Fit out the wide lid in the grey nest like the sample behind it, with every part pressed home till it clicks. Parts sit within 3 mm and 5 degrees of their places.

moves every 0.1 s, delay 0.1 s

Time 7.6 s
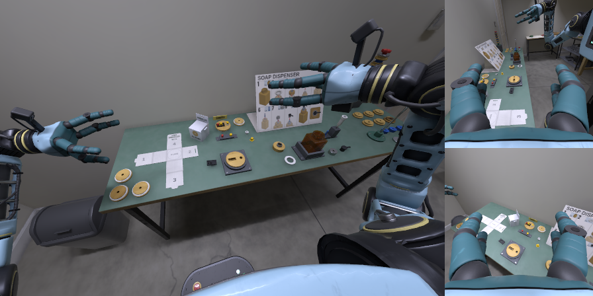C548 R538539338436530570573495569112t519434631i519566631m481566631r481434631e600592283 L422566320597507523522509403112t519566631i519434631m481434631r481566631e390593241

R500500499 L500499499
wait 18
B503500497
B512499490
B523498481
R500501503 B535497471
B544497464
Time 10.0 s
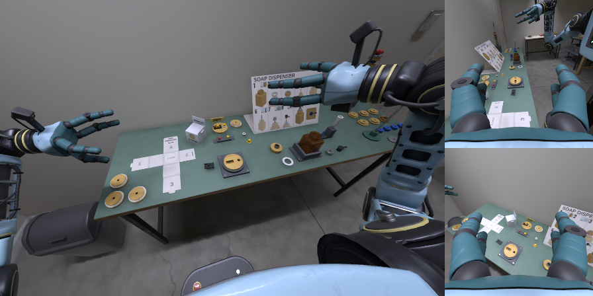C548 R538539338436530570573495568112t519434631i519566631m481566631r481434631e600592284 L422565321597507523522510403112t519566631i519434631m481434631r481566631e390593242

B551496458
B554495455
B554494454
B552495456
L502499497 B547496460
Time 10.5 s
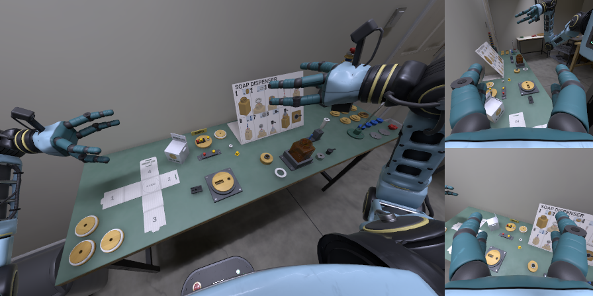C548 R538539338436531570573495568112t519434631i519566631m481566631r481434631e600592282 L422566320597507523522509403112t519566631i519434631m481434631r481566631e390593240

B540496467
B530497475
B519499484
hold
hold
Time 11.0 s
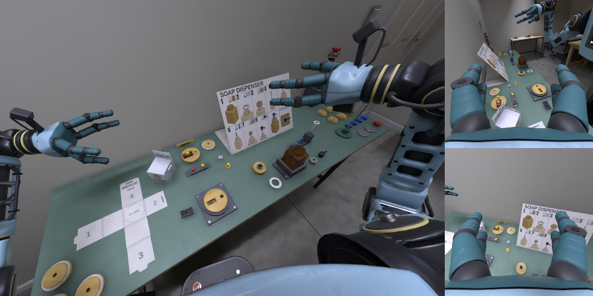C548 R538539337436531570573495569112t519434631i519566631m481566631r481434631e600592281 L422566319597507523522509403112t519566631i519434631m481434631r481566631e390593239

hold
hold
hold
hold
hold
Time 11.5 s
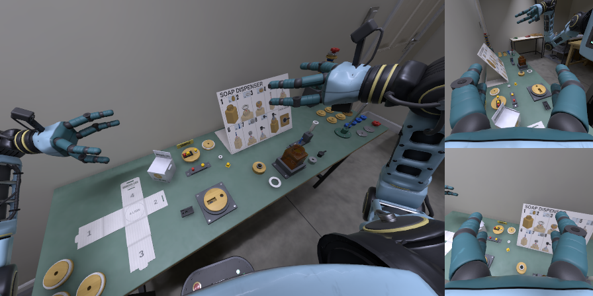C548 R538539338436531570573495569112t519434631i519566631m481566631r481434631e600592283 L422566320597507523522509403112t519566631i519434631m481434631r481566631e390593240

hold
hold
hold
hold
R494509508492501504500t500507500i500493500m500493500r500507500 L505503500492499501500t500493500i500507500m500507500r500493500
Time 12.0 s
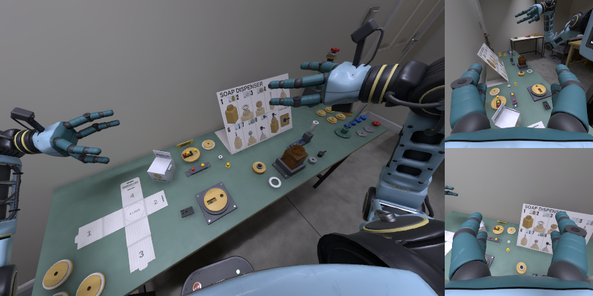C548 R538539338436530570573495569112t519434631i519566631m481566631r481434631e600592283 L422566320597507523522509403112t519566631i519434631m481434631r481566631e390593241

R485519518483503508500t500512500i500488500m500488500r500512500 L510507501482498502500t500488500i500512500m500512500r500488500
R474534529471506513500t500511500i500489500m500489500r500511500 L517513502470496503500t500488500i500512500m500512500r500488500
R465546535463508515500t500511499i500489499m500489499r500511499 L521517504462493503500t500489500i500511500m500511500r500489500
R459556536458511516500t500511500i500489500m500489500r500511500e493490520 L524520504457491503500t500489499i500511500m500511500r500489500
R457562533456514516500t500511494i500489496m500489496r500511496e483497524 L524521504456489503500t500489494i500511496m500511496r500489496
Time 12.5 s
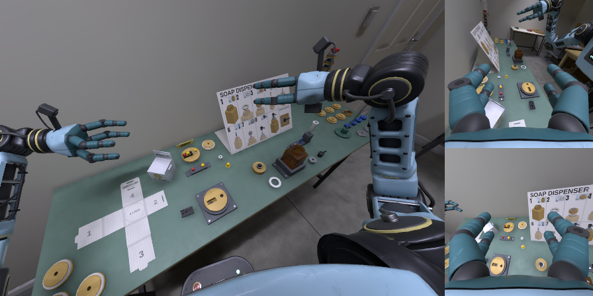C548 R527554349435547560576534556082t519452631i519550631m481550631r481450631e601588287 L429572322595520524529469409082t519548631i519450631m481450631r481550631e387591239

R456564527455516514500t500513487i500488489m500488489r500512489e473506526 L524521503456487503500t500488487i500511490m500511490r500489490
R456566521455518513500t500516483i500484484m500484484r500516484e467511524 L524521502456485504500t500484483i500515484m500515484r500485484
R458566515456520510500t500513486i500485484m500485484r500515484e463514521 L524521502456483504500t500487486i500515484m500515484r500485484
R460566510457522508500t500509490i500489488m500489488r500511488e461516517 L525522501457482504500t500491491i500512488m500512488r500488488
R464564505457524505500t500506495i500492492m500492492r500508492e461516514 L525522501458480504500t500497497i500505495m500505495r500495495
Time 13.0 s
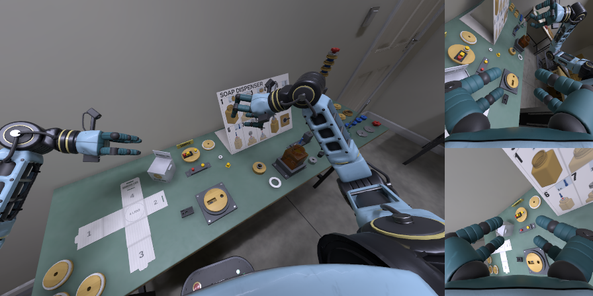C548 R509583358438568538574568499039t519473612i519528614m481528614r481472614e587592296 L439582323588540524547424455040t519527612i519471614m481471614r481529614e385586239

R468562502458525504500t500502498i500498497m500498497r500502497e461515512 L525522500459478504500t500498499i500503497m500503497r500497497
R472560499458527501500t500502499i500498498m500498498r500502498e462513510 L525522499461476504500t500499500i500499500m500499500r500501500
R475557497459528499500i500498499m500498499r500502499e463511508 L525522498462475504500t500496497i500507497m500507497r500493497
R479555495461529496500t500507496i500490495m500490495r500510495e464508507 L526523496462474503500t500500499i500501498m500501498r500499498
R483552494462530494500t500502499i500497499m500497499r500503499e465506506 L526524495463472503500t500496498i500508496m500508496r500492496
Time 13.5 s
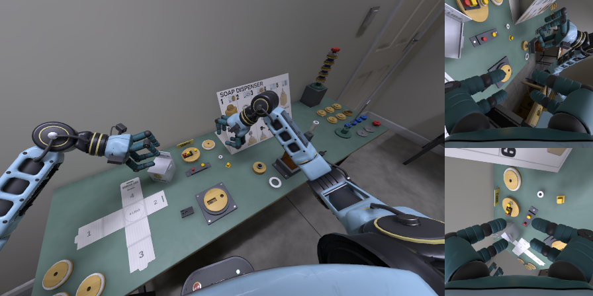C548 R497610358447584512558547433029t519478608i519522609m481522609r481478609e571598300 L450592323578559523555419522032t519524609i519476610m481476610r481524611e384583242

R487549493463530491500t500499501i500501500m500501500r500499500e467504506 L526525494464470504500t500502501i500498500m500498500r500502500
R489546494465530490500e467501506 L526526492466469505500i500498500m500498500
R489542501474524491500e469498507 L525526490467468505500r500504501
R487538509484516493500 L524528488468467505500
R488530513493508496500 L523530486469465504500i500499500m500499500
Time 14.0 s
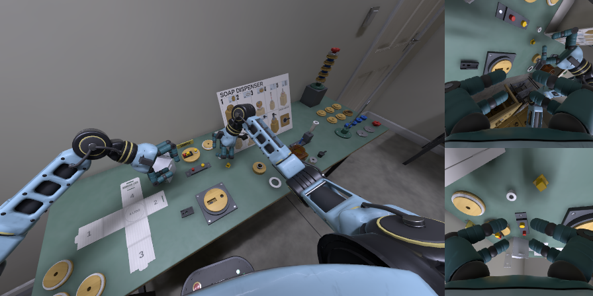C548 R491630357458590490529502404030t519477609i519523609m481523609r481477609e558598302 L460604320563575521534449579035t519526610i519475610m481475610r481525610e386583246

R491521512 L522532484471464505500
R495511508 L520533481473462505500
L517535478474462506500
L512537474475461506500
R501500499 L508539472478462505500
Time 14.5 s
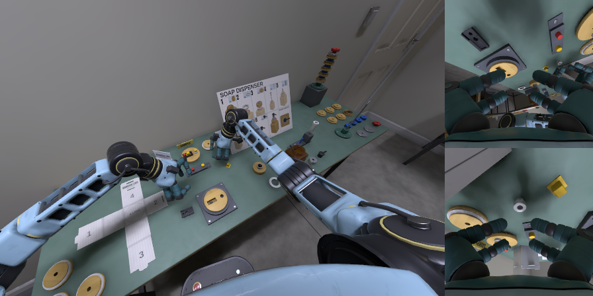C548 R488636361460591489526500403030t519477609i519523609m481523609r481477609e553597304 L468620312546587518485488598035t519526610i519475610m481475610r481526610e390587249

L507539469485472504500
L508537468492485502500
L506530472497495501500
L503521479
L501511488
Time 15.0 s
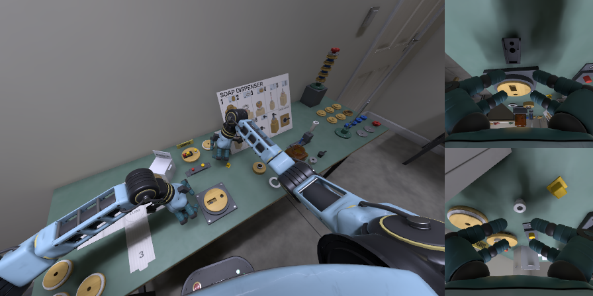C548 R489636361460591489526500403030t519477609i519523609m481523609r481477609e554597304 L470635301539591517461500592035t519526610i519475610m481475610r481526610e391592243

hold
L500501498
L500500499
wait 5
R501498499 L501499499
hold
hold
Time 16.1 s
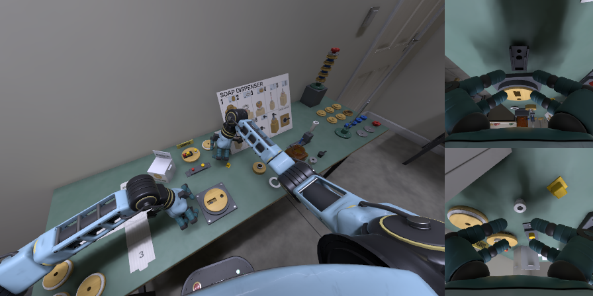C548 R489636361460591489526500403030t519477609i519523609m481523609r481477609e554597304 L471636299539591517461500592035t519526610i519475610m481475610r481526610e391593242

hold
R501509498 L501509499500499500500
R502518497500499501500 L501518500500498500500
R502521497 L501521500
R502517498 L501517500
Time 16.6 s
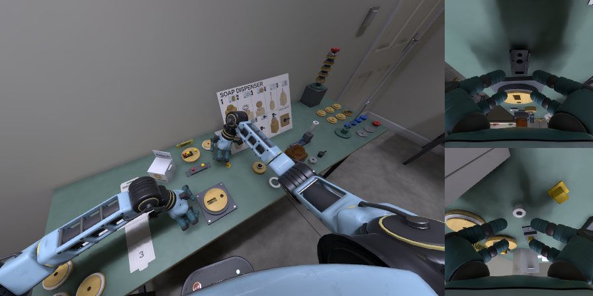C548 R489639360459591489526500404030t519477609i519523609m481523609r481477609e554597303 L471639300539591517460500591035t519526610i519475610m481475610r481526610e391593241

R501510499500500500500 L501509499
hold
hold
L500500499
R500499499
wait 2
Rt500505500i500495500m500495500r500505500 Lt500496499i500504499m500504499r500496499
hold
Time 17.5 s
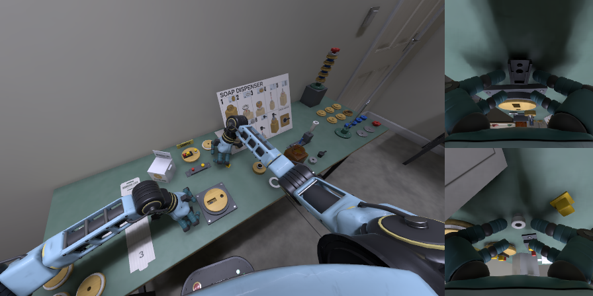C548 R489643360459591489527500404030t519477609i519523609m481523609r481477609e554598303 L471643300539591517459500591035t519526610i519475610m481475610r481526610e392595240

Rt500505500i500495500m500495500r500505500 Li500504499m500504499
Rt500505500i500495500m500495500r500505500 Lt500495500i500505500m500505500r500494500
Rt500505500i500495500m500495500r500505500 Lt500495500i500505500m500505500r500495500
Rt500505500i500495500m500495500r500505500 Lt500495500i500505500m500505500r500495500
Rt500499500i500501500m500495500r500505500 Lt500500499i500499500m500505500r500495500
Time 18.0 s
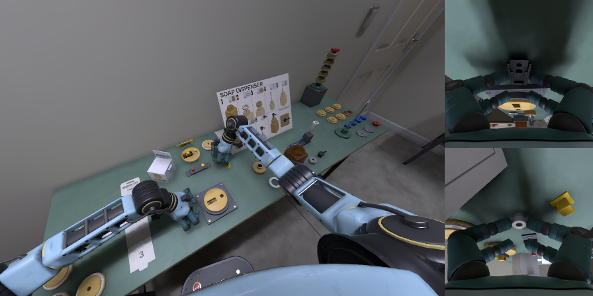C548 R489643360459591489527500404016t519485610i519516609m481515609r481485609e554598303 L471643300539591517459500591023t519519610i519480610m481482609r481519609e392595240

Rt500499499m500495500r500505500 Lt500501499i500499499m500505500r500495499
Rm500495500r500505500 Lm500505500r500495500
Rm500495500r500505500 L500500500m500505500r500495500
Rm500495501r500505501 Lm500505500r500495500
Rm500495500r500505500 Lm500505500r500495500
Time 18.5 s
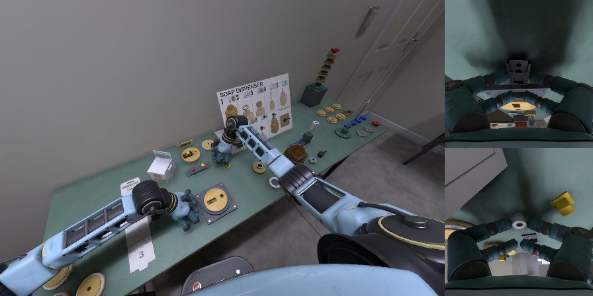C548 R489643360459591489527500404018t519484609i519518609m481508609r481492609e554598303 L471643300539591517459500591025t519520609i519479609m481489609r481512609e392595240

Rt500502499i500497498m500499498r500501498 Lm500505500r500495500
Rt500503498i500494497m500497496r500503496 Lm500505500r500495500
Rt500504497i500493496m500496495r500504495 Lt500499499i500502499m500501499r500499499
Lt500497498i500505498m500502497r500498497
Rt500504498i500494497m500496497r500504497 Lt500495497i500507496m500504495r500495495
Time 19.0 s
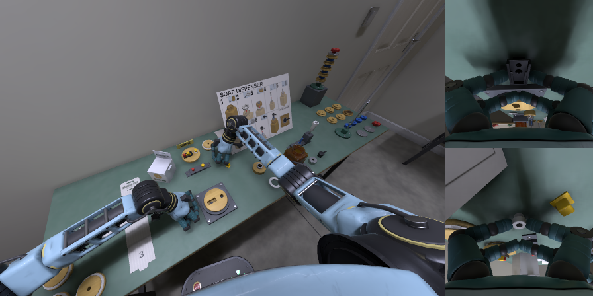C548 R489643360459591489527500404014t519486608i519516608m481506607r481494607e554598303 L471643300539591517459500591024t519520609i519480609m481493609r481507609e392595240

Lt500496498
Lt500496499i500506497m500504497
hold
hold
Lt500496498
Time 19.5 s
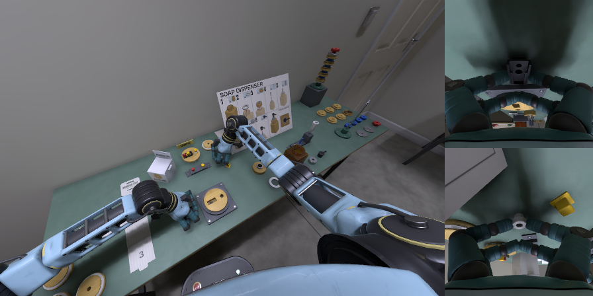C548 R489643360459591489527500404014t519486608i519516608m481506607r481494607e554598303 L471643300539591517459500591021t519518608i519481608m481494607r481506608e392595240

hold
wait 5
R500493499 L500494499
R501487498 L500487499
R504482492 L502480500500499500500
R509482484 L506475502500498500500
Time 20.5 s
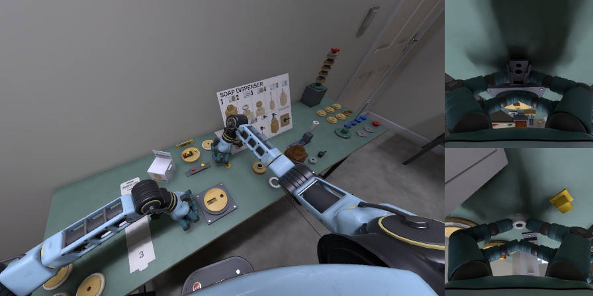C548 R489641360459591489527500404014t519486608i519516609m481506607r481494607e555598303 L471640300539591517459500591021t519518609i519481608m481494607r481506608e391594241

R517481471500499500500 L517471505500497500500
R524482462500498500500e529516480 L528471510500496500500
R528484455e533517474 L538476515500495500500
R530487453499498500500e534515472 L543484517500495500500
R527491456499498500500e532511474 L541494516500495500500
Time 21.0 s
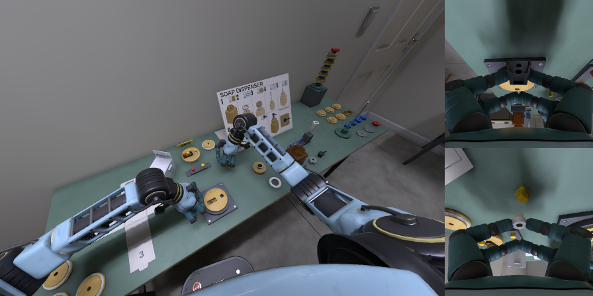C548 R497633347459591489528501404014t519486608i519516609m481506607r481494607e568604294 L480630304538591519454500589021t519518609i519481608m481494607r481506608e400595253

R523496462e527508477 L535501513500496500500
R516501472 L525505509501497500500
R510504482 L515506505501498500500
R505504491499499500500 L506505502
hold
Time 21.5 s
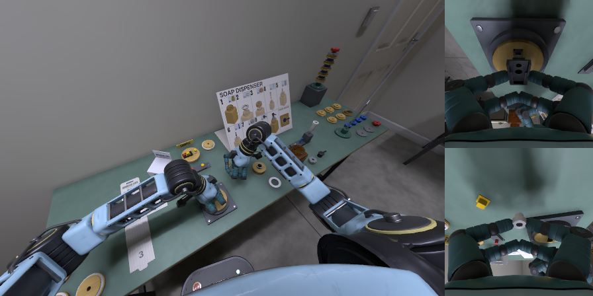C548 R505632334459591488529501404014t519486608i519516609m481506607r481494607e576607286 L492630309536591521450500587021t519518609i519481608m481494607r481506608e409597259

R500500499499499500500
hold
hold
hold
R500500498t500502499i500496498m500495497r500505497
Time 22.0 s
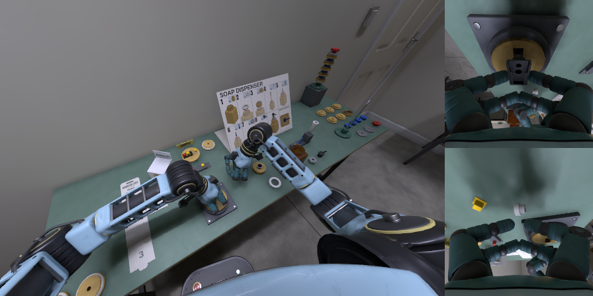C548 R506633334459590487530500405009t519488607i519513607m481506607r481494607e576607286 L493631309536591521450500586021t519518609i519481608m481494607r481506608e409597259

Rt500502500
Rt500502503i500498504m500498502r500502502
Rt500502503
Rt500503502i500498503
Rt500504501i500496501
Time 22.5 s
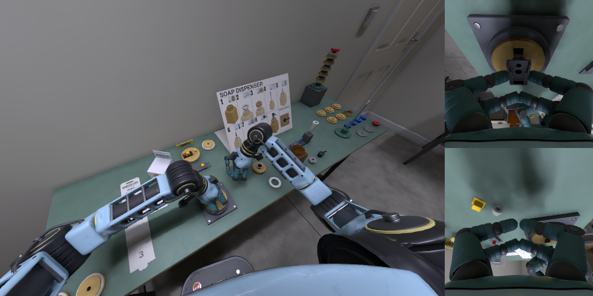C548 R506633333459590487530500405001t519492609i519508609m481506610r481494610e576607286 L493631309536591521450500586021t519518609i519481608m481494607r481506608e409597259

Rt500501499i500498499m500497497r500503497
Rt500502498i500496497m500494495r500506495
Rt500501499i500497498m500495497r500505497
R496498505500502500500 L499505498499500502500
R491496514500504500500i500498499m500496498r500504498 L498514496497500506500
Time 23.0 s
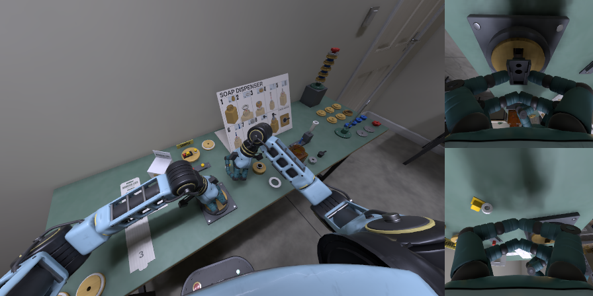C548 R506633333459590487530500405000t519493609i519506609m481506610r481494610e576607286 L493631309536591521450500586021t519518609i519481608m481494607r481506608e409597259

R485497524500507500500t500501499m500497497r500503497 L498517497496500508500
R481500531501508500500 L500513498496501507500
R483504528501508500500 L503507501
R488507520501506499500 L504504501500500500500
R493507510501504500500r500503498 L503501500503500496500
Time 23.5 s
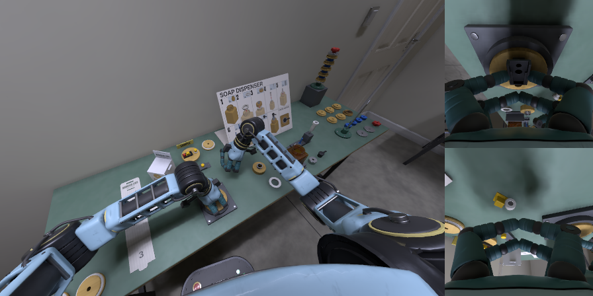C548 R499633345458590491520499402000t519493609i519506609m481506609r481494609e569605293 L493636309529594517450500587021t519518609i519481608m481494607r481506608e413598261

R497504503m500498498r500502498 L499499498505500491500
R499501500501501500500 L498498497506500491500
hold
L499499498502500497500
hold
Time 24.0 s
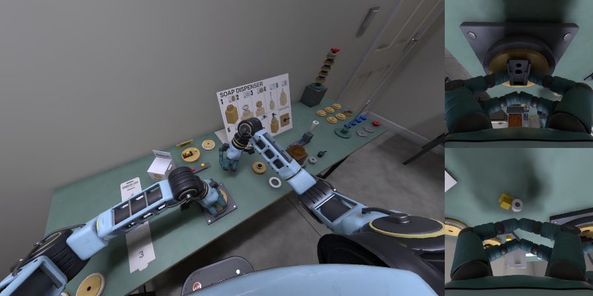C548 R498635346459591492518500402000t519493609i519506609m481506609r481494609e568605293 L493636309537590522450499587021t519518609i519481608m481494607r481506608e409599257

Rm500498498r500502498
hold
hold
R500506500 Lt500497498i500504498m500503498r500497498
R500512501500501500500i500499499 Lt500499500i500501500m500501500r500499500
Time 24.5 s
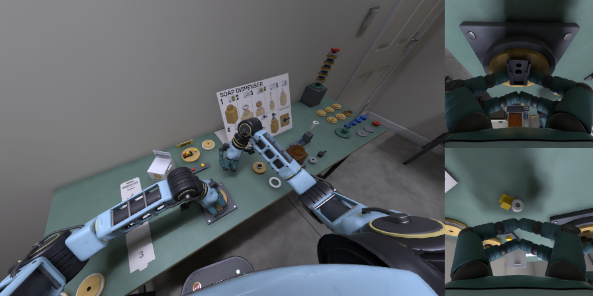C548 R498635346458591493518500402000t519493609i519506609m481506609r481494609e568605293 L493636309538590522450500587022t519518608i519481608m481494607r481506608e408599256

R500514501 Lt500501500i500499500m500499500r500501500
R501511500m500499499r500501499 Lt500504500i500497500m500496500r500504500
Lt500505500i500496500m500493500r500507500
R500502499 Lt500507502i500494502m500485501r500515501
R497499499 L500496499t500503501i500497501
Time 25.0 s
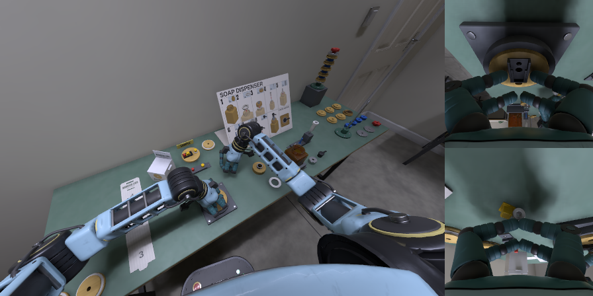C548 R499639347458591493517500401000t519493609i519507609m481507609r481493609e568606292 L493636309538590522450500587032t519524609i519476609m481486608r481514609e408599256

R494498499 L500492500t500499500i500501500
R492498500 L500491500t500498499i500502499m500495500r500505500
R492499500i500497498m500497498r500503498 L500492499
R491500500t500503498i500495496m500494496r500506496 L500495499
R491501500i500494496m500492496r500508496
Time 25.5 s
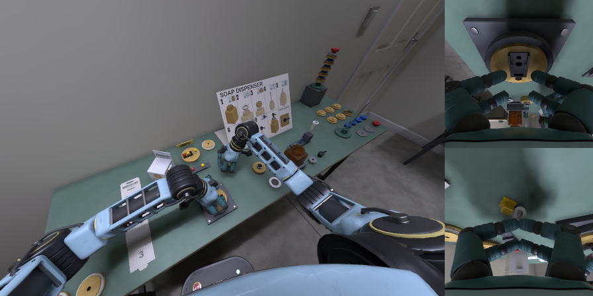C548 R496639347459591493517500401000t519494608i519506608m481506608r481494608e566605293 L493633309538590522450500587031t519523609i519477609m481477609r481523609e408598257

R492503500t500503498m500493496r500507496
R493502500
R495497499t500503498m500493495r500507495
R497490499e495500501
R499484499
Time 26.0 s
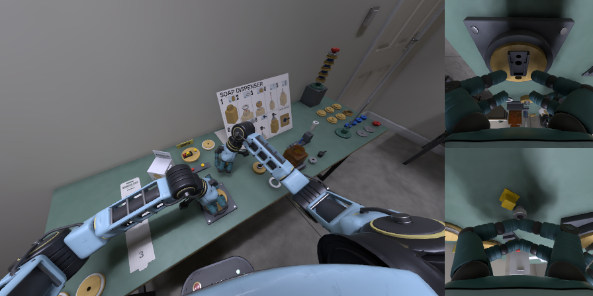C548 R493639347459591493517500401000t519494608i519505608m481506609r481494609e564605294 L493633309538590522450500587031t519523609i519477609m481476609r481524609e408598257

R500481499m500492495r500508495
R500485499
Rt500501500i500499499m500497498r500503498
Rt500501500
Rt500500499i500500499m500498498r500502498
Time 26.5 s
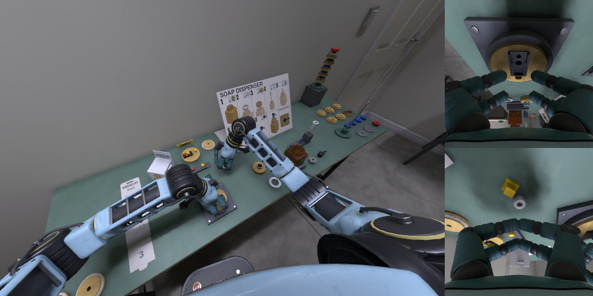C548 R493634347458591493517500401000t519493608i519507608m481506609r481494609e563605295 L493633309538590522450500587031t519523609i519477609m481476609r481524609e408598257

Rt500500499i500499499
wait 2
R501499498500496500500t500499500i500500499m500500498r500500498 Lt500495500i500505500m500505500r500495500
R502498497500492500500t500493501i500507501m500508500r500492500
R503500496500487500500t500486501i500514501m500516500r500484500 Lt500495500i500505500m500505500r500495500
R502502496500483500500t500486501i500516501m500517500r500483500 Lt500495500i500505500m500505500r500495500
R502504496500483500500i500511500 Lt500495500i500505500m500505500r500495500
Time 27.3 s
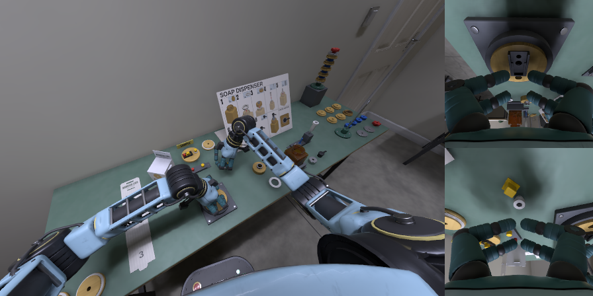C548 R494634346459591489527500404016t519483609i519515609m481516609r481484609e564603296 L493633309538590522450500587020t519518609i519482609m481481609r481519609e408598257

R501503496500485500500m500505500r500495500 Lt500495500i500505500m500505500r500495500
R501503497500489500500 Lt500495500i500505500m500505500r500495500
R501501498500492500500 Lt500495500i500505500m500505500r500495500
Lt500495500i500505500m500505500r500495500
Lt500495500i500505500m500505500r500495500
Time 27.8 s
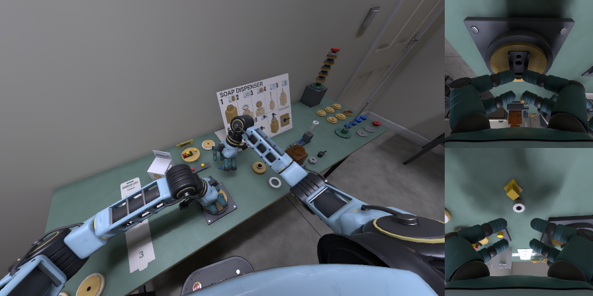C548 R494635345462591481544500410031t519477609i519523609m481524609r481476609e563602298 L493633309538590522450500587006t519511609i519488609m481488609r481512609e408598257

Rm500499500r500501500 Lt500495500i500505500m500505500r500495500
Li500505500m500505500r500495500
Lt500499499i500502499m500501499r500499499
Lt500498498i500503498m500502498r500497498
L500502499t500497498
L500505500i500503498
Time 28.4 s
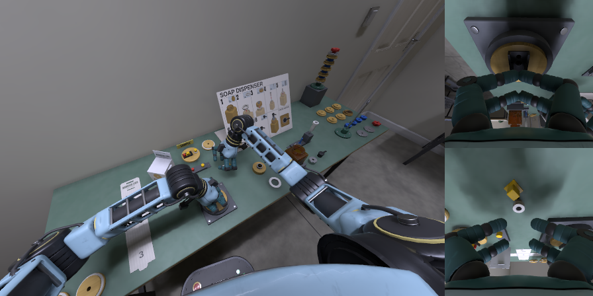C548 R494635345462591481545500411031t519477609i519523609m481523609r481477609e563602298 L493633309538590522450500587000t519506609i519493609m481493609r481506609e408598257

L500508500
L500508500t500498499
L500509500t500498499i500504498m500503499r500497498
L500511500t500496498i500506497m500506497r500495496
L500512500t500496498i500507497m500506496r500494496
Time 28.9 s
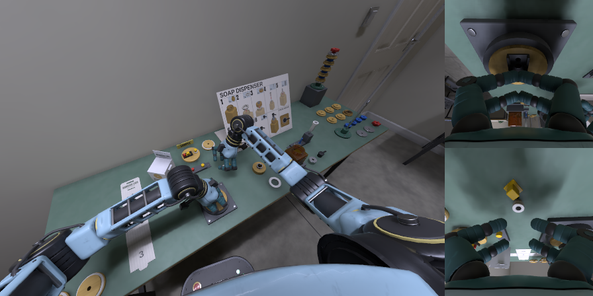C548 R494635345462591481545500411031t519477609i519523609m481523609r481477609e563602299 L493635310538590522450499587000t519505608i519494608m481494609r481506609e409599257

L500513500
Li500506498
L499512500
hold
hold
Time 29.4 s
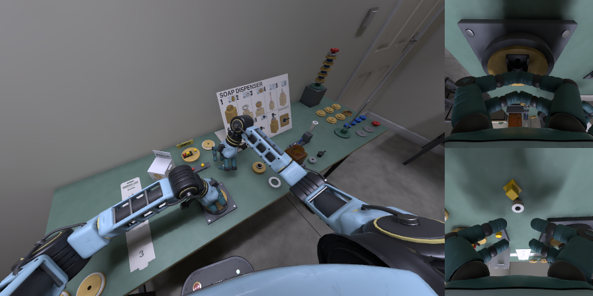C548 R494635346462591481545500411031t519477609i519523609m481523609r481477609e562602299 L493636310537590522450499587000t519504606i519494606m481494608r481506609e409599258

hold
hold
R498500501
hold
hold
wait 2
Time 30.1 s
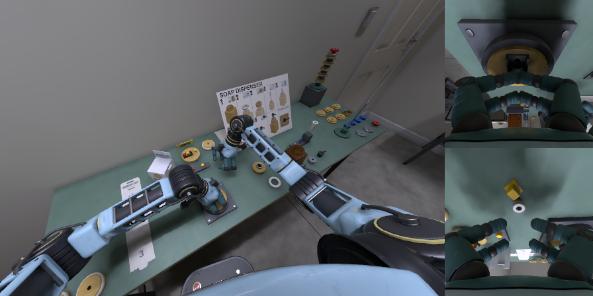C548 R494635346462591481545500411031t519477609i519523609m481523609r481477609e562602299 L493636310537591522450499587000t519504606i519494606m481494608r481506609e409599258

R499510500 L499502498t500499501i500505500m500504497r500496497
R499519500 L498492497t500506503i500497502m500497499r500503499
R499523500 L499485497t500513503i500489503m500489500r500511500
R499517499 L499479498t500514502i500487502m500486501r500514501
R500509498 L499473498500499499500t500510501m500489501r500511501
L498468500
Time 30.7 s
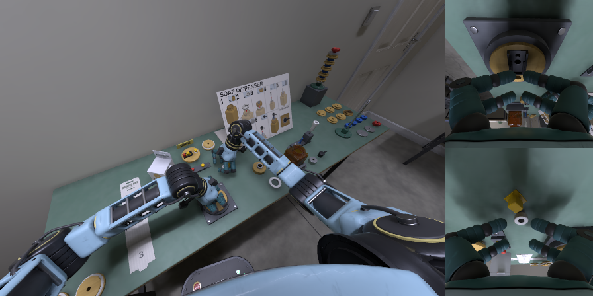C548 R494642346462591480545500411031t519477609i519523609m481523609r481477609e562603297 L493631309537590522450500587017t519517609i519484609m481484609r481516609e409597258

L492458506500497500500
L484452511500497500500
L474450518500496500500
L466455523500496501500
L460463527499496501500
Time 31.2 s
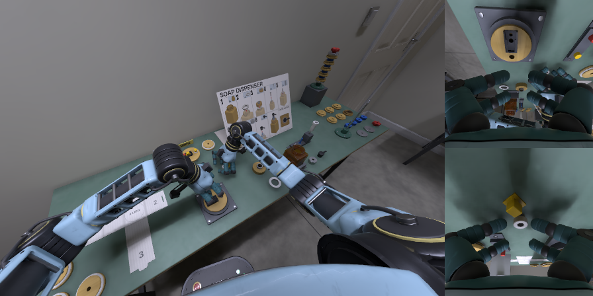C548 R494643346462591481545500411031t519477609i519523609m481523609r481477609e562603297 L486612313537590523446500584024t519520609i519480609m481480609r481520609e406590263

R500500499 L455471530500496501500
L452479533500496500500
L449486534500496500500
L448494535500495500500
L449500534500495501500
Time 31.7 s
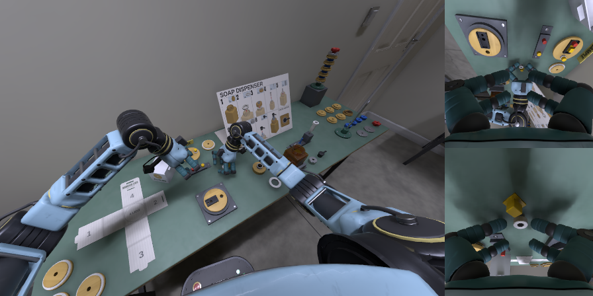C548 R494643346462591481545500411031t519477609i519523609m481523609r481477609e562603297 L469602326535590525442500581024t519520609i519480609m481480609r481520609e400584263

L455506530500496501500
L463510525501497501500
L475512517
L485512510501498501500
L493508504
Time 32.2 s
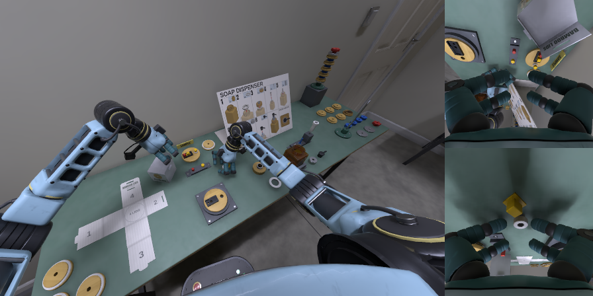C548 R494643345463591481545500411031t519477609i519523609m481523609r481477609e563603297 L450605339533591526438500578024t519520609i519480609m481480609r481520609e396582261

hold
hold
hold
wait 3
R501499498
hold
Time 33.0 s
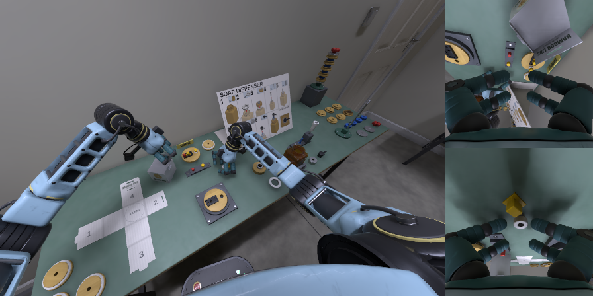C548 R494643345462591481545500411031t519477609i519523609m481523609r481477609e563603297 L448606340533591527437500578024t519520609i519480609m481480609r481520609e396582261

hold
hold
R501500498t500505500i500495500m500495500r500505500
R501499497
Rt500505500i500495500m500495500r500505500
Rt500505500i500495500m500495500r500505500
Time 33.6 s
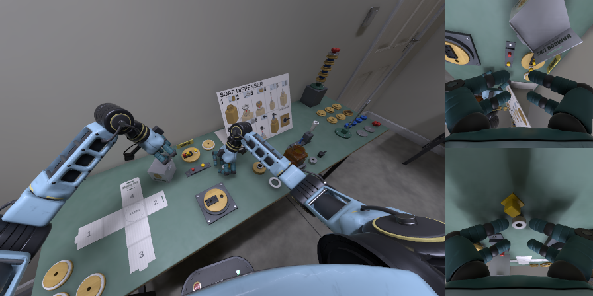C548 R494643345462591481545500411023t519481609i519520609m481519609r481481609e563603297 L448606340533591527437500578024t519520609i519480609m481480609r481520609e396582261

Rt500505500i500495500m500495500r500505500
Rt500505500i500495500m500495500r500505500
Rt500500499i500501500m500495500r500505500
Rt500499499m500495500r500505500
Rm500495500r500505500
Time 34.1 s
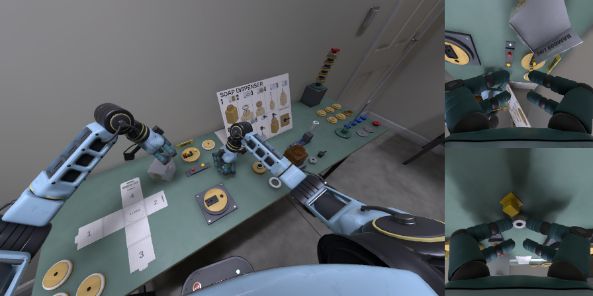C548 R494643345463591481545500411016t519485610i519517610m481512609r481488609e563603297 L448606340533591527437500578024t519520609i519480609m481480609r481520609e396582261

Rm500495500r500505500
R500500499i500499500m500495500r500505500
Rm500500499r500500499
Rt500502499i500496498m500499498r500501498
Rt500504497i500494496m500496496r500504496
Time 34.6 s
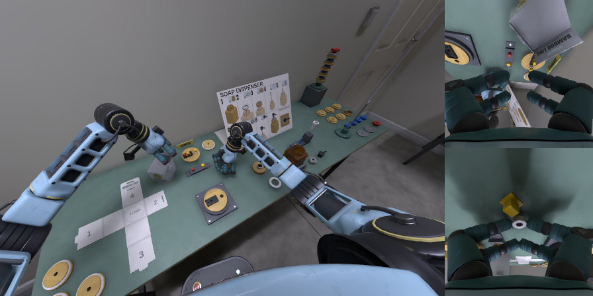C548 R494643345463591481545500411017t519484609i519517609m481507609r481493609e563603297 L448606340533591527437500578024t519520609i519480609m481480609r481520609e396582261

Rt500505497i500493496m500495496r500505496
Rt500504498i500495497
Ri500494497
R501498499m500496498r500504498
R501494499
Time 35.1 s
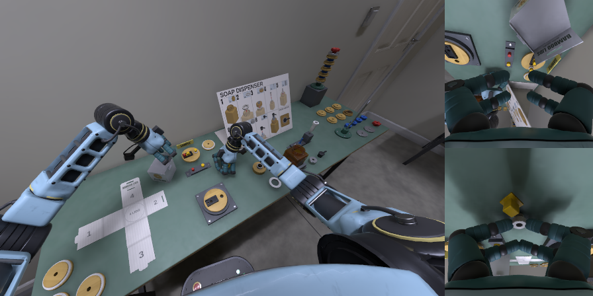C548 R494643345462591481545500411014t519486608i519515608m481506607r481494607e563603297 L448606340533591527437500578024t519520609i519480609m481480609r481520609e396582261

R500487499e497500501
R500480496500499500500
R499474491
R498471478
R497471465500499500500e515500496
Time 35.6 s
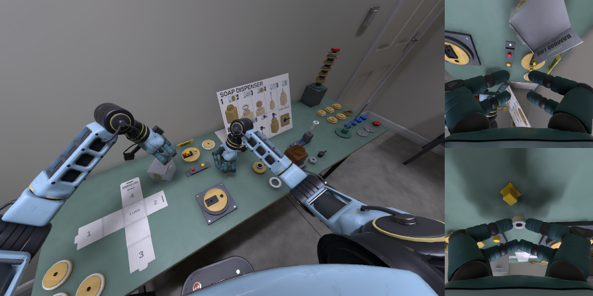C548 R494636343463591481546500411014t519486608i519515608m481506608r481494608e564603297 L448606340533591527437500578024t519520609i519480609m481480609r481520609e396582261

R496477453500498500500e521501492
R496484446e525499492
R495493442499497500500e522502488
R495499443
R495505448499498501500
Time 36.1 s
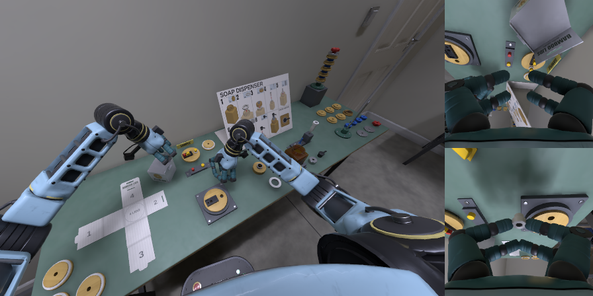C548 R493628325463591481547501412014t519486608i519515608m481506608r481494608e572603294 L448606340533591527437500578024t519520609i519480609m481480609r481520609e396582261

R496508457499498501500
R498510470
R499510481
R500507491
hold
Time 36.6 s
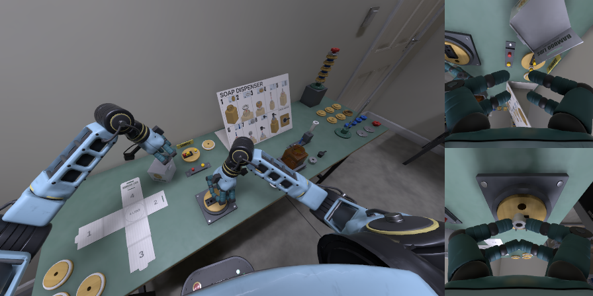C548 R491631309463591480550501413014t519486608i519515608m481506608r481494608e576606287 L448606340533591527437500578024t519520609i519480609m481480609r481520609e396582261

hold
hold
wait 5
R502506500503500494500
R503512501506500490500
R501513500506500489500
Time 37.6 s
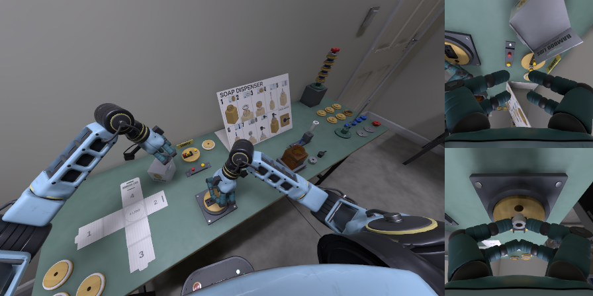C548 R491633308466592481550500413014t519486608i519515608m481506608r481494608e576606288 L448606340533591527437500578024t519520609i519480609m481480609r481520609e396582261

R498509498505500492500
R496504497502500497500
R497502497499500502500
R500501498496500507500
R502500499494500511500
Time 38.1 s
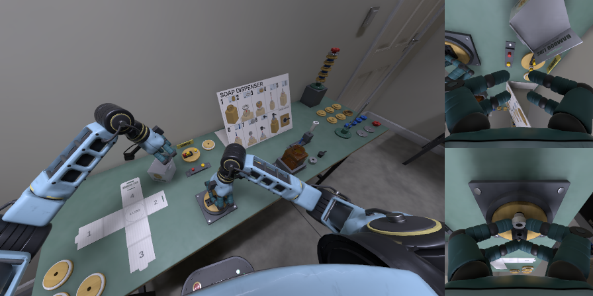C548 R491637308472595484550500413014t519486608i519515608m481506608r481494608e574607288 L448606340533591527437500578024t519520609i519480609m481480609r481520609e396582261

R502499500495500510500
hold
hold
hold
hold
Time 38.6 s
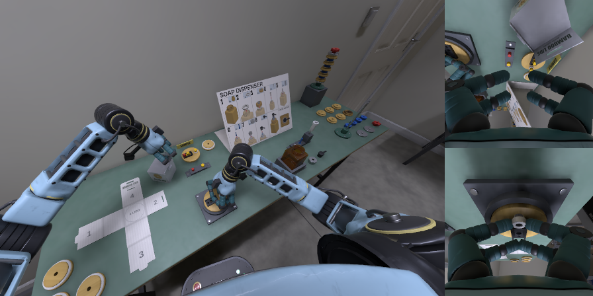C548 R491637308463591479550500413014t519486608i519515608m481506608r481494608e577607286 L448606340533591527437500578024t519520609i519480609m481480609r481520609e396582261

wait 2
Rt500502499i500497499m500498499r500502499
Rt500501500i500501500m500500501r500500501
Rt500498500i500502500m500502500r500498500
Rt500495500i500504500m500504500r500496500
Rt500493500i500507500m500512500r500488500
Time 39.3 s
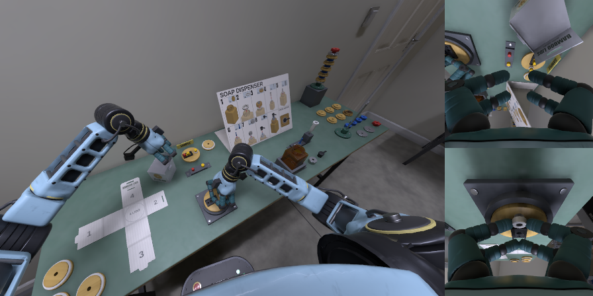C548 R491637308463591479550500413017t519484608i519517608m481508608r481492608e577607286 L448606340533591527437500578024t519520609i519480609m481480609r481520609e396582261

Rt500493500i500507500
Rt500494501i500507501
Rt500495501i500505501m500504500r500496500
R501498499t500500501i500499501
R501494499t500501500i500498500m500499499r500501499
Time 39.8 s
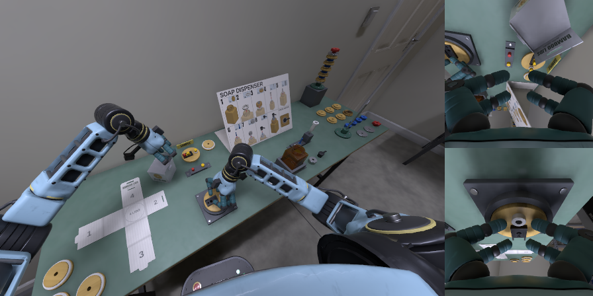C548 R491637308463591479550500413032t519476609i519524608m481519609r481481609e577607286 L448606340533591527437500578024t519520609i519480609m481480609r481520609e396582261

R500491500t500504499i500494498m500496498r500504498
R500490500t500505498i500493497m500494497r500506497
R500492499t500504498
Rt500500501i500501502m500504502r500496502
Rt500499502
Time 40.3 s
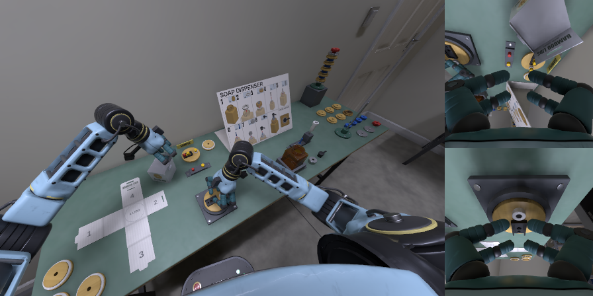C548 R491633308463591479550500413020t519481607i519517606m481514606r481486606e577606287 L448606340533591527437500578024t519520609i519480609m481480609r481520609e396582261

hold
Ri500501501
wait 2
Rt500505500i500495500m500495500r500505500
hold
Rt500505500i500495500m500495500r500505500
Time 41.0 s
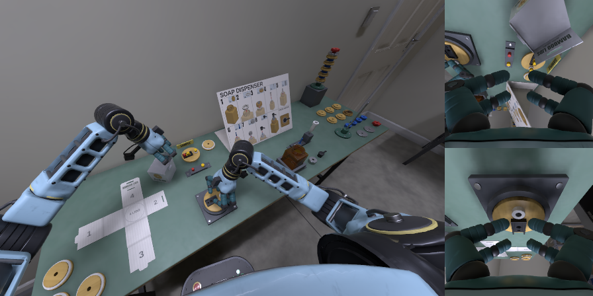C548 R491633308463591479550500413022t519481609i519519609m481519609r481481609e577606287 L448606340533591527437500578024t519520609i519480609m481480609r481520609e396582261

Rt500505500i500495500m500495500r500505500
Rt500505500i500495500m500495500r500505500
Rt500505500i500495500m500495500r500505500
Rt500505500i500495500m500495500r500505500
Rt500505500i500495500m500495500r500505500
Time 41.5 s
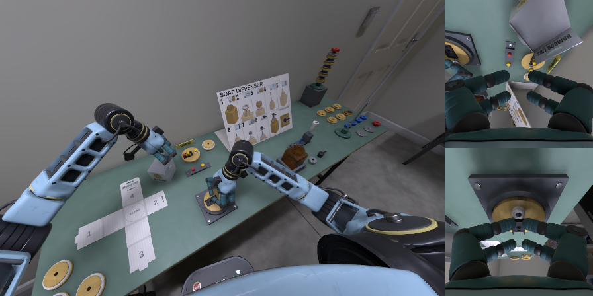C548 R491633308463591479550500413005t519490609i519511609m481510609r481490609e577606287 L448606340533591527437500578024t519520609i519480609m481480609r481520609e396582261

Rt500505500i500495500m500495500r500505500
Rt500501500i500499500m500499500r500501500
R500501500t500502498i500497498m500497498r500503498
R501504501t500502498
R501507501
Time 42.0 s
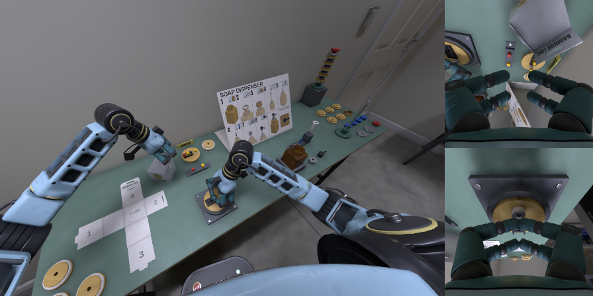C548 R491634308463591479550500413000t519494609i519507609m481506609r481494609e577606287 L448606340533591527437500578024t519520609i519480609m481480609r481520609e396582261

R500509501
R500509500
R499511499t500502499i500496498m500495497r500505497
R499512499t500503499i500494497m500493496r500507496
R499513500m500494496r500506496
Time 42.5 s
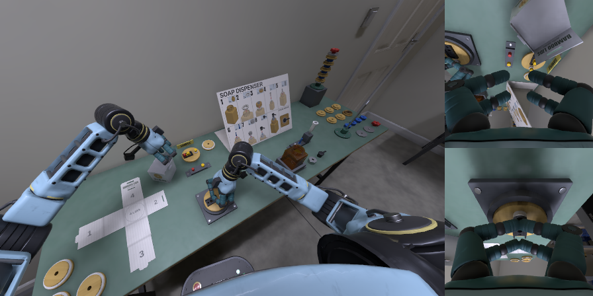C548 R491636309464591480550501413000t519496605i519506606m481506609r481494609e577606287 L448606340533591527437499578024t519520609i519480609m481480609r481520609e396582262

R499513499
hold
Ri500494500
hold
hold
R501501499i500495501e500503495
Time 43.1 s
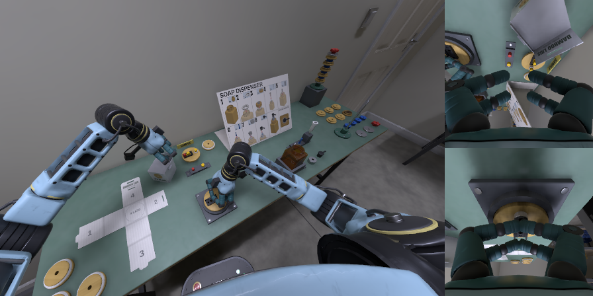C548 R491636310465592481550501413000t519496604i519506604m481506609r481494609e576607288 L448607341533591527437499578024t519520609i519480609m481480609r481520609e396582263

R502492498t500498503i500499502m500499497r500501497
R502484498t500490505i500508504m500508500r500492500
R502480499499501502500t500486503i500513503m500514501r500486501
R502481505500504500500t500487501i500512501m500513501r500487501
R503486513500509499500
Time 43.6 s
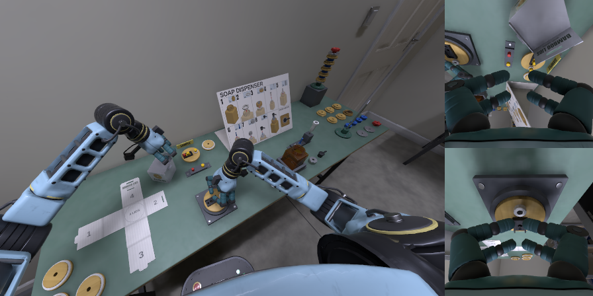C548 R492630309463591480548500412018t519483609i519517609m481517609r481483609e576606287 L448606340533591527437500578024t519520609i519480609m481480609r481520609e396582261

R504490525500515498500i500504500
R505493535500520498500
R506495541501522498500
R507497542501523498500
R507498542501524499500
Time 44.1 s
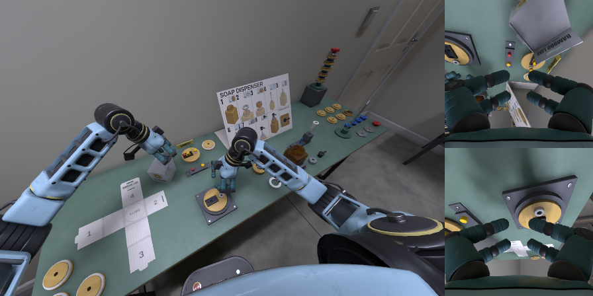C548 R494628324462592490523499403025t519479609i519520609m481520609r481480609e575604291 L448606340533591527437500578024t519520609i519480609m481480609r481520609e396582261

R507500543501524499500
R508502543501524500500e493500504
R508504543501524500500
R508508541501524501500
R508510539502523502500
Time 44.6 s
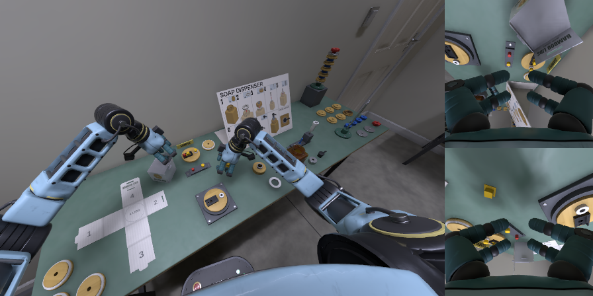C548 R497629343461592504487499401025t519479609i519521609m481520609r481480609e572604293 L448606340533591527437500578024t519520609i519480609m481480609r481520609e396582261

R507513533502521502500
R506515526502518502500
R504514516501514501500
R502512508501509501500
R501507502501505501500
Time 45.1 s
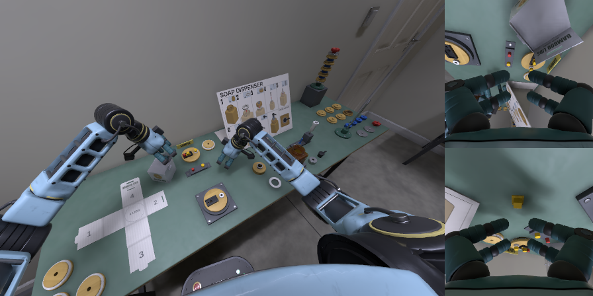C548 R499635354462591515463500407025t519479609i519521609m481520609r481480609e571605292 L448606340533591527437500578024t519520609i519480609m481480609r481520609e396582261

hold
hold
hold
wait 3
R500509499500501500500
R499519499500502500500
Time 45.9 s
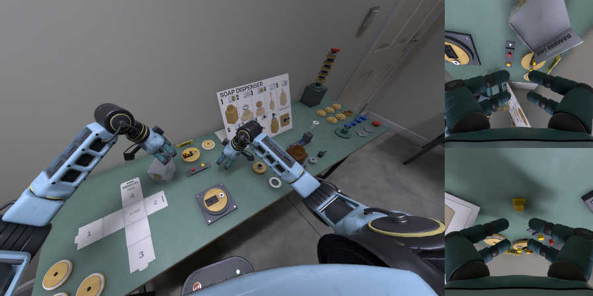C548 R499636354461591517461500408025t519479609i519521609m481520609r481480609e571605291 L448606340533591527437500578024t519520609i519480609m481480609r481520609e396582261

R499522499
R500517499
R500509499
R500504499
hold
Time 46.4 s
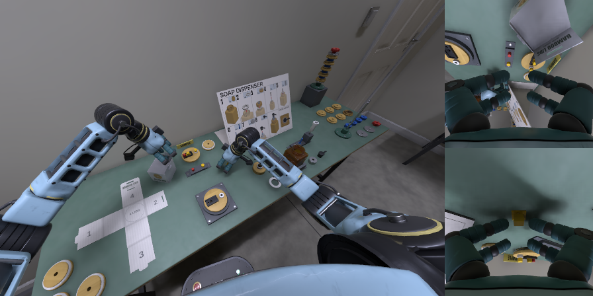C548 R499643354461591517460500408025t519479609i519521609m481520609r481480609e571607290 L448606340533591527437500578024t519520609i519480609m481480609r481520609e396582261

hold
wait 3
Rt500505500i500495500m500495500r500505500
hold
R500499500t500505500i500495500m500495500r500505500
Rt500505500i500495500m500495500r500505500
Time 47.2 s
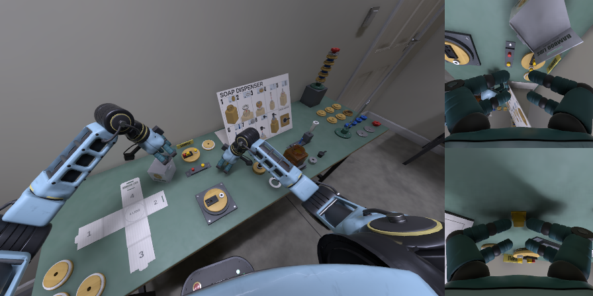C548 R499643354461591517460500408016t519484609i519516609m481516609r481484609e571607290 L448606340533591527437500578024t519520609i519480609m481480609r481520609e396582261

Rt500505500i500495500m500495500r500505500
Rt500505500i500495500m500495500r500505500
Rt500499500i500500499m500495500r500505500
Rm500495500r500505500
Ri500500499m500495500r500505500
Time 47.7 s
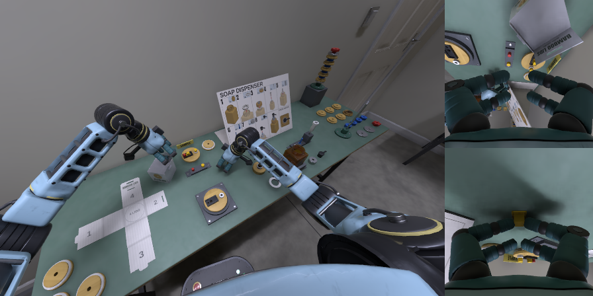C548 R498643355462591517460500408012t519486610i519514610m481509609r481491609e571606290 L448606340533591527437500578024t519520609i519480609m481480609r481520609e396582261

Rm500495500r500505500
Rt500502499i500497499m500499499r500501499
Rt500504498i500494497m500497497r500503497
Rt500505497i500493496m500496495r500504495
hold
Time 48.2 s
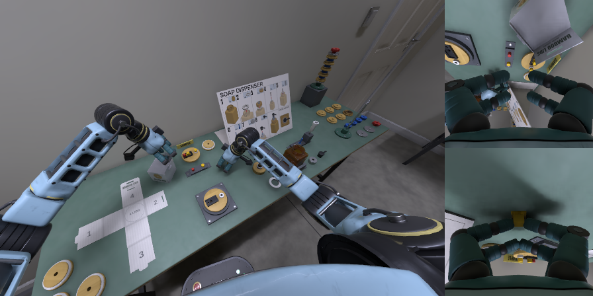C548 R498643355461591517460500408010t519487609i519513609m481506608r481494608e571606290 L448606340533591527437500578024t519520609i519480609m481480609r481520609e396582261

Rt500505497i500493496m500495496r500505496
Rt500504498m500496497r500504497
hold
hold
R500494499
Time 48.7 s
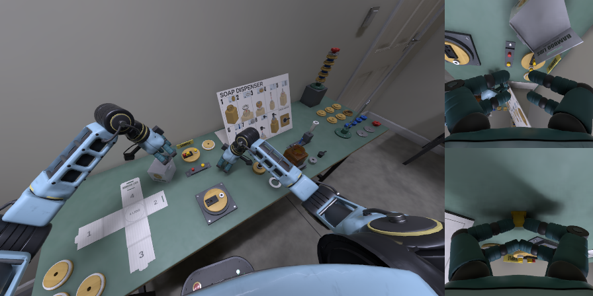C548 R498643355461591517460500408009t519488609i519513609m481506607r481494607e571606290 L448606340533591527437500578024t519520609i519480609m481480609r481520609e396582261

R500487498500501500500
R499478496500504500500
R497472492499507499500
R491468479499512499500
R485467465499516499500
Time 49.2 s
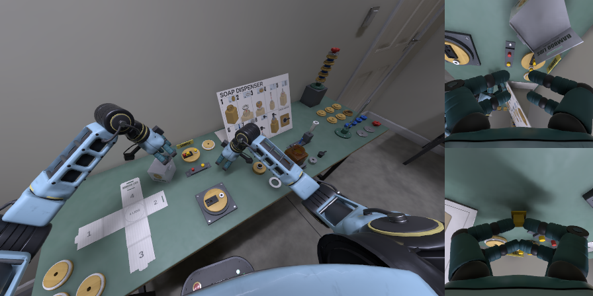C548 R498635353463591519455500411009t519488609i519513609m481506607r481494607e571606291 L448606340533591527437500578024t519520609i519480609m481480609r481520609e396582261

R480473453499519499500e495505496
R478480447499520499500e499500501
R477488444500520499500e502495507
R477494443500519500500e500492511
R477501441500519500500e494493512
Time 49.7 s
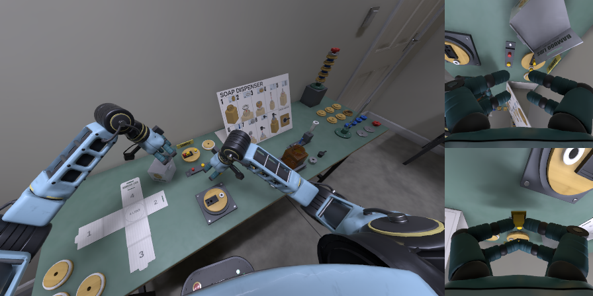C548 R490626333471591528432501427009t519488609i519513609m481506607r481494607e570606290 L448606340533591527437500578024t519520609i519480609m481480609r481520609e396582261

R477506442500519501500e488494513
R480510448500517501500e485495512
R484513457500514501500e484499506
R489514471500510501500e487503500
R494513482500507501500e492505496
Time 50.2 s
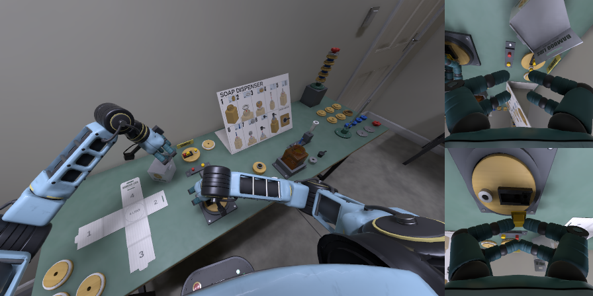C548 R481630311479591536415501448009t519488609i519513609m481506607r481494607e565605295 L448606340533591527437500578024t519520609i519480609m481480609r481520609e396582261

hold
R500504496
hold
hold
hold
hold
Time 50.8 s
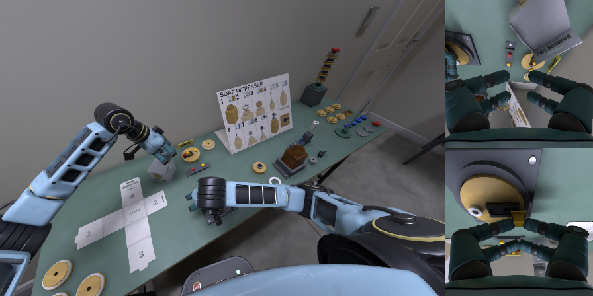C548 R480632309479591537413500451009t519488609i519513609m481506607r481494607e564606294 L448606340533591527437500578024t519520609i519480609m481480609r481520609e396582261

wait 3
R500502500495500497500e496495506
R500505500490500494500e492491512
R500507500487500492500e489491512
R500508500488500493500
R500506501491500495500
R500503501496500498500
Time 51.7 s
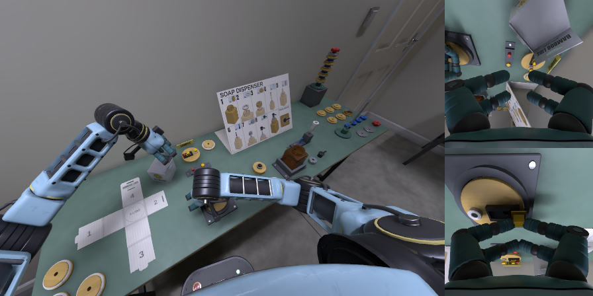C548 R480635309487596524413501451009t519488609i519513609m481506607r481494607e560603297 L448607340533591527437500578024t519520609i519480609m481480609r481520609e396582261

R501501500505500502500
R501499499512500506500
R502499497514500508500
R503499498512500507500
R505499500
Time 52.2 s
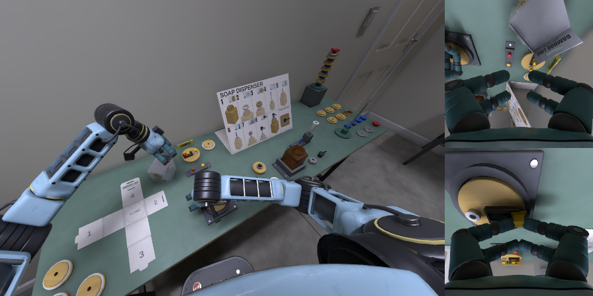C548 R480635309482593533413501451009t519488609i519513609m481506607r481494607e564604296 L448607340533591527437500578024t519520609i519480609m481480609r481520609e396582261

R508499503504500502500
R511500505
R514500506
R513499506
R511499505
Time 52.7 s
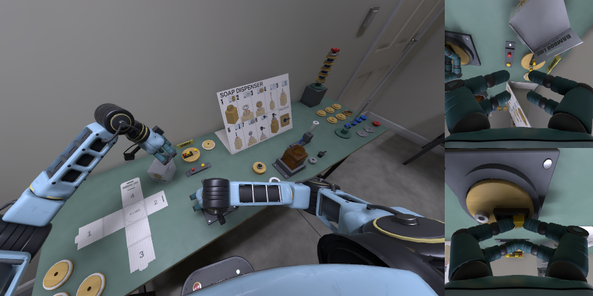C548 R484635311480590537413501451009t519488609i519513609m481506607r481494607e570603295 L448607340533591527437500578024t519520609i519480609m481480609r481520609e396582261

R507500503
hold
hold
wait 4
Rt500502499i500497498m500498499r500502499
Rt500499500i500500501m500499500r500499500
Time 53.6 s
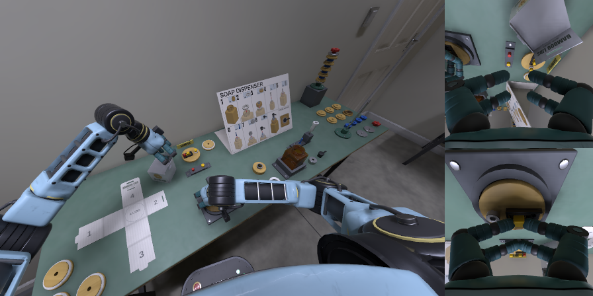C548 R486635312480591537413501451009t519488609i519513609m481506608r481494608e572602295 L448607340533591527437500578024t519520609i519480609m481480609r481520609e396582261

Rt500498500i500502500m500502500r500498500
Rt500496500i500504500m500504500r500496500
Rt500494500i500506499m500510500r500491500
Rt500494501
Rt500494501i500501500m500507501r500494501
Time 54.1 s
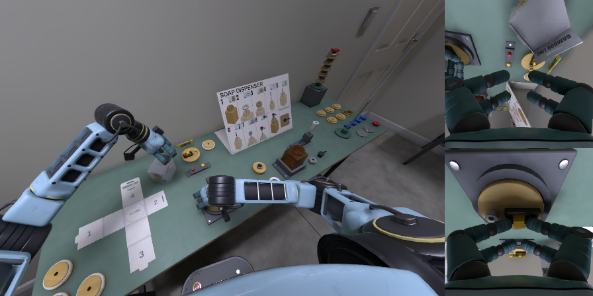C548 R486635312480591537413501451020t519483608i519519609m481514608r481486608e572602295 L448607340533591527437500578024t519520609i519480609m481480609r481520609e396582261

Rr500497501
R501497500t500496502r500498501
R501493500t500497502
R501490500
R500490499t500503500
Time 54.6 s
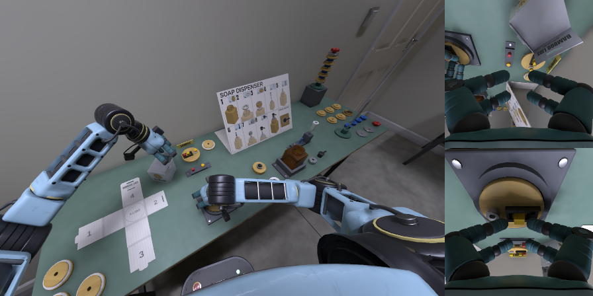C548 R486634312480591537413501451024t519478610i519518609m481517609r481483609e571602295 L448607340533591527437500578024t519520609i519480609m481480609r481520609e396582261

R500493499t500504499
hold
hold
Rt500501500
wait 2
R500496499t500497500i500503500m500504500r500496500
R500491500500499500500
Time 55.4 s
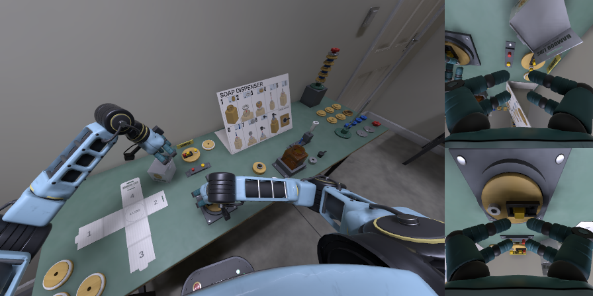C548 R486632312480591537413501451020t519482609i519518609m481517609r481483609e571602296 L448607340533591527437500578024t519520609i519480609m481480609r481520609e396582261

R497487508499496500500
R493485518499493500500
R486486534499489500500
R481490546499485500500
R479494554499483500500
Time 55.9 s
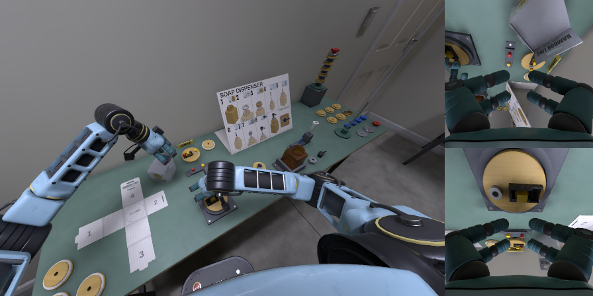C548 R483627320477591534418501443026t519479609i519521609m481521609r481479609e568598301 L448606340533591527437500578024t519520609i519480609m481480609r481520609e396582261

R478498557500482500500
R478502558501482501500
R479507556501482501500
R481513548501484502500
R485517539501487502500
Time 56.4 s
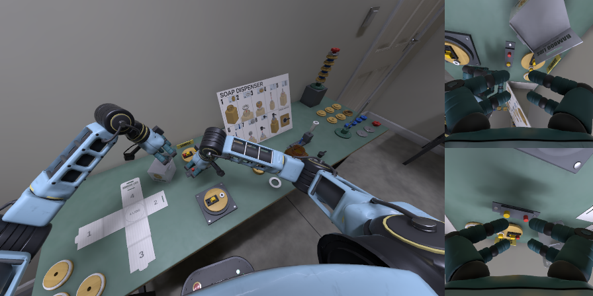C548 R473627344469592526436500423026t519479609i519521609m481521609r481479609e561592307 L448606340532591527437499578024t519520609i519480609m481480609r481520609e396582261

R491518525501491501500
R496515513501494501500
R499510504501496501500
hold
hold
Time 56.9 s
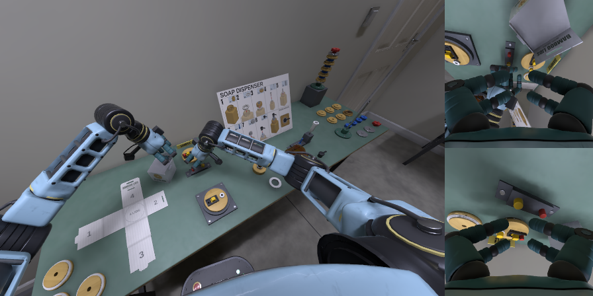C548 R469634352465591522445499416026t519479609i519521609m481521609r481479609e558592308 L448606340533591527437500578024t519520609i519480609m481480609r481520609e396582261

hold
hold
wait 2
R502509498
R503517498501500500500
R503521498
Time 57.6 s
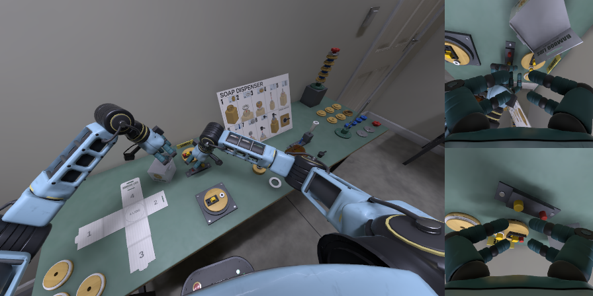C548 R470636352465591523446500416026t519479609i519521609m481521609r481479609e558592307 L448606340533591527437500578024t519520609i519480609m481480609r481520609e396582261

R502517498
hold
hold
R501500499
hold
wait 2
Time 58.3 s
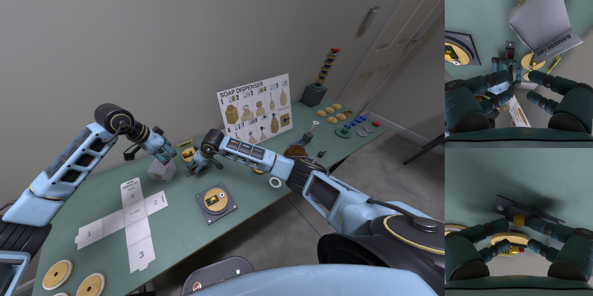C548 R470641352465591523446500416026t519479609i519521609m481521609r481479609e559594306 L448607340533591527437500578024t519520609i519480609m481480609r481520609e396582261

hold
Rt500505500i500495500m500495500r500505500
hold
Rt500505500i500495500m500495500r500505500
Rt500505500i500495500m500495500r500505500
Rt500505500i500495500m500495500r500505500
Rt500503500i500497500m500495500r500505500
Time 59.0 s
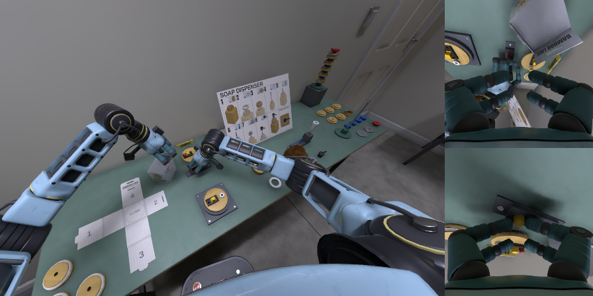C548 R470641352465591523446500416013t519486609i519515609m481515609r481485609e559594306 L448607340533591527437500578024t519520609i519480609m481480609r481520609e396582261

Rt500499500i500501500m500495500r500505500
Rm500495500r500505500
Ri500500499m500495500r500505500
Rm500495500r500505500
Rt500502499i500498499m500500499r500501499
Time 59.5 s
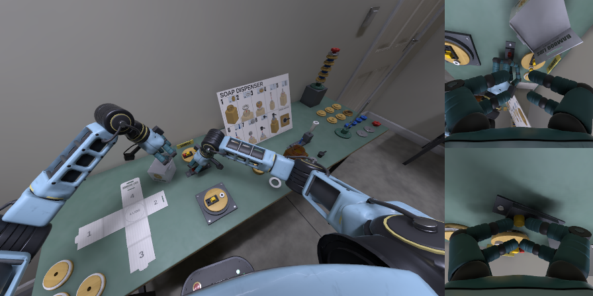C548 R470641352465591523446500416014t519486610i519515609m481507609r481492609e559594306 L448607340533591527437500578024t519520609i519480609m481480609r481520609e396582261

Rt500503498i500495497m500498497r500502497
Rt500505497i500493496m500496496r500504496
Rm500495496r500505496
hold
Rt500504498i500494496
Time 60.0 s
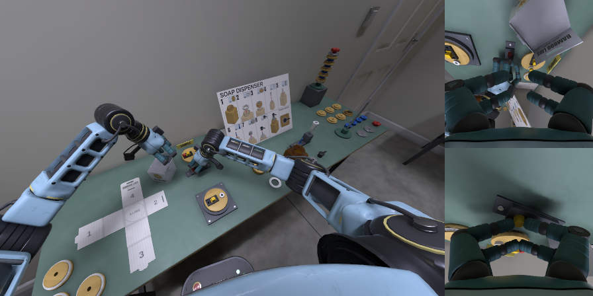C548 R470641352465591523446500416010t519487608i519514609m481506607r481494608e559594306 L448607340533591527437500578024t519520609i519480609m481480609r481520609e396582261

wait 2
Lt500502503i500498503m500498503r500502503
Lt500511513i500489513m500489513r500511513
Lt500526520i500472521m500472521r500528521
Lt500535517i500461518m500462518r500538518
Lt500533508i500466509m500467509r500533509
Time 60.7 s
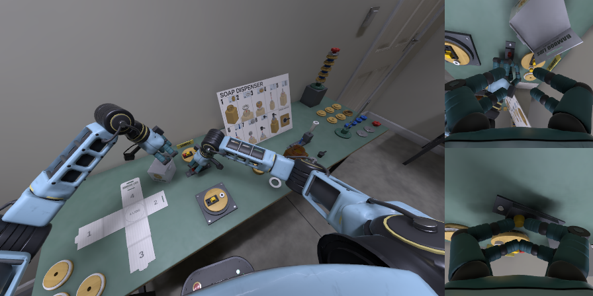C548 R470641352465591523446500416010t519488608i519514609m481506607r481494608e559594306 L448607340533591527437500578060t519539627i519463626m481462626r481538626e396582261

Li500479502m500480502r500521502
Li500490500m500490500
Li500496500r500504500
Rm500497497r500503497 Lt500501500
R501496499 Lt500488500i500512500m500512500r500488500
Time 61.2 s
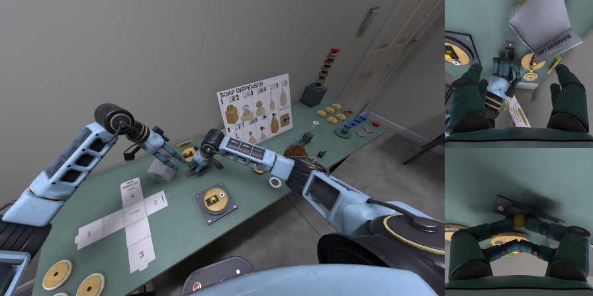C548 R470641352465591523446500416010t519488608i519514609m481506607r481494607e559594306 L448607340533591527437500578112t519566631i519434631m481434631r481566631e396582261

R501491499 Lm500512500r500488500
R501482497500498500500 Lt500489499i500511499m500511499r500490499
R503474493500494499500 Lt500489499i500510499m500510499r500490499
R508469482500488499500 Lt500488500i500511500m500511500r500489500
R516467467499483499500 Lt500487500i500512500m500512500r500488500
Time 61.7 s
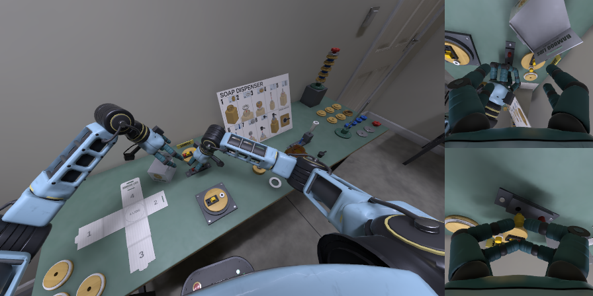C548 R471633350464591521451501413010t519488608i519514609m481506607r481494607e561592307 L448607340533591527437500578079t519546631i519451631m481451631r481549631e396582261

R524472453499480499500 L506497501500499500500t500487500i500512500m500512500r500488500
R530479444499478499500 L516493507500497500500t500488500i500511500m500512500r500489500
R532489439499477499500 L531494510500495500500t500488500i500512500m500512500r500489500
R533497438499477500500 L546501511500492500500t500488500i500512500m500512500r500488500
R531503442499478500500e541494484 L548517509500490500500t500490500i500512500m500512500r500488500
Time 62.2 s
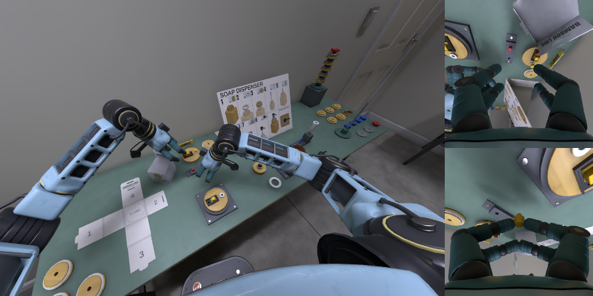C548 R483625327460591509480501402010t519488608i519514609m481506607r481494607e578590304 L457605343531591528433500574042t519527631i519468631m481469631r481532631e402581266

R527508449499480501500 L538537506500490500500t500495500i500511500m500511500r500488500
R520511460499484501500 L522550504500490500500t500497500i500506500m500505500r500494500
R513513473499489501500 L509552502501492499500t500499500i500502500r500498500
R506511485499493500500 L501543502501493499500t500495499i500506498m500506498r500494498
L498532501t500501500i500501500m500501500r500499500
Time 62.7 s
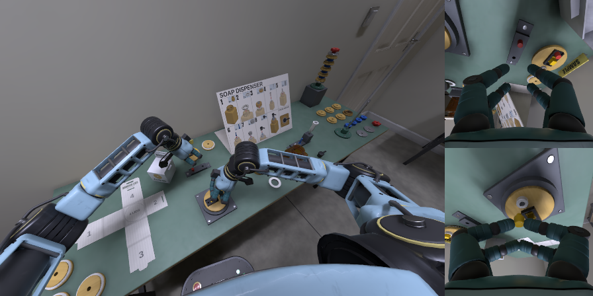C548 R491629312457591500501501400010t519488608i519514609m481506607r481494607e589589298 L467623346528591532424501565025t519520631i519478631m481479631r481522631e408588267

R501502497 L498519500500497500500t500497500i500506499m500506499r500494499
R500500498 L499509499t500501501i500500501m500500501r500500501
hold
Lr500502500
Lt500501500i500499500m500499500r500501500
hold
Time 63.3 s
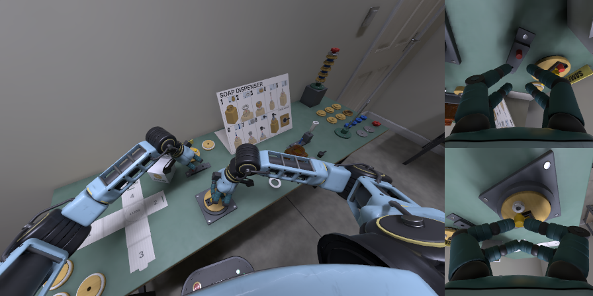C548 R491630311458591499503500400010t519488608i519514609m481506607r481494607e589589298 L466629346527591532422501563024t519520631i519480631m481480631r481520631e409590266

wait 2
R500503499 L499509499501500500500
R499507500 L499518499
R499508500 L499521498
R499507500 L500516498
R500505499 L500509499
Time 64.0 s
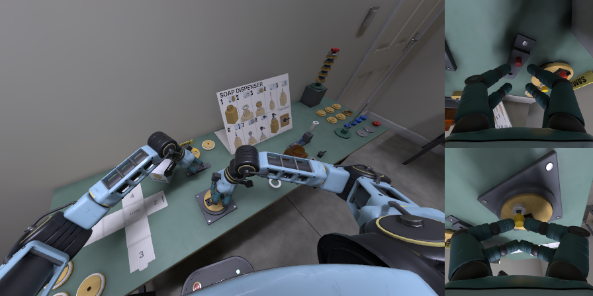C548 R491632311458591499503500400010t519488608i519514609m481506607r481494607e589589297 L466635346527590533422500563024t519520631i519480631m481480631r481520631e409592264

R500504499
hold
R500501499
hold
hold
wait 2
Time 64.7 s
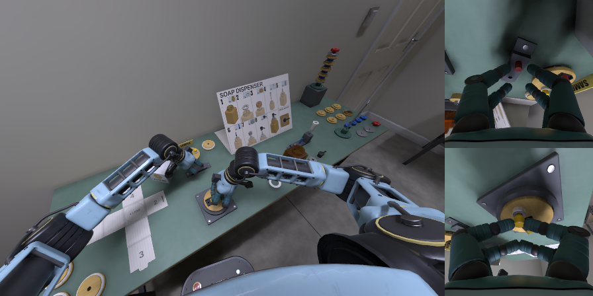C548 R491633312458591499503500400010t519488608i519513608m481506607r481494607e589590297 L466636346527590533422500563024t519520631i519480631m481480631r481520631e409592264

hold
Rt500502499i500497498m500498499r500502499 Lt500494500i500505500m500505500r500495500
Rt500500499i500500499m500501500r500501500
Rt500498500i500502500m500502500r500498500 L500500499t500494500i500505500m500505500r500495500
Rt500496500i500504500m500504500r500496500 Lt500494500i500505500m500505500r500495500
Rt500494500i500506500m500509500r500490500 Lt500494500i500505500m500505500r500495500
Rt500495500m500509501r500491501 Lt500494500i500505500m500505500r500495500
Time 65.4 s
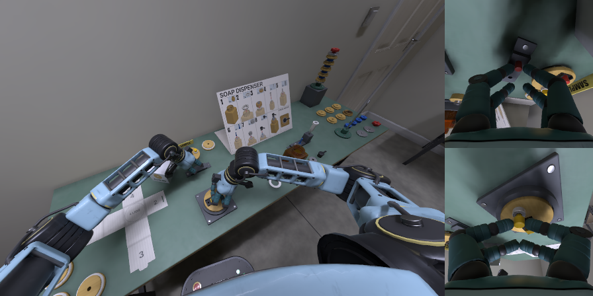C548 R491633311458591499503500400015t519485608i519516608m481508607r481492607e589590297 L466636346527590533422500563011t519513631i519486631m481486631r481514631e409592264

Rt500499501i500500501 Lt500500499i500500499m500505500r500495500
Rm500504502r500496501 Lm500505500r500495500
Rm500502501 Li500501499m500505500r500495500
Lt500496499i500505499m500502499r500498499
Lt500493498i500509497m500506496r500494496
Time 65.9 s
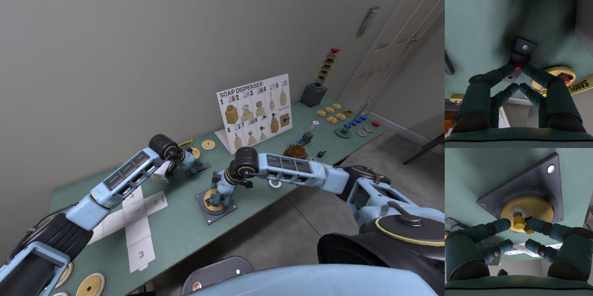C548 R491633311458591499503500400020t519482609i519518609m481518609r481483609e589590297 L466636346527590533422500563010t519512631i519486631m481493631r481507631e409592264

Lt500490497i500514495m500510494r500489494
R500497499 Lt500491496i500515494m500511494
R500492499 Lm500510495
R500489499
R500489499 Lt500492497i500514494
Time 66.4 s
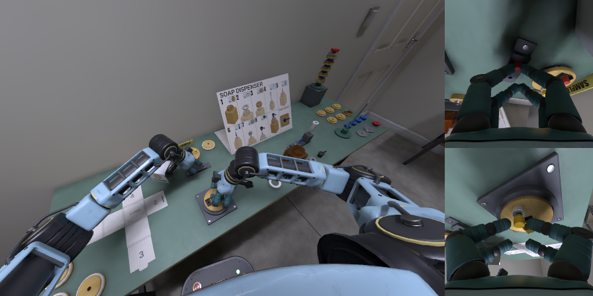C548 R491632311458591499503500400020t519482609i519518609m481518609r481482609e589589297 L466636346527590533422500563007t519510631i519487631m481494630r481506630e409592264

R500492499
hold
hold
hold
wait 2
Rt500505500i500495500m500495500r500505500 L500493499
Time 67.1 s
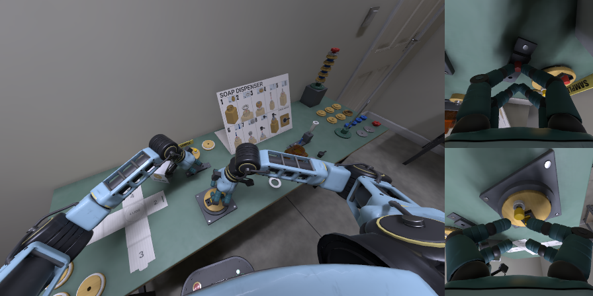C548 R491630311458591499503500400020t519482609i519518609m481518609r481482609e589589298 L466636346527590533422500563007t519510631i519487631m481494630r481506630e409592264

L500487497
Rt500505500i500495500m500495500 L499480492
Rt500505500i500495500m500495500r500505500 L499476483500501500500
Rt500505500i500495500m500495501 L498473468500502500500
Rt500505500i500495500m500495501r500505501 L497472454500503500500
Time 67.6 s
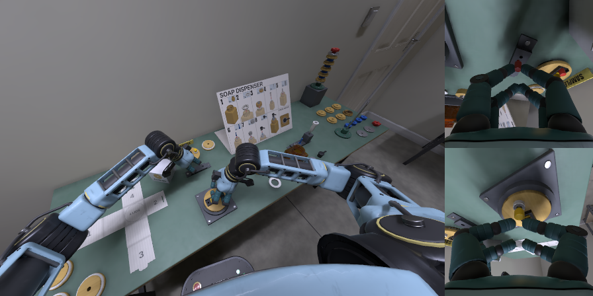C548 R491630311458591499503500400004t519490609i519511609m481511609r481489609e589589298 L466628341527590533423500563007t519510631i519487631m481494630r481506630e406591262

Rt500505500i500495500m500495500r500505500 L496475444500503500500
Rt500504500i500495500m500495500r500505500 L496479441500503500500
R499500499t500501499i500498499m500498499r500501499 L496486444499503500500
R499502500t500502498i500497497m500497498r500503498 L496491452499503500500
R499505501i500496497 L497498465
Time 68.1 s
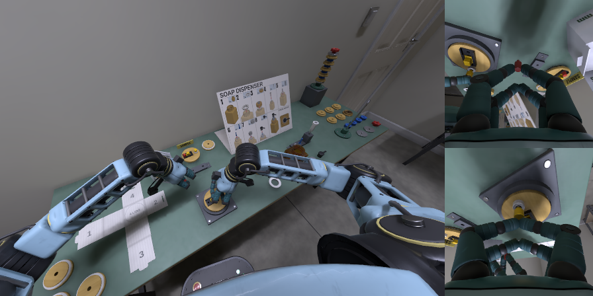C548 R491630312458591499503500400000t519494609i519507609m481506609r481493609e589589298 L465619319528590533425499566007t519510631i519487631m481494630r481506630e395591251

R500508501m500497498 L498503478499502500500
R500510500 L500504489
R500512500t500504498i500495497m500495496r500504497 L500503495
R500513500t500505498i500494497m500493496r500506496
R500512499m500494495 L500500499499500500500
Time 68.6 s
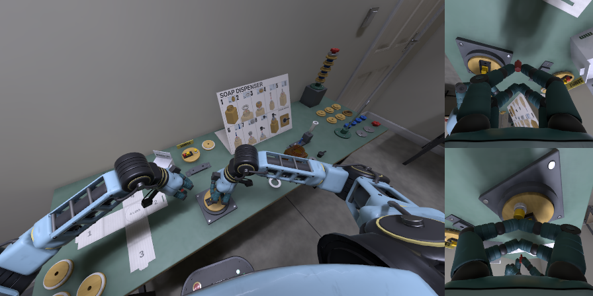C548 R491633312458591499503500400000t519495607i519506607m481505609r481494608e588590298 L464620313529590532426499568007t519510631i519487631m481494630r481506630e392592248

R500510500m500494496
hold
hold
hold
hold
hold
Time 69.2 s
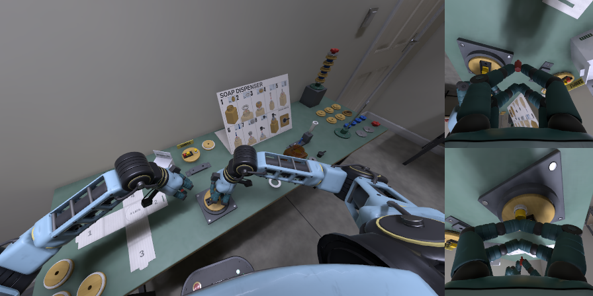C548 R491633313459591499503500400000t518496606i519506606m481505609r481494608e588590299 L464620313529591531426500567007t519510631i519487631m481494630r481506630e393592249

L501500501
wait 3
R501501499t500503500
R502493498t500497502i500500501m500501498r500500498
R502486498t500486504i500511504m500512502r500489502
R502480498t500482503i500519503m500520502r500481502
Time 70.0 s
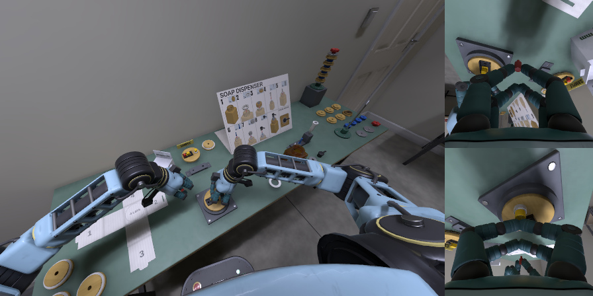C548 R491632312459591499503500400000t518493608i519507608m481507608r481493608e588589298 L464620313529591531426500568007t519510631i519487631m481494630r481506630e393591248

R503474499t500483502i500518502m500518502r500482502
R508469500 L502499498
R522465504i500505500 L511499497
R537466507 L523499494
R546476508 L539501490
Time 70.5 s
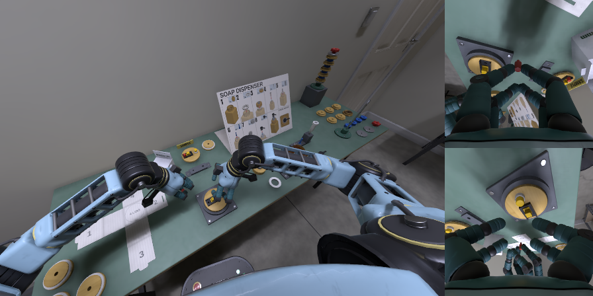C548 R496620313458591499502500400036t518474611i519526610m481526611r481474610e594583298 L466620313529591531426500568007t519510631i519487631m481494630r481506630e395592250

R545488508 L549503487
R535500506 L549508487
R522505503 L541511489
R511505501 L527513492
L515513495
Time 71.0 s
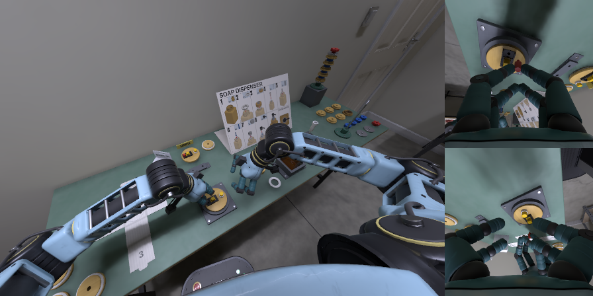C548 R510616316457590499502500400036t518474611i519526610m481526611r481474610e605574291 L483622309528591531426500567007t519510631i519487631m481494630r481506630e404597256

hold
R499500499 L501504498
hold
hold
hold
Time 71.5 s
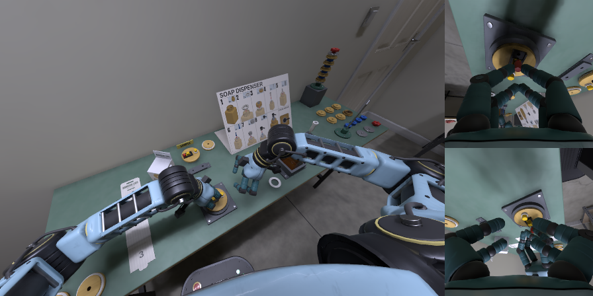C548 R511617316458591499503500400036t518474611i519526610m481526611r481474610e606573291 L487626308528591531426500567007t519510631i519487631m481494630r481506630e407598256

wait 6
L499499498
hold
hold
hold
L498503498t500490496i500517493m500513494r500487494
L496506497t500484492i500526486m500521488r500479487
L497507496t500482491i500529484m500524485r500476485
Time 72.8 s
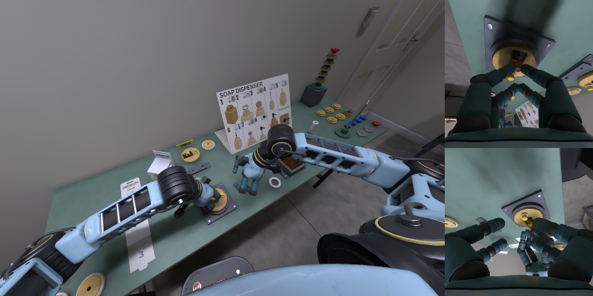C548 R511617316458591499503500400036t518474611i519526610m481526611r481474610e606573291 L486627307528591531426500567006t519510631i519487631m481495630r481506630e406599256

L498505497
hold
hold
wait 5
L500501500
L501501500
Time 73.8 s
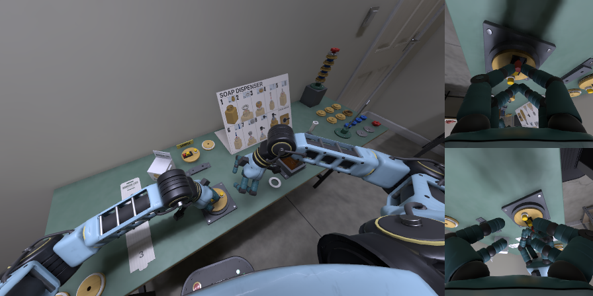C548 R511617316458591499503500400036t518474611i519526610m481526611r481474610e606573291 L486628307529591531426500567006t519509631i519488631m481495630r481505630e406599255

L502502501
hold
L501502500
L500501500
L500501499
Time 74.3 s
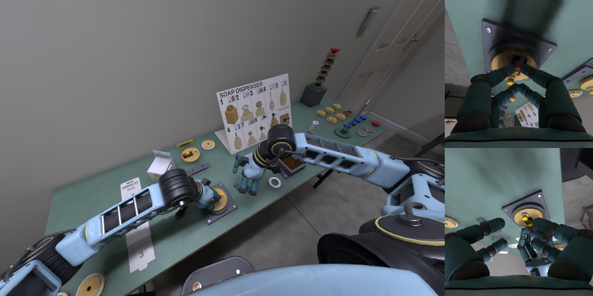C548 R511617316458591499503500400036t518474611i519526610m481526611r481474610e606573291 L487629307528591531426500568006t519509631i519488631m481495630r481505630e406599255

L500501499
hold
hold
hold
hold
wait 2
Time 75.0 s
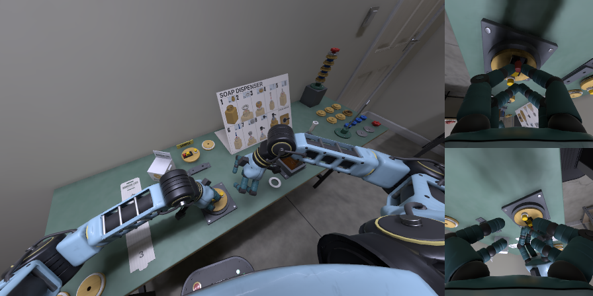C548 R511617316458591499503500400036t518474611i519526610m481526611r481474610e606573291 L487629308528591531426500568006t519509631i519488631m481495630r481505630e407599255

hold
L499500499
hold
L499499499
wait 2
Lt500491496i500515493m500512493r500487493
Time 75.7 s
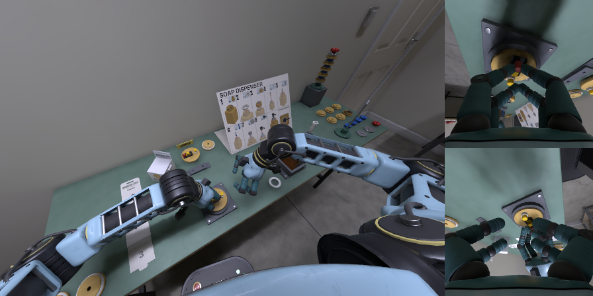C548 R511617316458591499503500400036t518474611i519526610m481526611r481474610e606573291 L487629308528591531426500568006t519509631i519488631m481495630r481505630e406599255

Lt499500500i500501500m500499500r500499500
Lt500502500i500498500m500498500r500502500
L500500499t500504500i500496500m500497500r500504500
Lt500507500i500494500m500492500r500509500
Lt500506500i500494500m500492501r500509501
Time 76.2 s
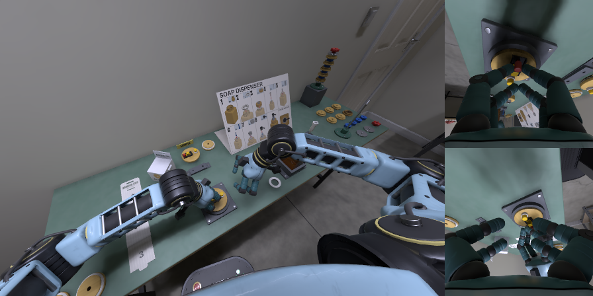C548 R511617316458591499503500400036t518474611i519526610m481526611r481474610e606573291 L487629308528591531426500567013t518513631i519484631m481492630r481508630e406599255

Lt500503500i500499500m500493501
Lr500504501
Lm500497500
Lm500498500
Lr500501500
hold
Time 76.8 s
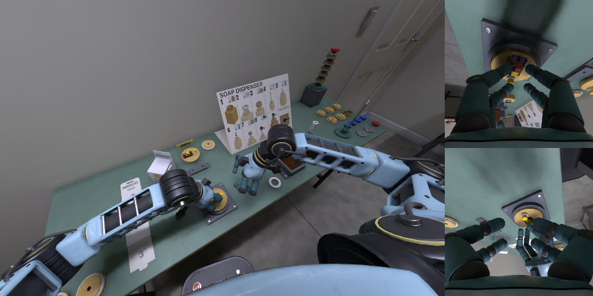C548 R511617316458591499503500400036t518474611i519526610m481526611r481474610e606573291 L487629308529591531426500567019t518517631i519482631m481483631r481517631e406599255

L499496499
L499490499
L499487499
L500487499
L500490499
hold
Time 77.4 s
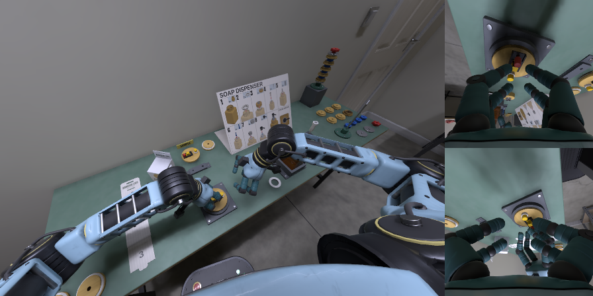C548 R511617316458591499503500400036t518474611i519526610m481526611r481474610e606573291 L487625308529591531426500568019t518517631i519482631m481482631r481517631e407598256

hold
hold
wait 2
Lt500495500i500505500m500504500r500495500
hold
Lt500495500i500506500m500504500r500495500
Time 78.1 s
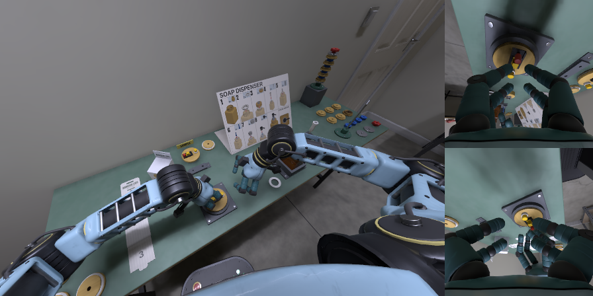C548 R511617316458591499503500400036t518474611i519526610m481526611r481474610e606573291 L487624308529591531426500568013t518514631i519485631m481485631r481514631e407598257

Lt500495500i500506500m500504500r500495500
Lt500495500i500505500m500504500r500495500
Lt500495500i500506500m500504500r500495500
Lt500495500i500506500m500504500r500495500
Lm500504500r500495500
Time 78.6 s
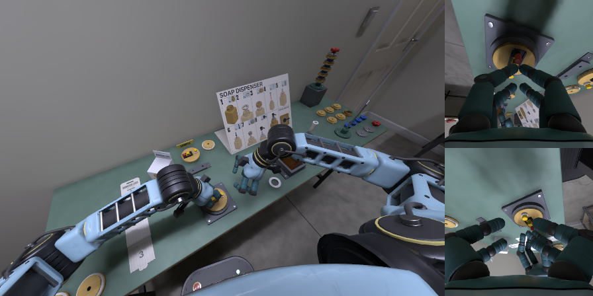C548 R511617316458591499503500400036t518474611i519526610m481526611r481474610e606573291 L487625308529591531426500568000t518507631i519493632m481490631r481507631e407598257

L500501499m500504500
L500504499m500505500
L500507499t500495498i500508497m500505498r500494497
L499509499
L499510499r500494497
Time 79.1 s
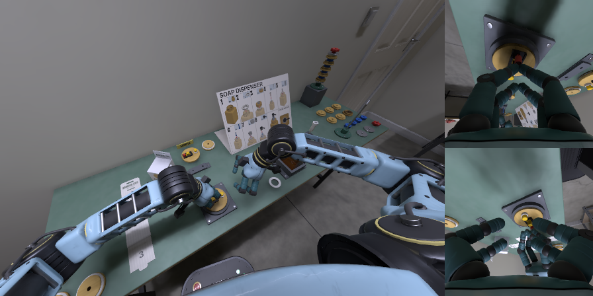C548 R511617316458591499503500400036t518474611i519526610m481526611r481474610e606573291 L487626308529591531426500567000t518506632i519494632m481493631r481505631e407599256

L499510499i500508497m500505498
L498511499t500494498i500510496m500507497r500492497
L497512499t500491496i500514493m500512495r500488494
L497512500t501490495i500516492m500513493r500486493
hold
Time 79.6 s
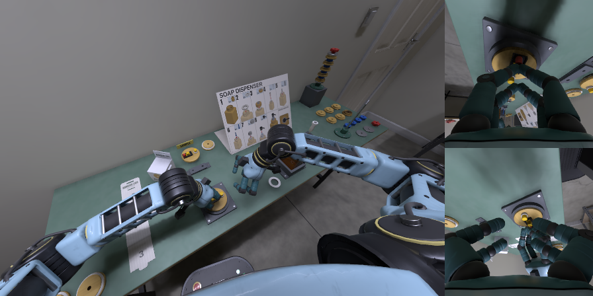C548 R511617316458591499503500400036t518474611i519526610m481526611r481474610e606574291 L487628308529590531426500568000t518505631i519494631m481493631r481504631e406599256

L498509500m500512494
hold
hold
hold
L498503500
L499497499t500497498i500507496m500505497r500494496
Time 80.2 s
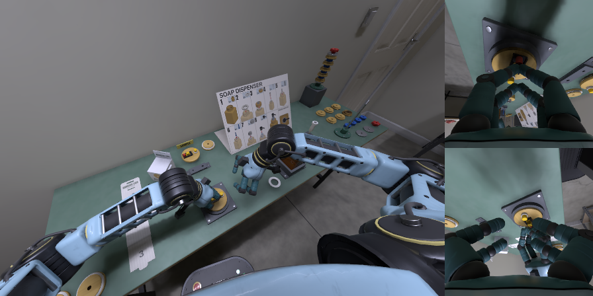C548 R511617317458591499503500400036t518474611i519526610m481526611r481474610e605574291 L487628308529591531426500568000t518506631i519495631m481493631r481504631e406599256

L499490499t500510500i500491500m500491500r500510500
L499483499t500521500i500480500m500481500r500522500
L496476498501499500500t500520501i500479501m500481501r500522501
L491473497501498500500t500513500
L480470495500496500500
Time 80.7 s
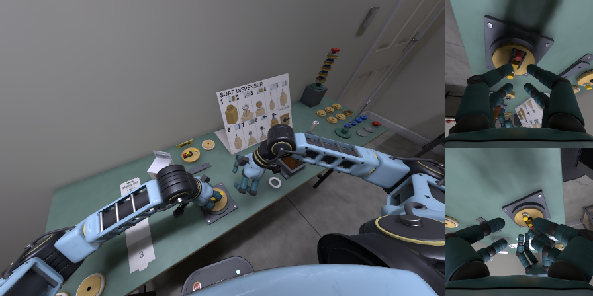C548 R511617316458591499502500400036t518474611i519526610m481526611r481474610e606573291 L486622307528591531426500567032t518525631i519477632m481476631r481523631e406597257

L469469493500495500500m500497500
L460473491500494500500
L459478491500494500500
L464485492
L473490494500497501500
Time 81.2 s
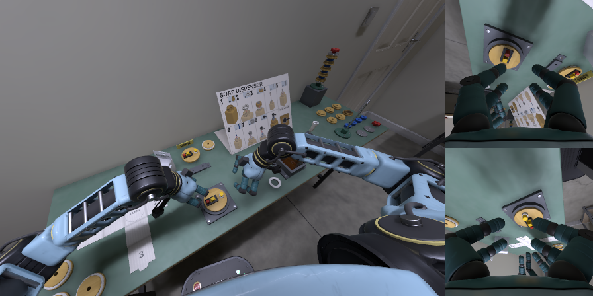C548 R511617316458591499503500400036t518474611i519526610m481526611r481474610e606573291 L472611305526590534421500561039t518528631i519473632m481472631r481528631e396593252

L484495496
hold
hold
hold
hold
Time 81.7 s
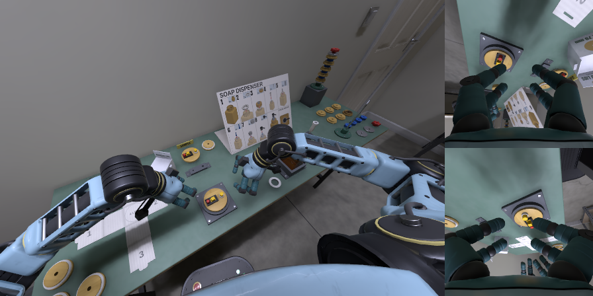C548 R511617316458591499503500400036t518474611i519526610m481526611r481474610e606573291 L467609304525591534420499560040t518528631i519473632m481472631r481528631e394592249

hold
hold
hold
hold
hold
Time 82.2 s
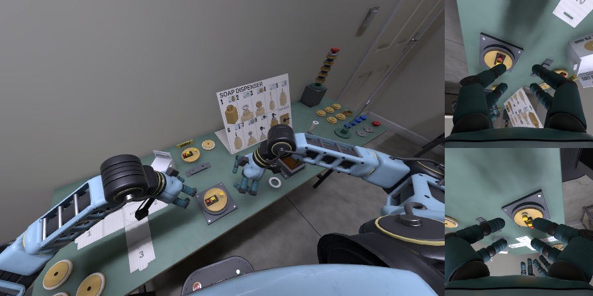C548 R511617316458591499503500400036t518474611i519526610m481526611r481474610e606573291 L467609304525591534420499560040t518528631i519473632m481472631r481528631e394592250

hold
hold
hold
hold
hold
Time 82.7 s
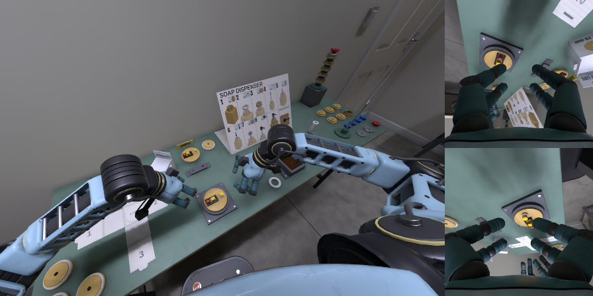C548 R511617316458591499503500400036t518474611i519526610m481526611r481474610e606573291 L467609304525591534420499560040t518528631i519473632m481472631r481528631e394592250

done
